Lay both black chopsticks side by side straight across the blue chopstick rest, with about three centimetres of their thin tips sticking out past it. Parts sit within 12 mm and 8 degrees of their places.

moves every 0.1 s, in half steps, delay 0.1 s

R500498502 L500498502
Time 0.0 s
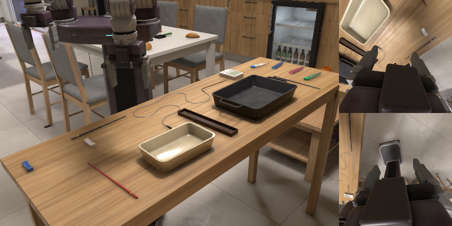C526 R376570537500600500403500523094e376457580 L464583469500600499403500523094e466480522

B504497500
B515489500
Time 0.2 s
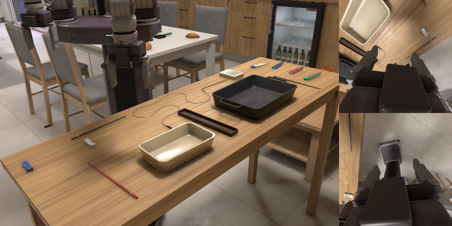C526 R376570537500600500403500523094e376457580 L464583469500600499403500523094e465480521

B527480500
B535475500
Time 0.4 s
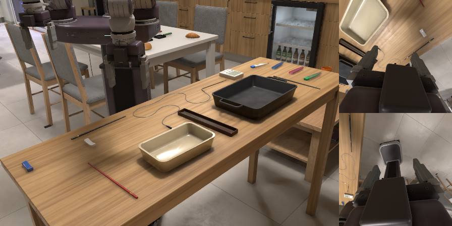C526 R372569534500600500403500523094e371457575 L460583466499600499403500523094e460480517

B535475500
B527480500
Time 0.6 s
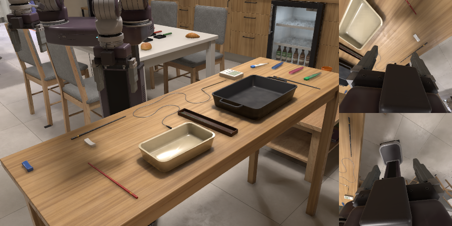C526 R362570526500600501403500523094e364457569 L450583458500600500403500523094e453480511

B514490500
hold
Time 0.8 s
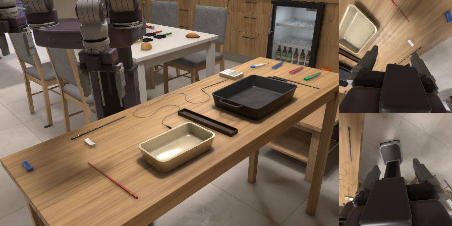C526 R358571522501600501403501523094e360456566 L446584454501600500403501523094e450480508

hold
hold
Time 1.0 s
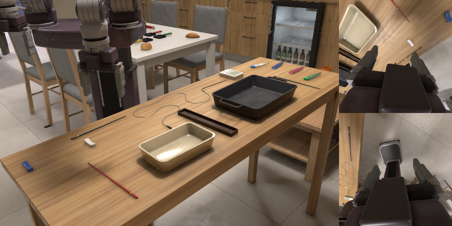C526 R361570524500600500403500523094e361456567 L448583456500600499403500523094e450479509

hold
hold
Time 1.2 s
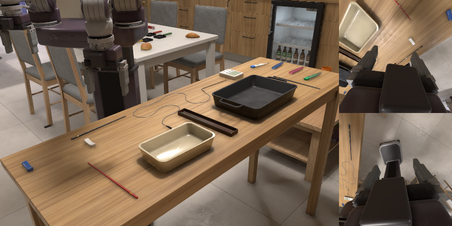C526 R361570524500600500403500523094e361457566 L449583456500600499403500523094e450480508

hold
hold
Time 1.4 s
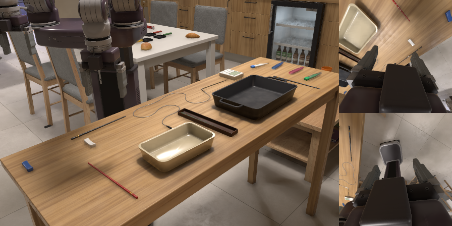C526 R360570523500600501403500523094e361457566 L447583455500600500403500523094e450480508

hold
hold
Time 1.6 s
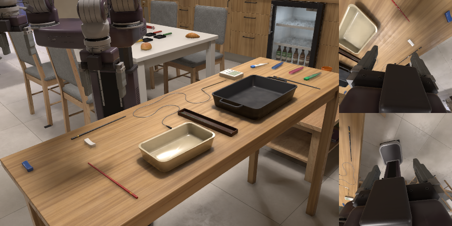C526 R360570524500600501403500523094e361456566 L448583455500600499403500523094e450480508

L488502505500490500500
L474508509500476500500
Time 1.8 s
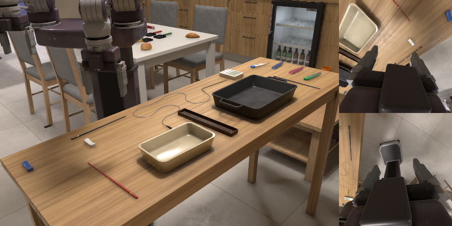C526 R360570524500600500403500523094e361457566 L447583456500600499402500520094e449480508

L461510516500454500500
L451512522500434500500
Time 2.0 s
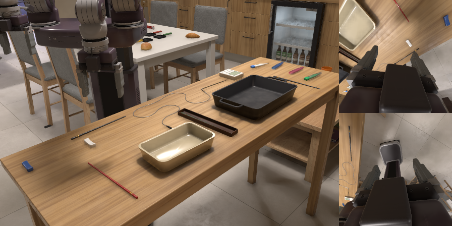C526 R360570523500600501403500523094e361457566 L443585457500600500400500504094e447480508

L449512526500422500500
L449514526500416500500
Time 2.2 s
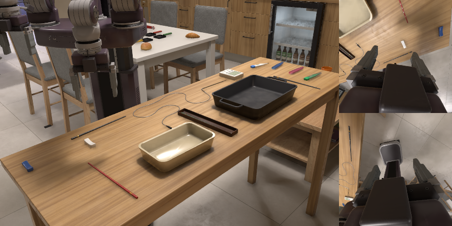C526 R360570523500600501403500523094e361457566 L438586460500600500403500476094e444480509

L449514522500414500500
L449514522500412500500
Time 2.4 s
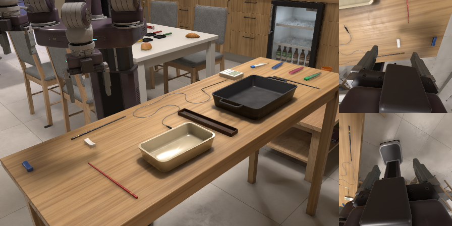C526 R360570524500600500403500523094e361457566 L432588462500600500416500446094e441481509

L449514524500412500500
L449514524500412500500
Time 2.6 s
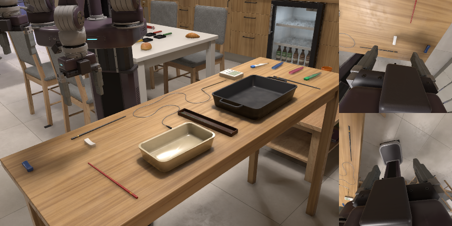C526 R360570523500600501403500523094e361457566 L426590464501600500438500422094e437481510

L449514524500414500500
L449514524498414500500
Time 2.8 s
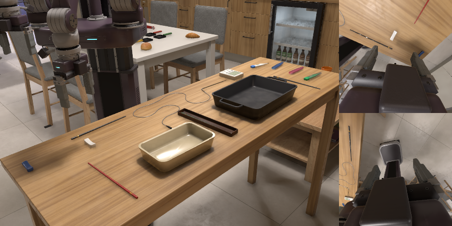C526 R360570523500600501403500523094e361457566 L421591466501600500465500406094e434482510

L449514524498418500500
L451514522500428502500
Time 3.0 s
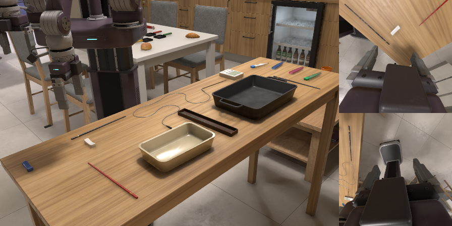C526 R360570523500600501403500523094e361457566 L415593469501600500496500400094e430483511

L459510518500448502500
L471508513500468500500
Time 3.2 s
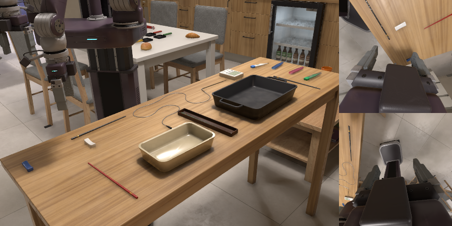C526 R360570523500600501403500523094e361457566 L411595470500600500517500401094e428484511

L486504507500484500500
L496500504
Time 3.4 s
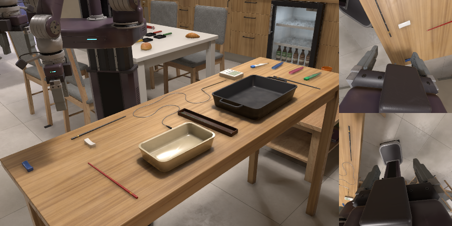C526 R360570523500600501403500523094e361457566 L409595471501600500524500403094e426485511

hold
hold
hold
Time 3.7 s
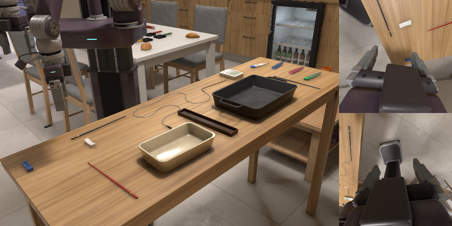C526 R360570523500600501403500523094e361457566 L409595471500600500524500403094e426484512

hold
L500496504
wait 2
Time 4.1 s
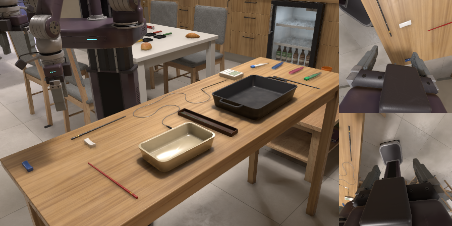C526 R360570523500600501403500523094e361457566 L408595471500600500523500403094e426484512

hold
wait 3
L512524495500486500460
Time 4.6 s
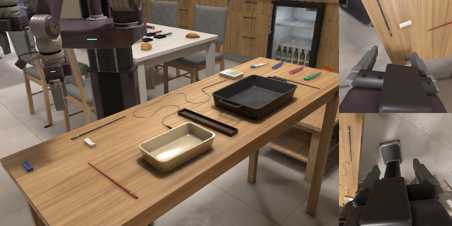C526 R360570523500600501403500523094e361457566 L408595471500600500523500403094e426484512

L523548485498472500460
L529562479498466500460
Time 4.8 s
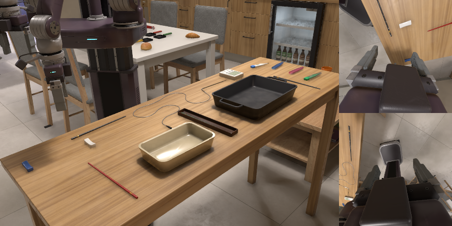C526 R360570524500600500403500523094e361457566 L410599471500600500530500405073e427488509

L531566479500464500462
L529568479498462500500
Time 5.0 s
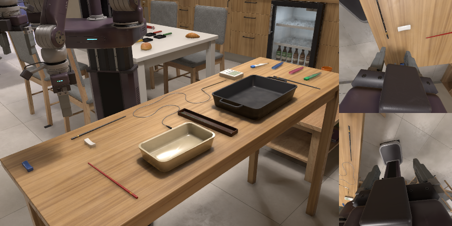C526 R360570523500600500403500523094e361457566 L413606468500600500542500409036e428494505

L529566479498464500500
L527568483498468500500
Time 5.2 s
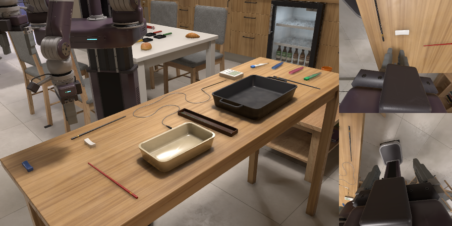C526 R360570523500600500403500523094e361456566 L416613465500600500554500416020e429500502

L523568485498472500500
L512560491498484500500
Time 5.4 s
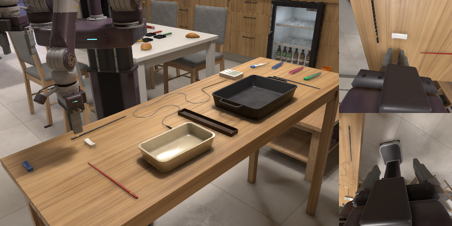C526 R360570523500600500403500523094e361456566 L419621464500600501563500423020e430507499

L504548498
L502536502
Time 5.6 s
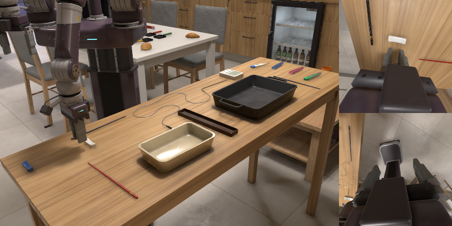C526 R360570523500600500403500523094e361456566 L420627462500600501567500426020e430511497

L500524502
L500512502
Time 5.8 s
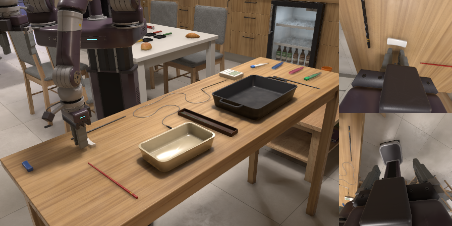C526 R360570523500600500403500523094e361456566 L420631463500600500567500426020e430514497

L502504502
L510500508
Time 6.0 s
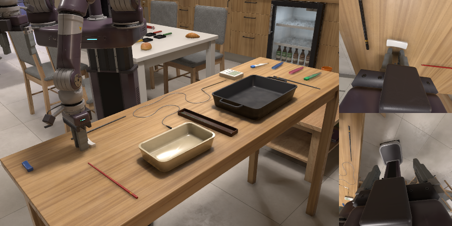C526 R360570523500600500403500523094e361456566 L420632463500600500567500426020e430515497

L517498517
L521498521
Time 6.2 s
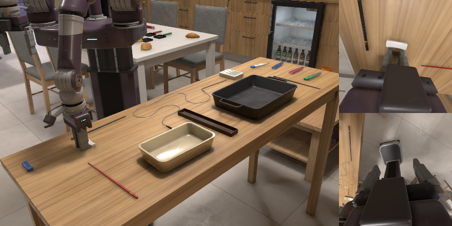C526 R360570523500600501403500523094e361457566 L421632464500600500567500426020e431514497

L523498523
L523498521
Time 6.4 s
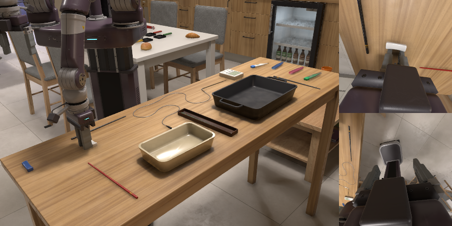C526 R360570523500600501403500523094e361457566 L424632466500600500567500425020e432513497

L517494517500498500500
L510480510
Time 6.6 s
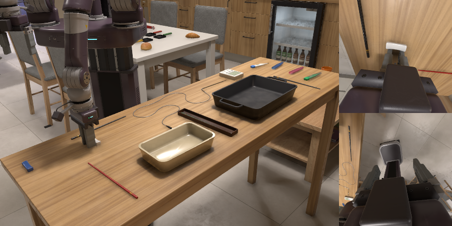C526 R360570523500600501403500523094e361457566 L426632468500600500567500426020e434511497

L502460506
L499442514
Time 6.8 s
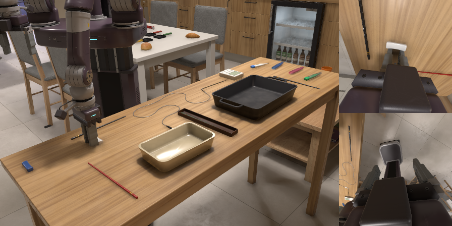C526 R360570523500600501403500523094e361457566 L427629468500600500567500426020e434508498

L501434528500500500512
L505448554500498500500
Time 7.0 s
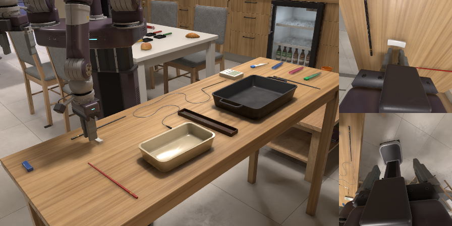C526 R360570523500600501403500523094e361457566 L427623470500600499567500426025e434501501

L510468579
L512482583502496500500
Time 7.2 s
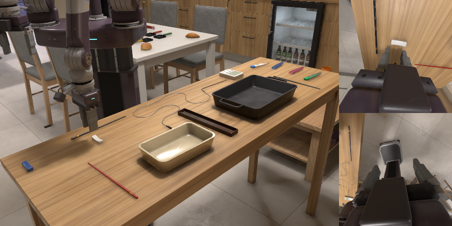C526 R360570524500600501403500523094e361457566 L427618477500600499568499427032e434495504

L512486575
L509490559
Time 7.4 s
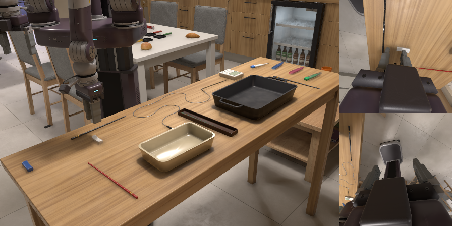C526 R360570524500600501403500523094e361457566 L429616485500600499569500427032e434492507

L506492544
L505494526
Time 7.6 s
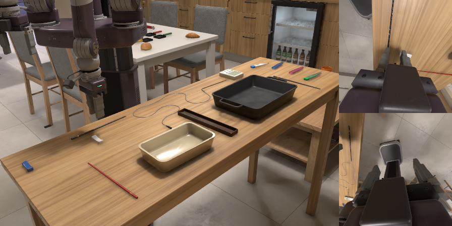C526 R360570523500600501403500523094e361457566 L429615491500600499569500428032e434490508

L501498512500498500500
hold
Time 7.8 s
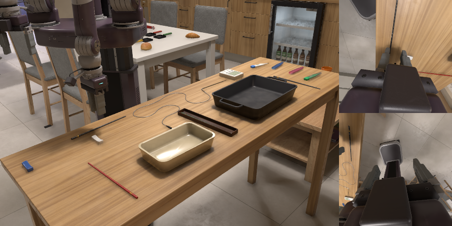C526 R360570523500600501403500523094e361457566 L430615493500600499569500428032e434490508

hold
hold
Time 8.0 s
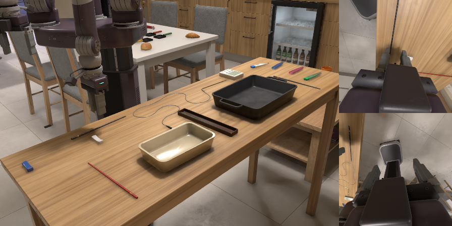C526 R360570523500600501403500523094e361457566 L430615493500600499570500428032e434490508

hold
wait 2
L496516510
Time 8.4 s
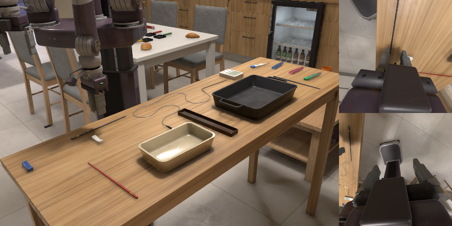C526 R360570523500600501403500523094e361457566 L430615493500600499570500428032e434490508

Re500500502 L489536515502502500500e481532479
L487548515e477544475
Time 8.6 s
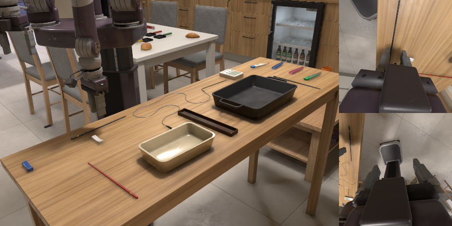C526 R360570524500600500403500523094e361457566 L429619494500600500569500428032e432493506

L491550512e483548477
L498544508e487542479
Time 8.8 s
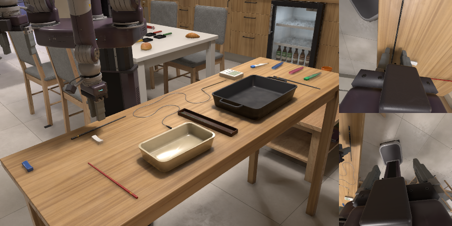C526 R360570523500600500403500523094e361457566 L428625495500600501569500428032e430498504

Re500496496 L500534504498500500500e491534482
L500526502
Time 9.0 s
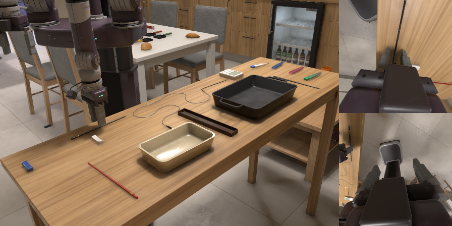C526 R360570523500600500403500523094e361456566 L427629496500600500569500428032e429502502

L500520502500500500500
L502512502
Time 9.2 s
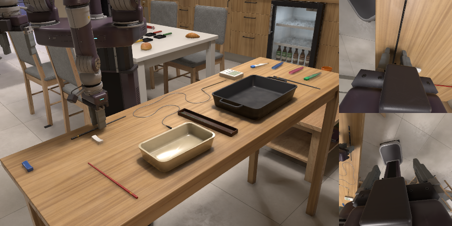C526 R360570523500600500403500523094e361456566 L427631496500600501569500428032e429505501

L502506502
hold
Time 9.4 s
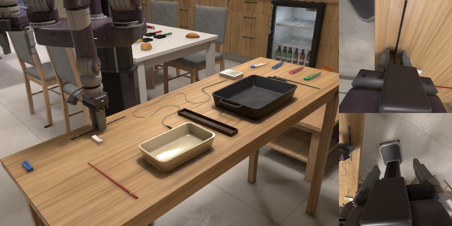C526 R360570523500600500403500523094e361456566 L428632496500600501569500428032e429506501

hold
hold
L500498500500500500468
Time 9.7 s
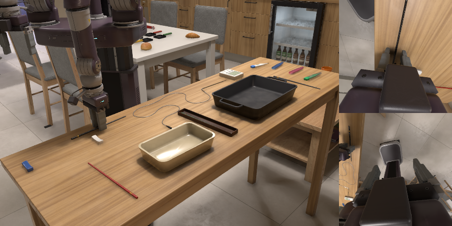C526 R360570523500600501403500523094e361456566 L428632496500600501569500428032e429506501

hold
hold
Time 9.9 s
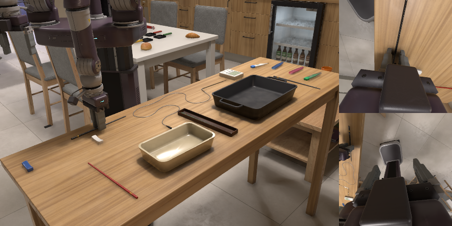C526 R360570523500600501403500523094e361456566 L428632496500600501569500428004e429506501

hold
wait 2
L500490502
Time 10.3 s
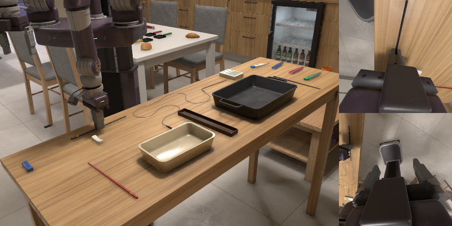C526 R360570523500600501403500523094e361456566 L428632496500600501569500428004e429506501

L500480502
L500464502500506500500
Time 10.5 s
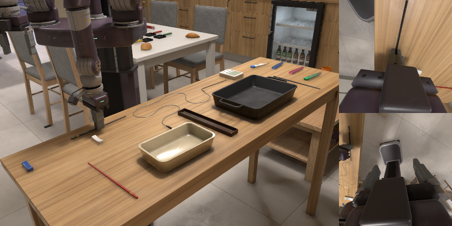C526 R360570523500600501403500523094e361456566 L428631496500600501569500428004e429504501

L498452500500514500500
L498448494500530500500
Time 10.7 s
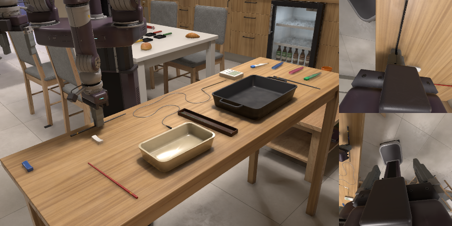C526 R360570523500600501403500523094e361456566 L427627496500600500567500426004e430499503

L495450484500548500500
L489462469500566500500
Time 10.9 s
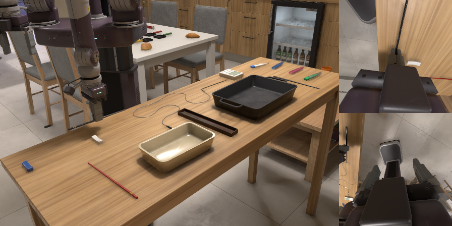C526 R360570524500600501403500523094e361456566 L427621494500600500556500417004e430494505

L486478457502580500500
L484488449502590500500
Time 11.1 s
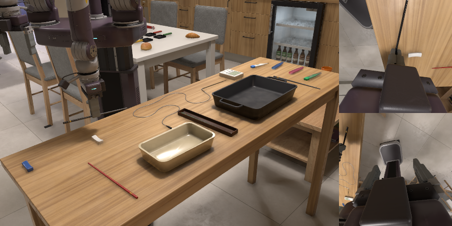C526 R360570524500600501403500523094e361456566 L426618491500600500532500405004e430493505

L483494447500594502500
L483496447498594502500
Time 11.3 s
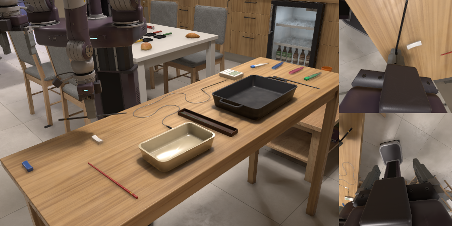C526 R360570523500600501403500523094e361456566 L424617485501600501498501400004e430493504

L483496447498594502500
L483496447500596502500
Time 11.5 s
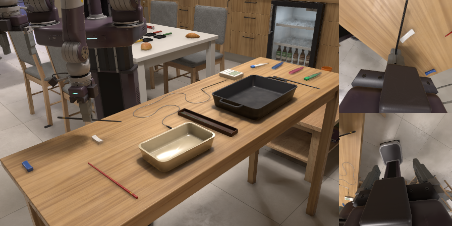C526 R360570523500600500403500523094e361456566 L422617479500600500464500407004e430495503

L482496449500596500500
L483496447500594502500
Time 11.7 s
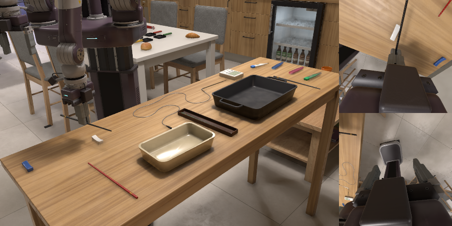C526 R360570524500600500403500523094e361456566 L420616473500600501434501425004e429497502

L483496447500596502500
L483496447498596502500
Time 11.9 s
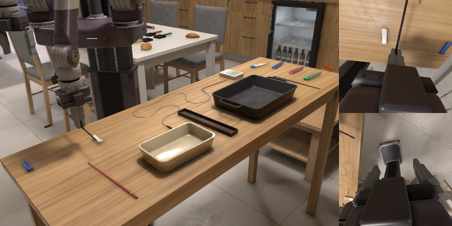C526 R360570523500600500403500523094e361456566 L418616467500600501412500453004e429500501

L482496449498594502500
L483496447500594500500
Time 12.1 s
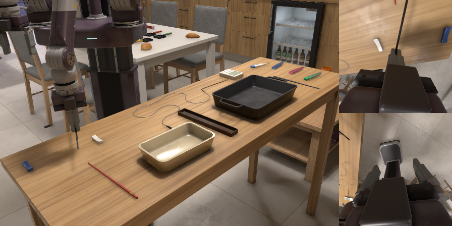C526 R360570523500600500403500523094e361456566 L416616462500600500401500486004e429502499

L483496447500590500500
L482496449498578502500
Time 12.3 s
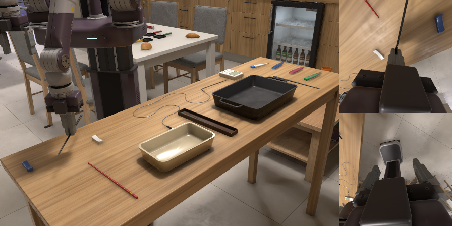C526 R360570523500600500403500523094e361456566 L414615456500600501402500521004e428506498

L484496453498564502500
L490496465498544500500
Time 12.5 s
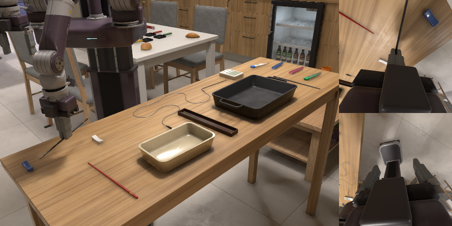C526 R360570523500600500403500523094e361456566 L412615450500600501412500547004e428510497

L493496480498526500500
L496498492
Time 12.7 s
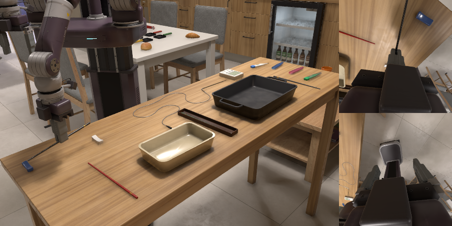C526 R360570523500600500403500523094e361456566 L411615447500600500419500559004e428512496

L500498500500504500500
L500498502
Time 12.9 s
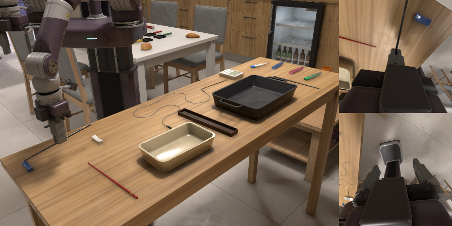C526 R360570523500600500403500523094e361456566 L411615446500600500421500561004e428513496

hold
hold
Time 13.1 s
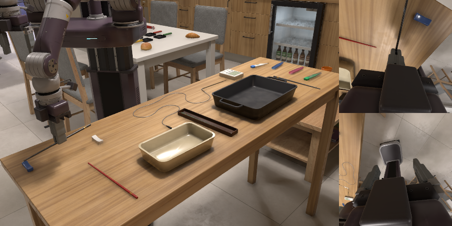C526 R360570524500600500403500523094e361456566 L411615446500600500421500562004e428513496

hold
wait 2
L485508513498506502500
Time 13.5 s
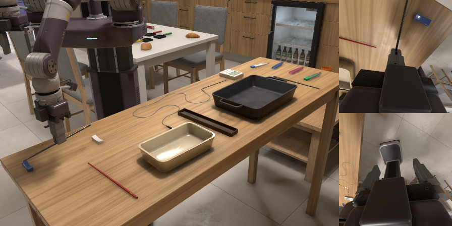C526 R360570523500600501403500523094e361456566 L411615446500600500421500561004e428513496

L469520527496512504500
L456530534496516504500
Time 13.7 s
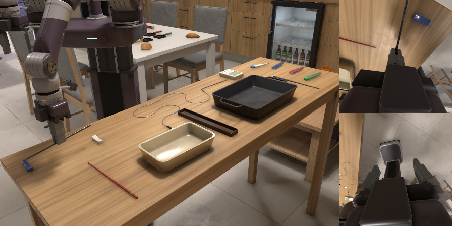C526 R360570523500600501403500523094e361456566 L409616447499600499423500564004e426513497

L454536534496520504500
L467540526496516504500
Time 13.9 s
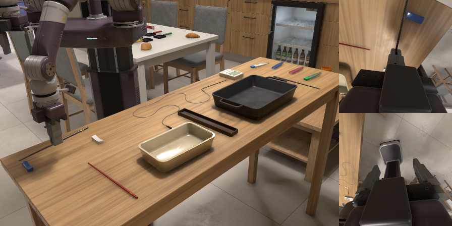C526 R360570524500600501403500523094e361456566 L404620451498600498427500569004e422514498

L481540517498512504500
L492534508
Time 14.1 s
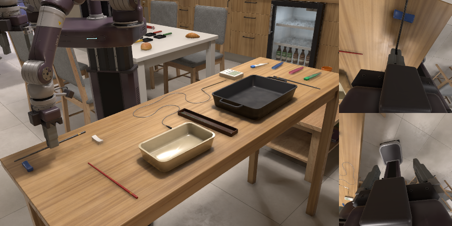C526 R360570524500600500403500523094e361456566 L401625453497600497431500573004e421517498

L498526504
L502518502
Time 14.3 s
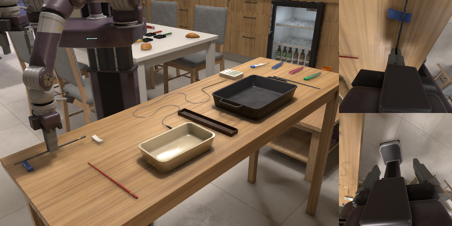C526 R360570523500600501403500523094e361456566 L400628454496600497433500574004e421520498

L502512502
hold
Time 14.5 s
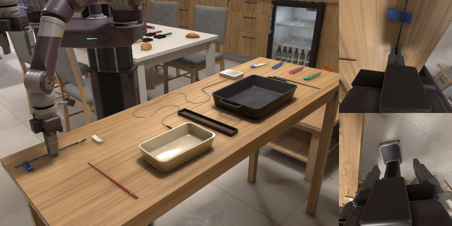C526 R360570523500600501403500523094e361456566 L400630454496600497433499574004e421521498

L500502502500500500515
L500502502500500498509
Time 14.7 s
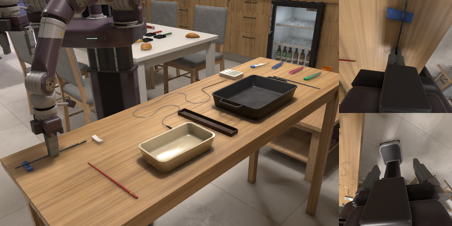C526 R360570524500600500403500523094e361456566 L400631454496600497432500574004e421521498

hold
L502498502500500500500
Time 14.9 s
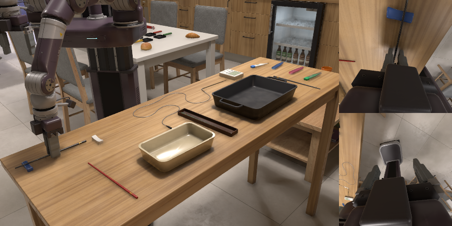C526 R360570523500600501403500523094e361456566 L400631454496600497433500574013e420522498

hold
hold
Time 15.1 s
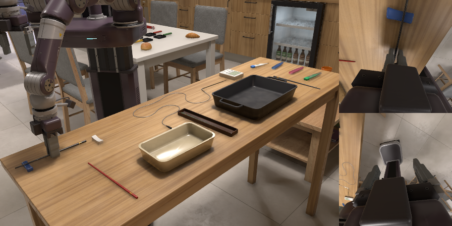C526 R360570523500600501403500523094e361456566 L400631454496600497433500574013e421522498

hold
L500468502
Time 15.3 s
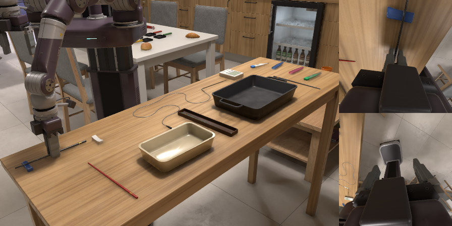C526 R360570524500600500403500523094e361456566 L400631454496600497433500574013e421522498

L504438502
L522418509500496500500
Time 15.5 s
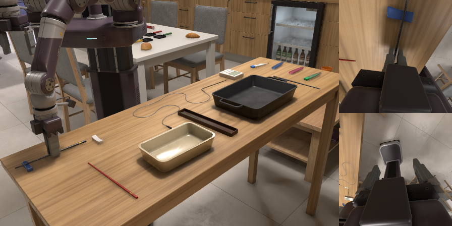C526 R360570523500600501403500523094e361456566 L400627454496600496433500574013e421516498

L543414520500492500540
L569424527502484500540
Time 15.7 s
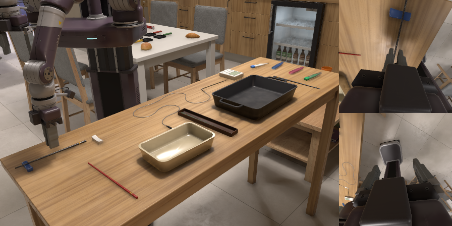C526 R360570523500600501403500523094e361456566 L403618455496600496431500573013e424506500

L588442534502476498540
L598454539502472498540
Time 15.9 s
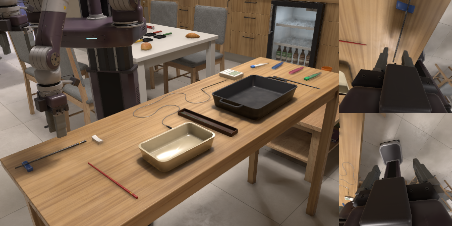C526 R360570524500600501403500523094e361456566 L411611458496600496426500568065e429498502

L600460541502472500500
L602464541502472500500
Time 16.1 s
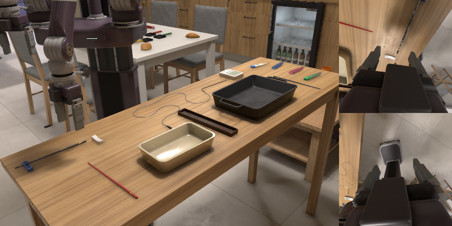C526 R360570523500600501403500523094e361456566 L421606462496600496420500560093e436491503

L602466543504472498500
L602468543504472498500
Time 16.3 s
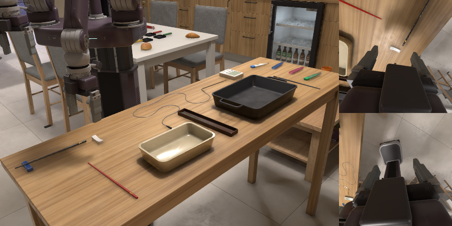C526 R360570523500600501403500523094e361456566 L432603466496600496414499551093e442486506

L602470543502472498500
L604472545502472498500
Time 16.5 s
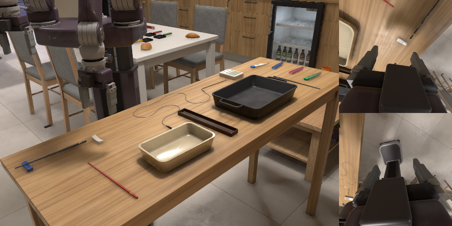C526 R360570523500600501403500523094e361456566 L443600470497600496409499542093e449482508

L602472545502472498500
L600474547502472498500
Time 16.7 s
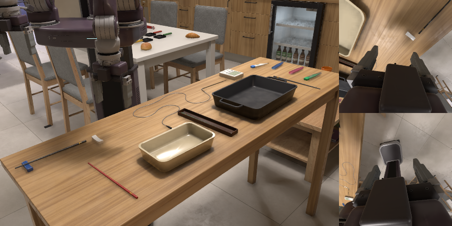C526 R360570523500600501403500523094e361456566 L454597475497600496405498533093e456478511

L600476551502472498500
L599476555502472498500
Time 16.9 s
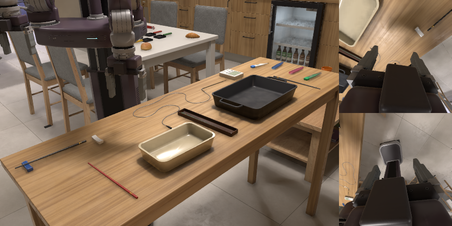C526 R360570523500600501403500523094e361456566 L464594479497600496403498523093e463475515

L597476557502472498500
L593480561502472498500
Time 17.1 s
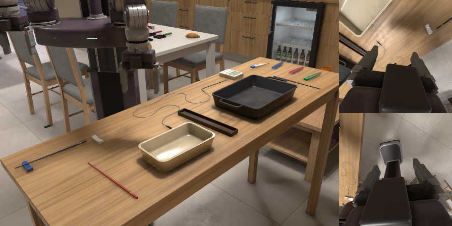C526 R360570523500600501403500523094e361456566 L475592485498600497401498513093e469473519

L591482566502472498500
L591484570504472498500
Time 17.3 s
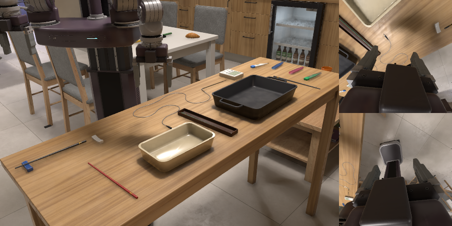C526 R360570523500600501403500523094e361456566 L485590491498600497400498503093e475471524

L587484572504472498500
L582486578502472498500
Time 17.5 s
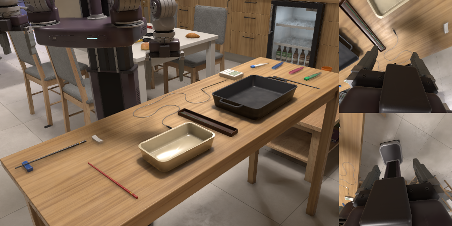C526 R360570523500600501403500523094e361456566 L495589499498600497400498492093e480469529

L580488582502472498500
L576492586502472498500
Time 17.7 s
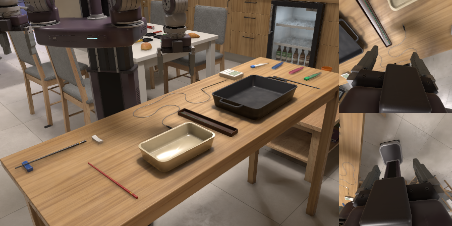C526 R360570523500600501403500523094e361456566 L503587507498600497402498482093e485468534

L572494590502472498500
L568496593504472498500
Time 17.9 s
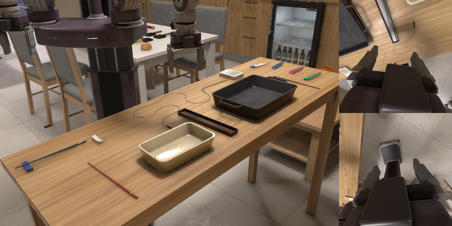C526 R360570523500600501403500523094e361456566 L512587516498600497404498472093e489468540

L565498595504472498500
L563498595504472498500
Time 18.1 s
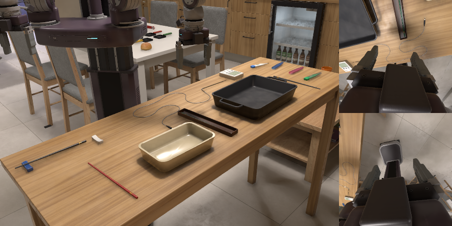C526 R360570524500600501403500523094e361456566 L519587525499600498407498462093e493468546

L562498593502472498500
L560498589502474498500
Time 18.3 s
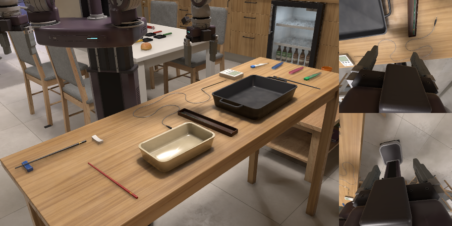C526 R360570524500600501403500523094e361456566 L526587535499600498412498453093e497468552

L556500585504476498500
L547500570504480498500
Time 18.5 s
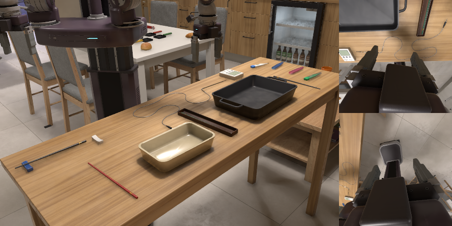C526 R360570524500600501403500523094e361456566 L532587544499600498416498445093e500469557

L535498554502484498500
L519498531502490498500
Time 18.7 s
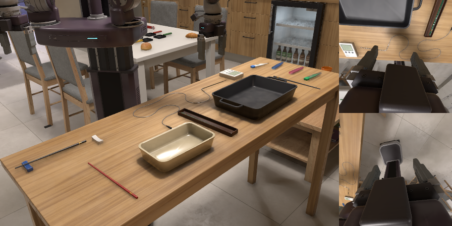C526 R360570524500600500403500523094e361456566 L537587551499600499420499440093e502470560

L505498512
hold
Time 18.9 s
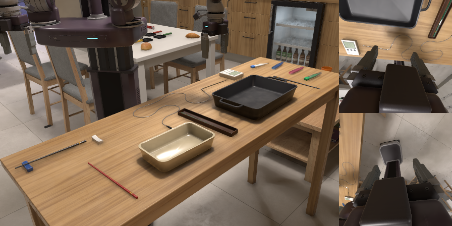C526 R360570524500600500403500523094e360456566 L539587554499600499422499437093e503470561

hold
hold
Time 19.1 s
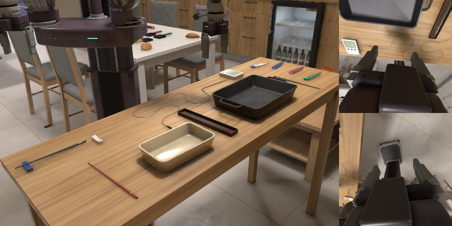C526 R360570524500600500403500523094e360456566 L539587554500600500422499437093e503470561

hold
hold
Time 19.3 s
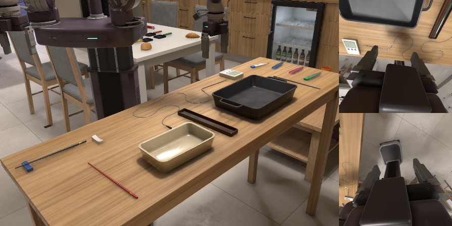C526 R360570524500600500403500523094e361456566 L539587554500600500422500437093e503470561

L496498500
hold
hold
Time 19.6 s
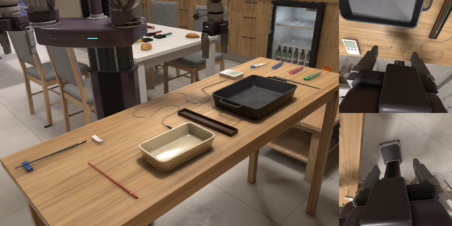C526 R360570524500600500403500523094e361456566 L538587554500600500422500437093e503470561

hold
B498502500
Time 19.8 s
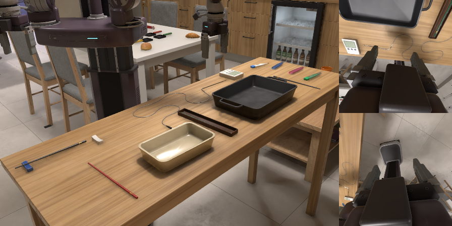C526 R360570524500600500403500523094e361456566 L538587554500600500422500437093e503470561

B493509500
B484518500
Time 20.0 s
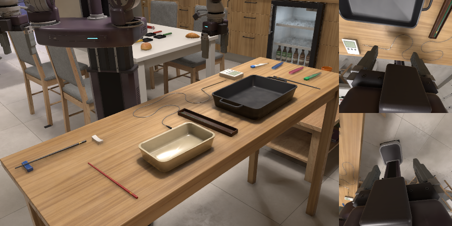C526 R361570524500600501403500523094e362456567 L539587554500600500422500437093e504470561

B476527500
B469535500
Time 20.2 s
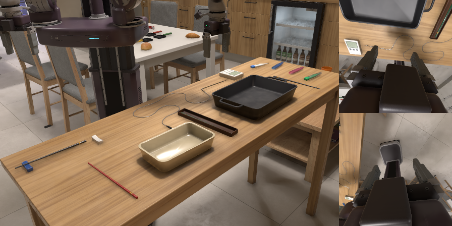C526 R365570526501600501403500523094e369456570 L543586556500600500422500437093e511470565

B463542500
B459547500
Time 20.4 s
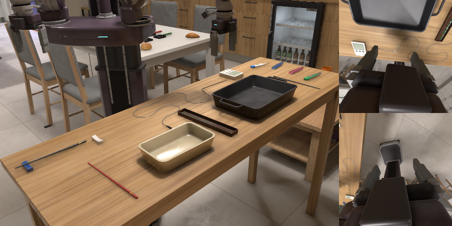C526 R375570532500600500403500523094e379456576 L553586562500600500422500437093e521470571

B457549501
B457548501
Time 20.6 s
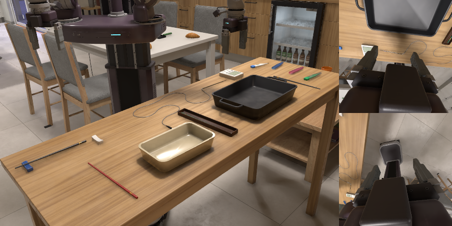C526 R388570538500600500403500523094e391456582 L566587568500600500422500437093e533470577

B459546500
B463542500
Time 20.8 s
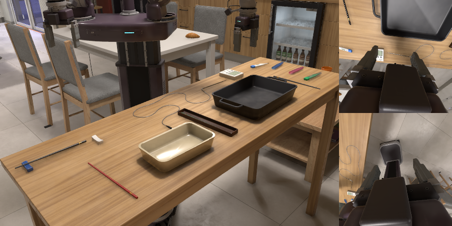C526 R401570545500600500403500523094e403456588 L579587575499600500422499437093e545470583

B468537500
B474529500
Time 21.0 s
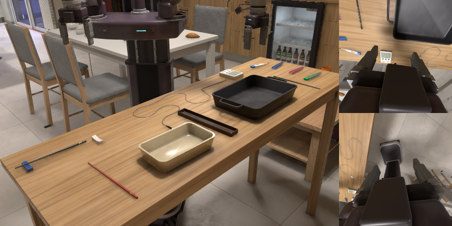C526 R411570551500600500403500523094e413456594 L589587581499600500422499437093e555470589

B482520500
B491511500
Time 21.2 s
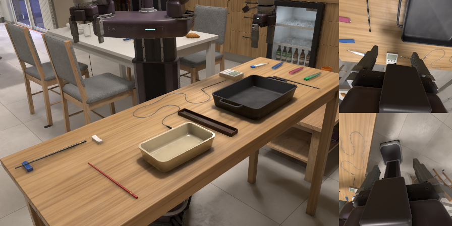C526 R418570555500600500403500523094e418456597 L596587585499600500422499437093e560470592

hold
hold
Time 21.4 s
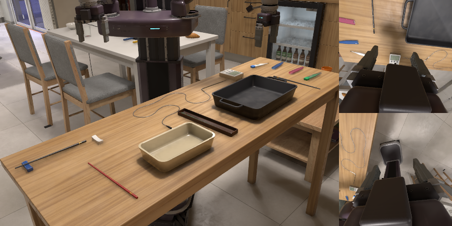C526 R420570556500600500403500523094e419456597 L598587586499600500422499437093e561470592

hold
hold
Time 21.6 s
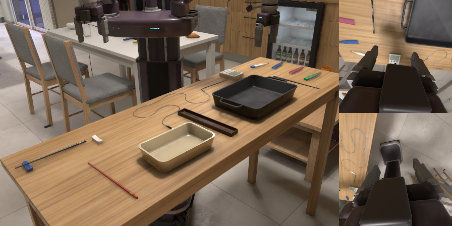C526 R418570555500600501403500523094e419456597 L597586585500600500422500437093e561470592

hold
hold
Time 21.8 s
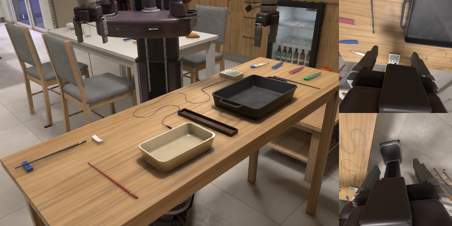C526 R419570555500600501403500523094e419456597 L597587585500600500422500437093e561470592

hold
hold
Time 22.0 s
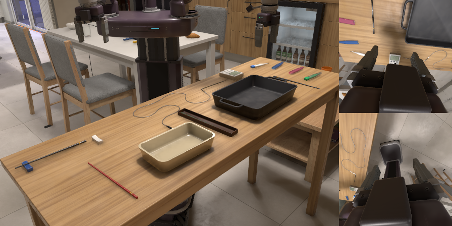C526 R419570555500600500403500523094e419456597 L598587585500600500422499437093e561470592

hold
hold
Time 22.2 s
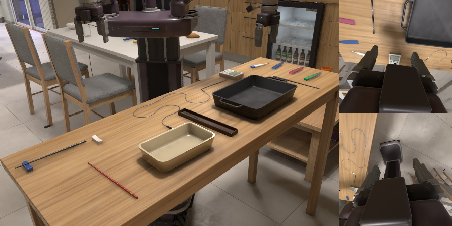C526 R419570555500600500403500523094e419456597 L597587585500600500422500437093e561470592

hold
hold
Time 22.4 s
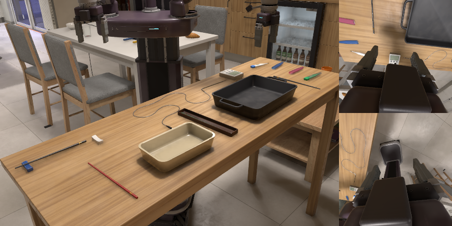C526 R419570555500600500403500523094e419456597 L597587585500600500422500437093e561470592

hold
L518514499500500500460
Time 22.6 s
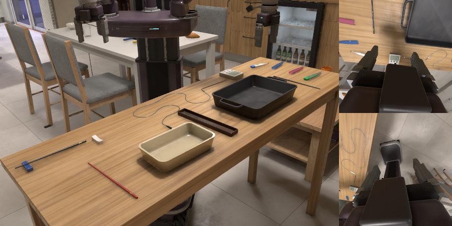C526 R419570555500600500403500523094e419456597 L597587585500600500422500437093e561470592

L542534498500500500460
L564550497500498500460
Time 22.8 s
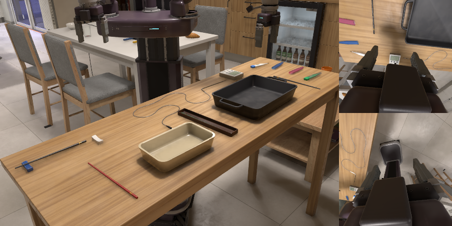C526 R419570555500600500403500523094e419456597 L600589585499600500422499437066e566474591

L576560496500498498479
L580564494
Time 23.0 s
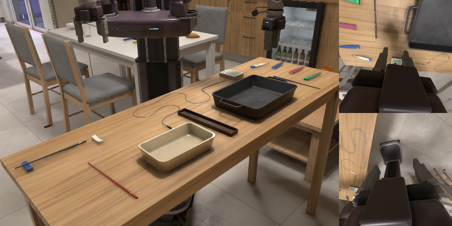C526 R419570555500600500403500523094e419456597 L608595584499600500423499437032e572482591

L580564494
L574558496500498498500
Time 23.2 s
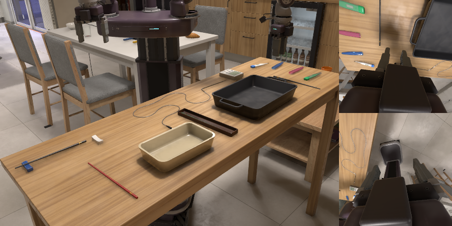C526 R419570555500600500403500523094e419456597 L616602583499600500423499436032e578490590

L566552497
L554542497
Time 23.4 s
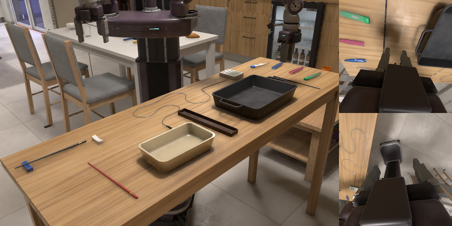C526 R419570555500600500403500523094e419456597 L624608583498600500423499436032e583499590

L540530498
L524516499
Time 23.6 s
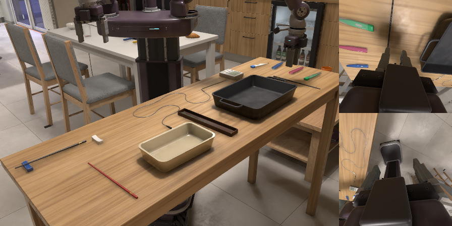C526 R419570555500600500403500523094e419456597 L630613583499600500423499436032e585504590

hold
L502498500
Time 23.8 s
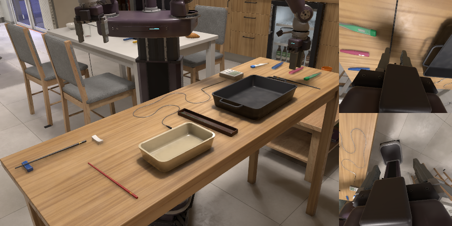C526 R419570555500600500403500523094e419456597 L632614582499600500423499436032e586506590

hold
hold
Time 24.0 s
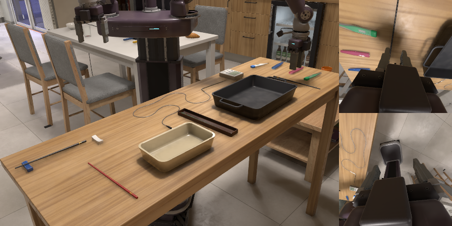C526 R419570555500600500403500523094e419456597 L632614582499600500423500436032e586506590

hold
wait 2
L504518506
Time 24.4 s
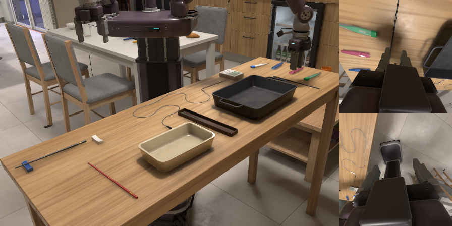C526 R419570555500600500403500523094e419456597 L632614582500600500423500436032e586506590

L509538512
L509550512500498498500
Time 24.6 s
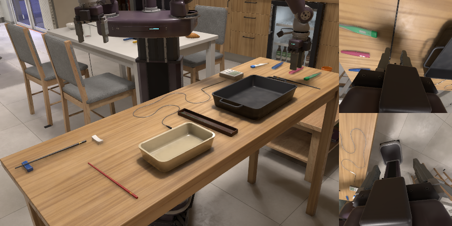C526 R419570555500600500403500523094e419456597 L633617583499600500423500436032e587510590

L508550508
L504544504
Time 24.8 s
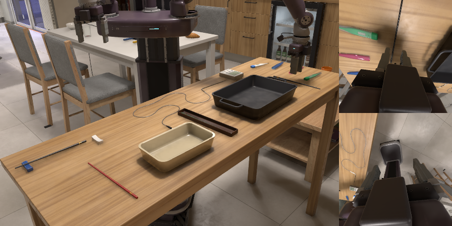C526 R419570555500600500403500523094e419456597 L634623584500600500424500435032e588515591

L500534502
L498526500
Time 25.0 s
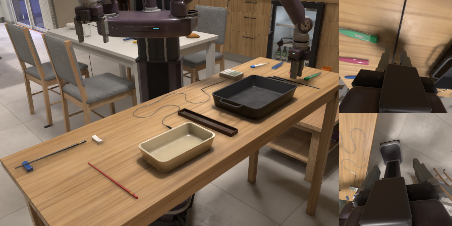C526 R419570555500600500403500523094e419456597 L635627585500600500424500435032e589519591

L498520500
L498512500
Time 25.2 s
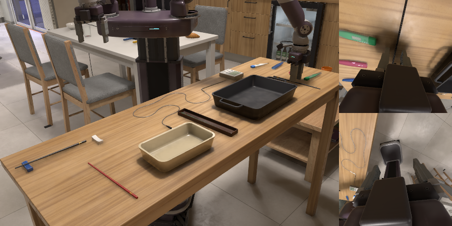C526 R419570555500600500403500523094e419456597 L634630585500600500424500435032e589521591

L498506502
hold
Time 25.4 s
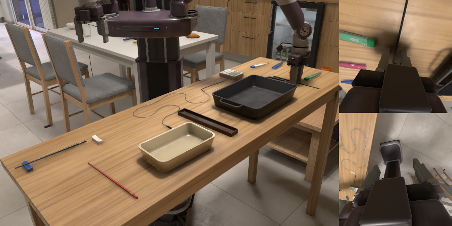C526 R419570555500600500403500523094e419456597 L634632585500600500424500435032e589522591

hold
L498498500500500500468
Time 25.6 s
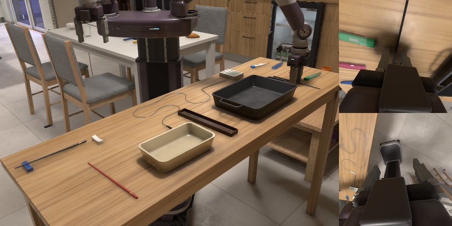C526 R419570555500600500403500523094e419456597 L635632585500600500424500435032e589522591

L498498500
hold
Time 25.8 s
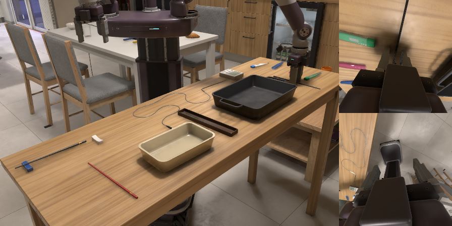C526 R419570555500600500403500523094e419456597 L635632585500600500424500435008e589522591

hold
hold
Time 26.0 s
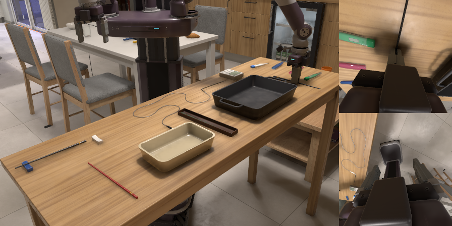C526 R419570555500600500403500523094e419456597 L635632585500600500424500435004e589522591

hold
L498468500
L498434500
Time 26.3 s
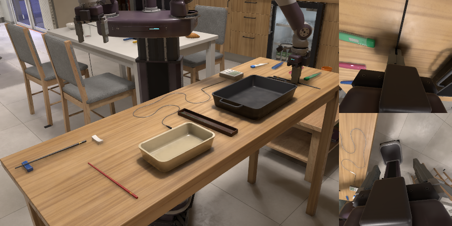C526 R419570555500600500403500523094e419456597 L635630585501600500424501435004e589520591

L496406498
L488398493500502502500
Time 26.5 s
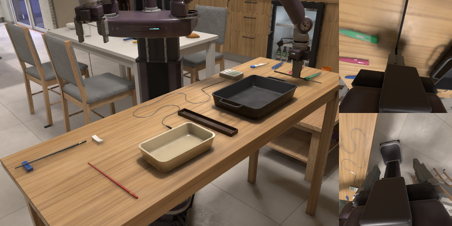C526 R419570555500600500403500523094e419456597 L635620584501600500424501435004e587511591

L465406472500508502500
L442424451500516502500
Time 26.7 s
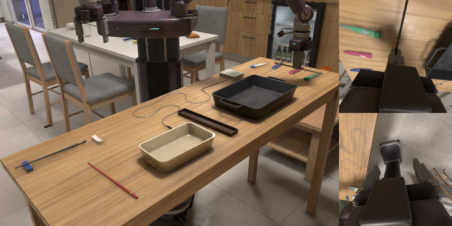C526 R419570555500600500403500523094e419456597 L632610582501600500422501437004e584502590

L425446436500520502500
L417464430500522502500
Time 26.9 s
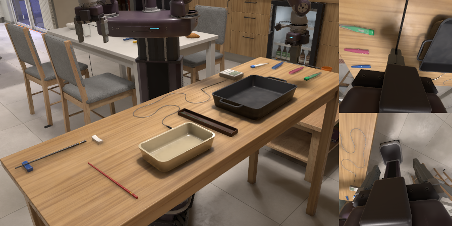C526 R419570555500600500403500523094e419456597 L624604576501600500418501443004e579494586

L414478426500522502500
L414484426500524502500
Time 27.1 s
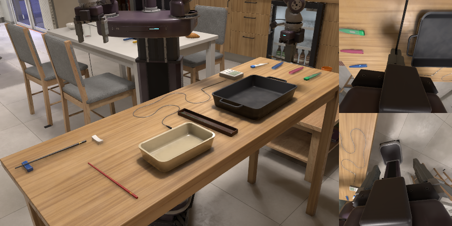C526 R419570555500600500403500523094e419456597 L615602568501600500414501450004e575489580

L411490428498524502500
L412494425498522502500
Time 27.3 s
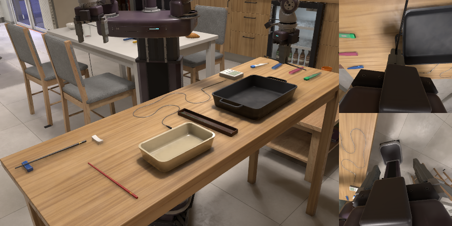C526 R419570555500600500403500523094e419456597 L606601560501600500410501457004e570486575

L410496425500522502500
L412498427500524502500
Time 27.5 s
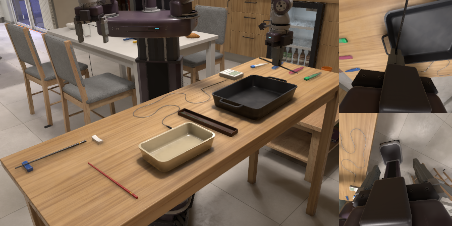C526 R419570555500600500403500523094e419456597 L597600552501600500406501465004e565484570

L409500429498524502500
L409500429498524502500
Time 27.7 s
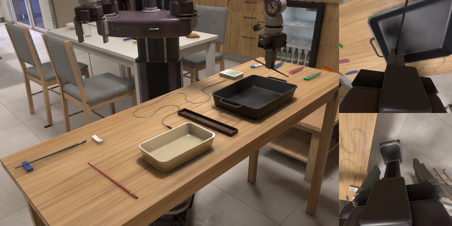C526 R419570555500600500403500523094e419456597 L588600544501600500404501473004e560482564

L407502431498522502500
L405502433500522502500
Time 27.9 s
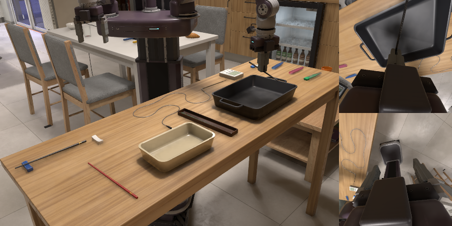C526 R419570555500600500403500523094e419456597 L578601536501600500402501481004e554482559

L405504435500524502500
L405504437498524502500
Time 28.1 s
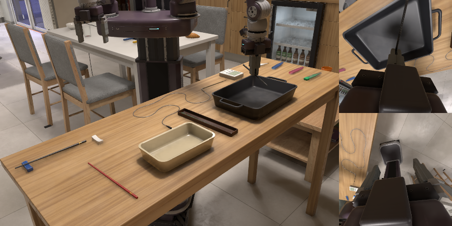C526 R419570555500600501403500523094e419456597 L568601529501600501401501490004e548482554

L403506439498524502500
L401506441498522502500
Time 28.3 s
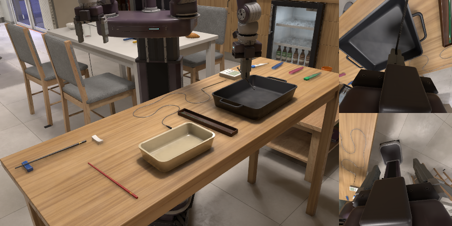C526 R419570555500600501403500523094e419456597 L558602522501600500400501498004e542482549

L401506443498522502500
L399508445500524502500
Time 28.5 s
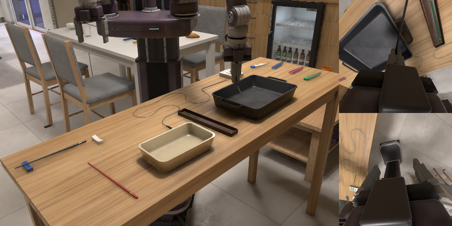C526 R419570555500600501403500523094e419456597 L548603516501600500400501506004e535483545

L399508447500524502500
L399508447498524502500
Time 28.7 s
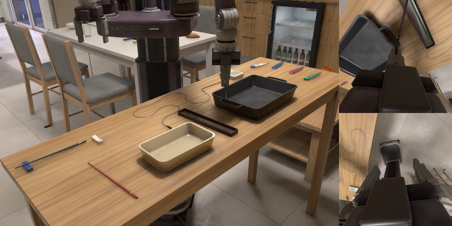C526 R419570555500600501403500523094e419456597 L537604510501600501401501515004e528485541

L398510449498522502500
L396510451498522502500
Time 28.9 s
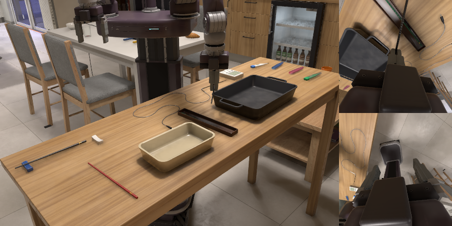C526 R419570555500600500403500523094e419456597 L527605504501600500403501523004e521487538

L396512453498524502500
L396512455500524502500
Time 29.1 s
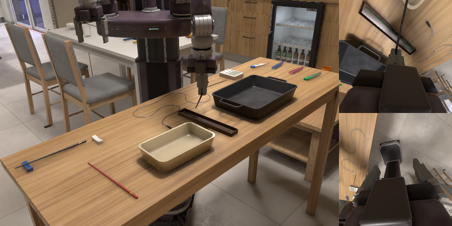C526 R419570555500600500403500523094e419456597 L516606499501600500405501532004e514490535

L394512453500524502500
L394512453498524502500
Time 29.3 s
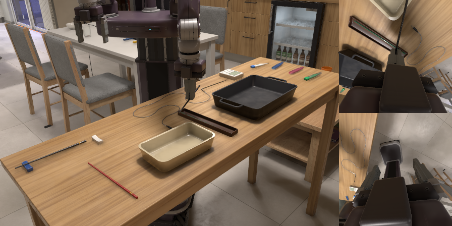C526 R419570555500600500403500523094e419456597 L505608494501600501408500540004e507493533

L396512455498522502500
L398512455498522502500
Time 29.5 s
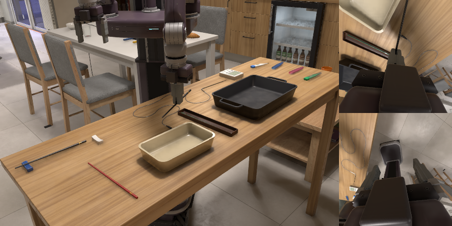C526 R419570555500600500403500523094e419456597 L494609489501600500412500547004e500497531

L404512455498522502500
L412512460498520502500
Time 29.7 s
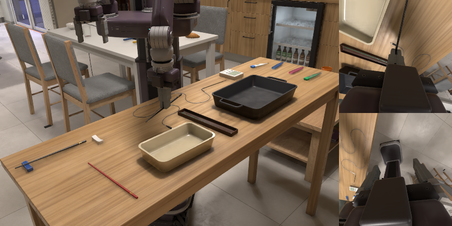C526 R419570555500600500403500523094e419456597 L483611484500600500416500554004e494502530

L427508468500516502500
L445506477500512502500
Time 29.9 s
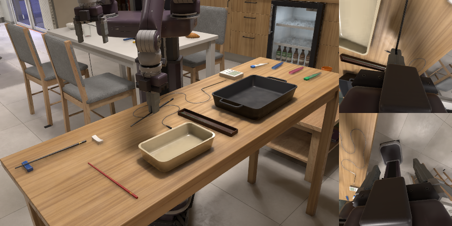C526 R419570555500600500403500523094e419456597 L475612481500600501419500559004e490507529

L469502488498508502500
L488500497
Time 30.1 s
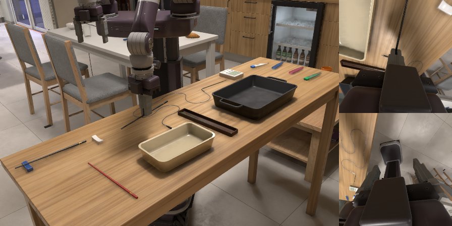C526 R419570555500600500403500523094e419456597 L472612479500600500421500561004e488509529

hold
hold
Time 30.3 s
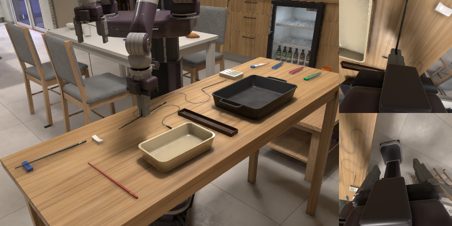C526 R419570555500600500403500523094e419456597 L471612479500600500421500562004e488509529

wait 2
L502498502
L504498502
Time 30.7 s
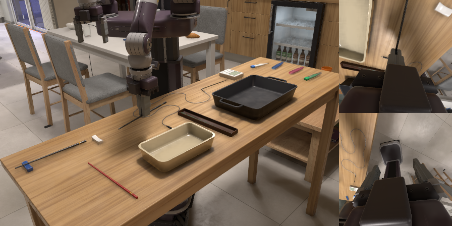C526 R419570555500600501403500523094e419456597 L471612479500600500421500562004e488509529

hold
hold
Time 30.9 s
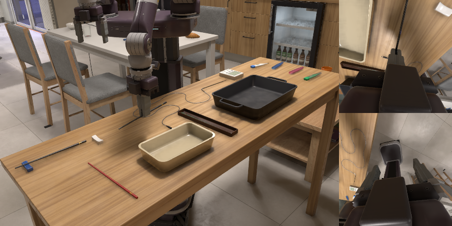C526 R419570555500600501403500523094e419456597 L472612479499600500421500562004e488509529

hold
B502498500
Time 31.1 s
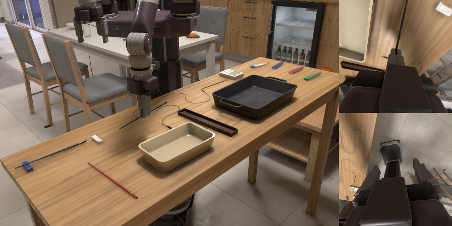C526 R419570555500600501403500523094e419456597 L472612479499600500421500562004e488509529

B508491500
B516482500
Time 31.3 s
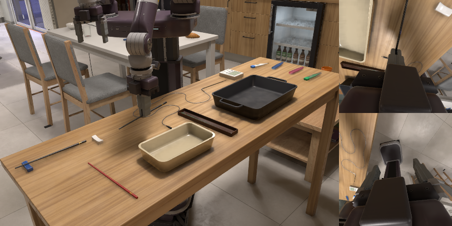C526 R418570554500600500403500523094e418456596 L471612478499600500421500562004e486509528

B524473500
B532465500
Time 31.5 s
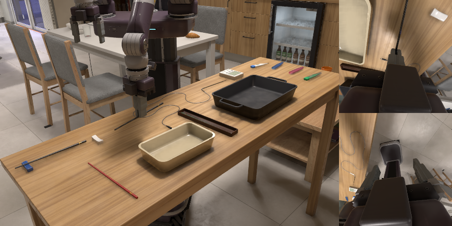C526 R412570551500600500403500523094e411456593 L464612475499600500421499562004e480509524

B537459500
B541454500
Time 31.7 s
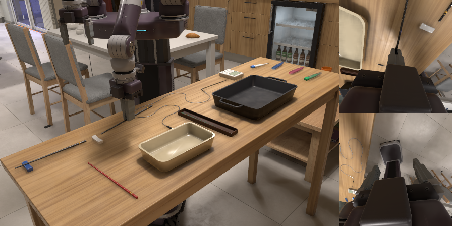C526 R400570545500600500403500523094e401456587 L453612469499600500421500562004e469509519

B543452500
B543452500
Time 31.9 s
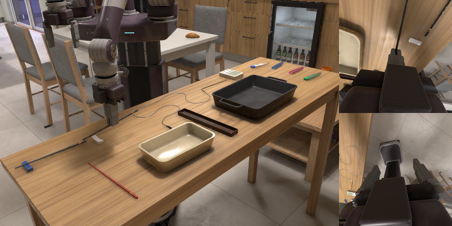C526 R388570538500600501403500523094e389456580 L441612462499600500421500562004e457509512

B541455500
B537459500
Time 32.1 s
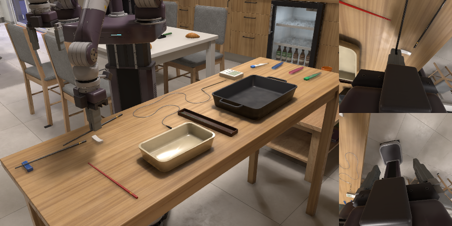C526 R376570531500600501403500523094e377456574 L429612455500600500421500562004e446509506

B532464500
B525471500
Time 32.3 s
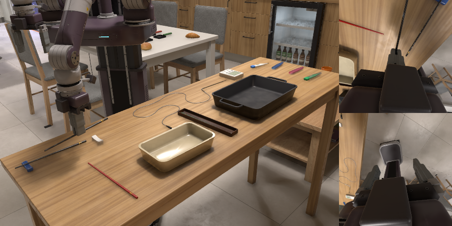C526 R367570526500600501403500523094e368456569 L419612450500600500421500562004e436509501

B517481500
B509491500
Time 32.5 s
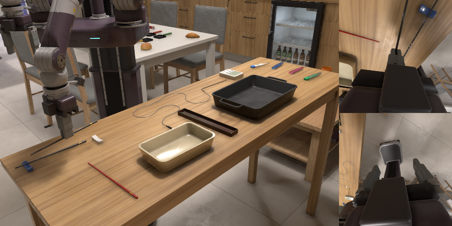C526 R361570523501600501403501523094e362456567 L414612447500600500421500562004e431509498

hold
hold
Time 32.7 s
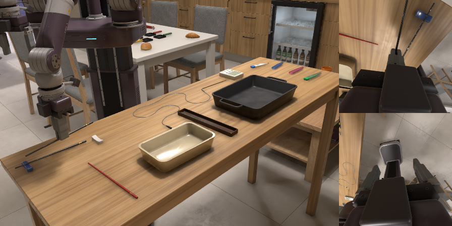C526 R361570523500600501403500523094e362456566 L414612447500600500421500562004e430509497

R504498502
hold
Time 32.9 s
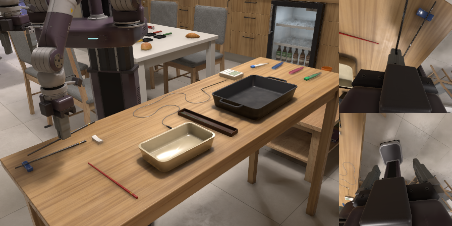C526 R362570523500600500403500523094e362456566 L415612447499600500421500562004e430509497

hold
hold
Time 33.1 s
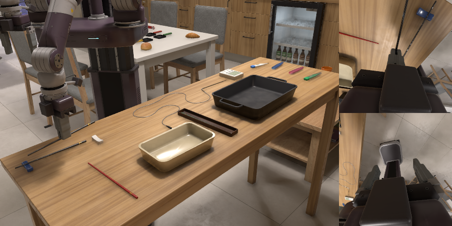C526 R361570523500600501403500523094e362456565 L414612447500600500421500562004e430509497

hold
hold
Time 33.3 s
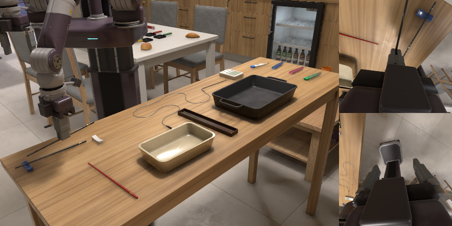C526 R361570523500600501403500523094e362456566 L414612447500600500421500562004e430509497

hold
hold
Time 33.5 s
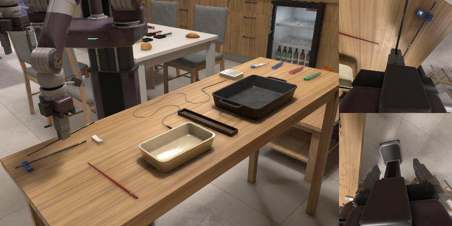C526 R361570523500600500403500523094e362456566 L414612447499600500421500562004e430509497

hold
L478522507498508502500
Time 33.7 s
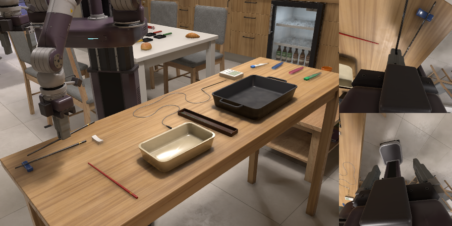C526 R361570523500600501403500523094e362456566 L414612447500600500421500562004e430509497

L455544512496518504500
L451558512494522504500
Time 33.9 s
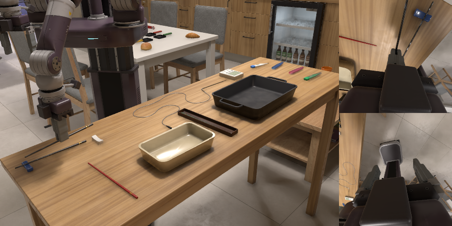C526 R361570523500600501403500523094e362456566 L409617448498600499425500566004e427513497

L461560510494520506500
L480554507496514504500
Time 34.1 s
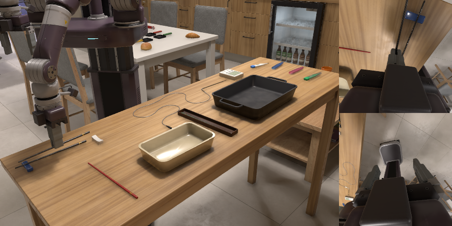C526 R361570523500600500403500523094e362456566 L405624449497600497431500572004e425518497

L494540504
L500526502
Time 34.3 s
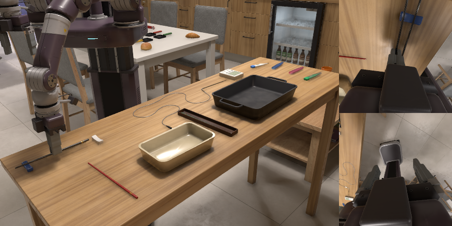C526 R361570523500600500403500523094e362456566 L404628449496600497432500574004e424522497

L500516502
L500506502
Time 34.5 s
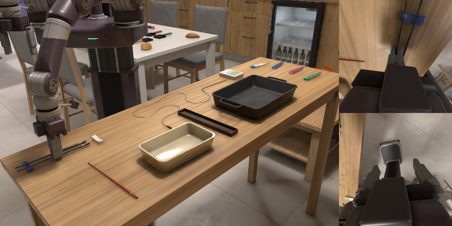C526 R361570523500600500403500523094e362456566 L404630449496600496432500574004e424524497

L500504504500500500514
L500504504500500500509
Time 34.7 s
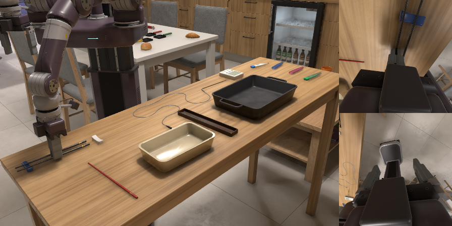C526 R361570523500600500403500523094e362456566 L404630449496600496433500574006e424524497

hold
hold
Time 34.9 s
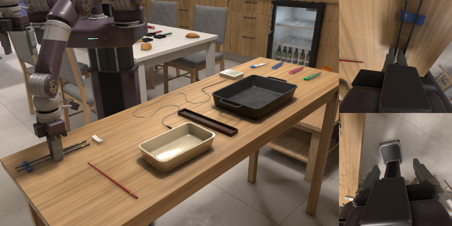C526 R361570523500600501403500523094e362456566 L404631449496600496433500574013e424524497

L502496502
hold
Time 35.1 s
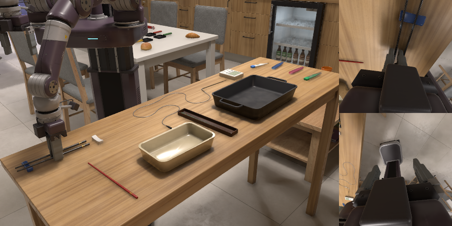C526 R361570523500600501403500523094e362456566 L404631449496600496433500574013e424524497

hold
hold
L512486503
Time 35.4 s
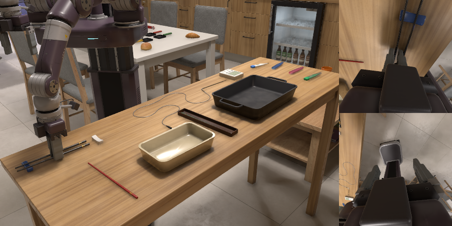C526 R361570523500600500403500523094e362456566 L404631449496600496432500574013e424524497

L524474505
L542480508
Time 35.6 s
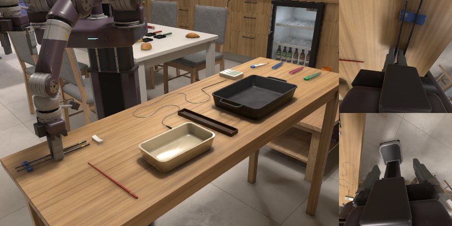C526 R361570523500600501403500523094e362456566 L406629449496600496432500574013e426521497

L554496509
L540514506
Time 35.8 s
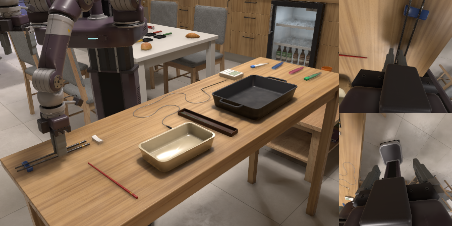C526 R361570523500600501403500523094e362456566 L410628450496600496432500574013e429518496

L518524505
L500520508
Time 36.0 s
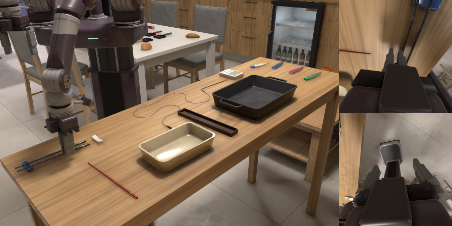C526 R361570523500600500403500523094e362456566 L414630450496600496433500574013e430520496

L492506510
L489498511
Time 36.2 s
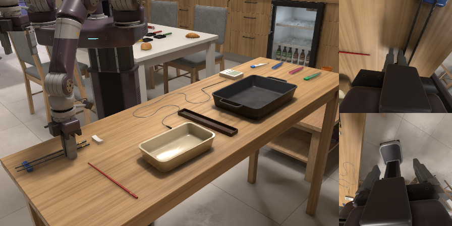C526 R361570523500600501403500523094e362456566 L414632451496600496432500574013e429521496

L491496514
L491498514
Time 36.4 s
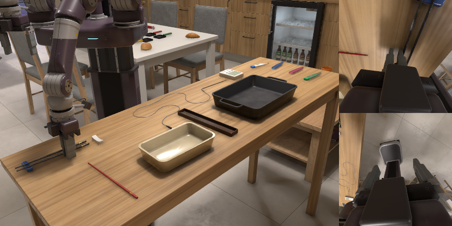C526 R361570523500600501403500523094e362456566 L412632452496600496432500574013e429520496

L492498510
L496498506
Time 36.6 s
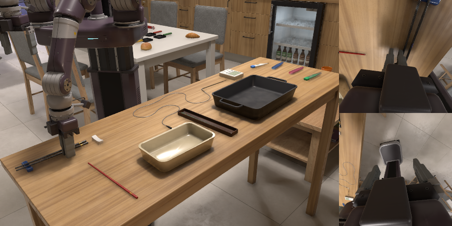C526 R361570523500600500403500523094e362456566 L411632453496600496433500574013e428520497

L498498504
hold
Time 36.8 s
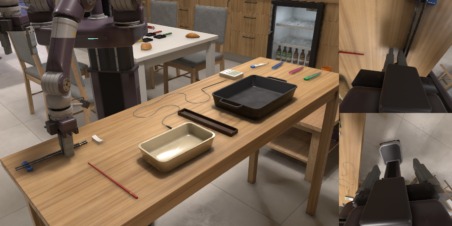C526 R361570523500600501403500523094e362456566 L411632454496600496432500574013e428520497

hold
hold
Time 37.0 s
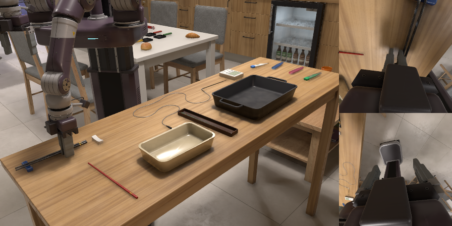C526 R361570523500600501403500523094e362456566 L411632454496600496432500574013e428520497

L504472500
L506442500
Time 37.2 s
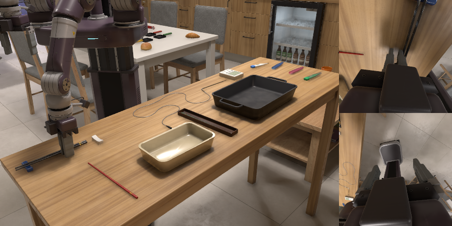C526 R361570523500600501403500523094e362456566 L411631454496600496432500574013e428518497

L508416506
L507404516502500500540
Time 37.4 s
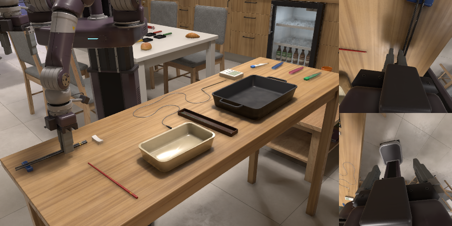C526 R361570523500600501403500523094e362456566 L412624454496600496433500574013e429510498

L507402520502500500540
L505408522500500500540
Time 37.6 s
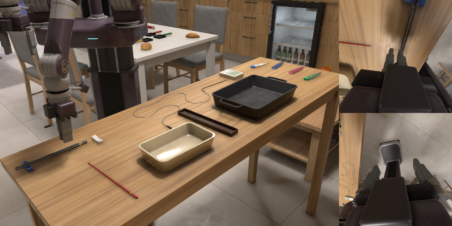C526 R361570523500600501403500523094e362456566 L412613455496600496433500574034e430501501

L505424520500500500540
L503444514502500500535
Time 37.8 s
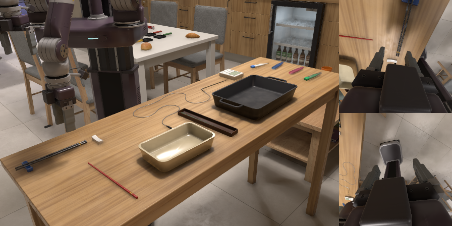C526 R361570523500600501403500523094e362456565 L413604458496600495433500574073e431494504

L502468508
L502486504
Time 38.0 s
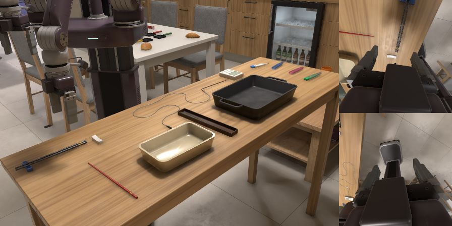C526 R361570523500600501403500523094e362456565 L413599459495600496433500574093e431491506

hold
hold
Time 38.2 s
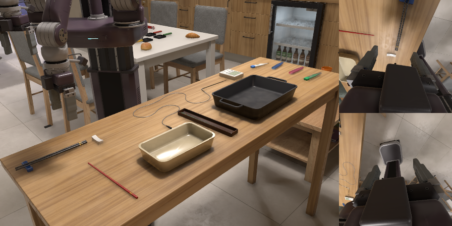C526 R361570523500600501403500523094e362456565 L413598459496600496433500574093e431491506

hold
hold
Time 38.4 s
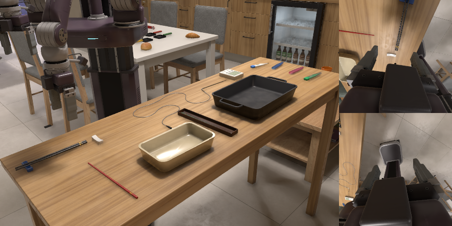C526 R361570523500600501403500523094e362456566 L413599459496600496433500574093e431491506

hold
hold
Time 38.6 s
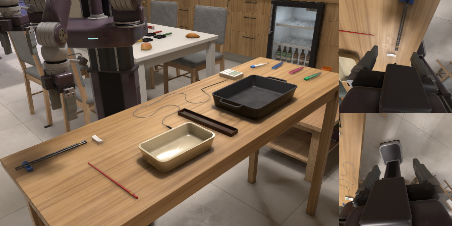C526 R361570523500600500403500523094e362456566 L413598459496600496433500574093e431491506

hold
hold
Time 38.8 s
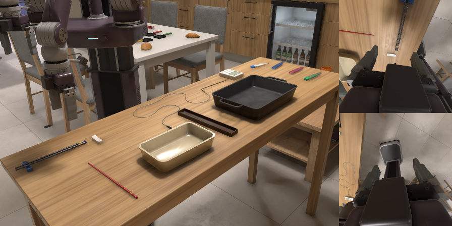C526 R361570523500600500403500523094e362456566 L413598459496600497433500574093e431491506

hold
hold
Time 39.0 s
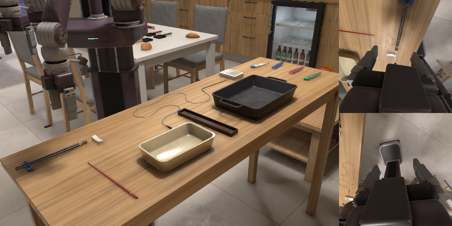C526 R361570523500600501403500523094e362456566 L413599459496600497433500574093e431491506

done
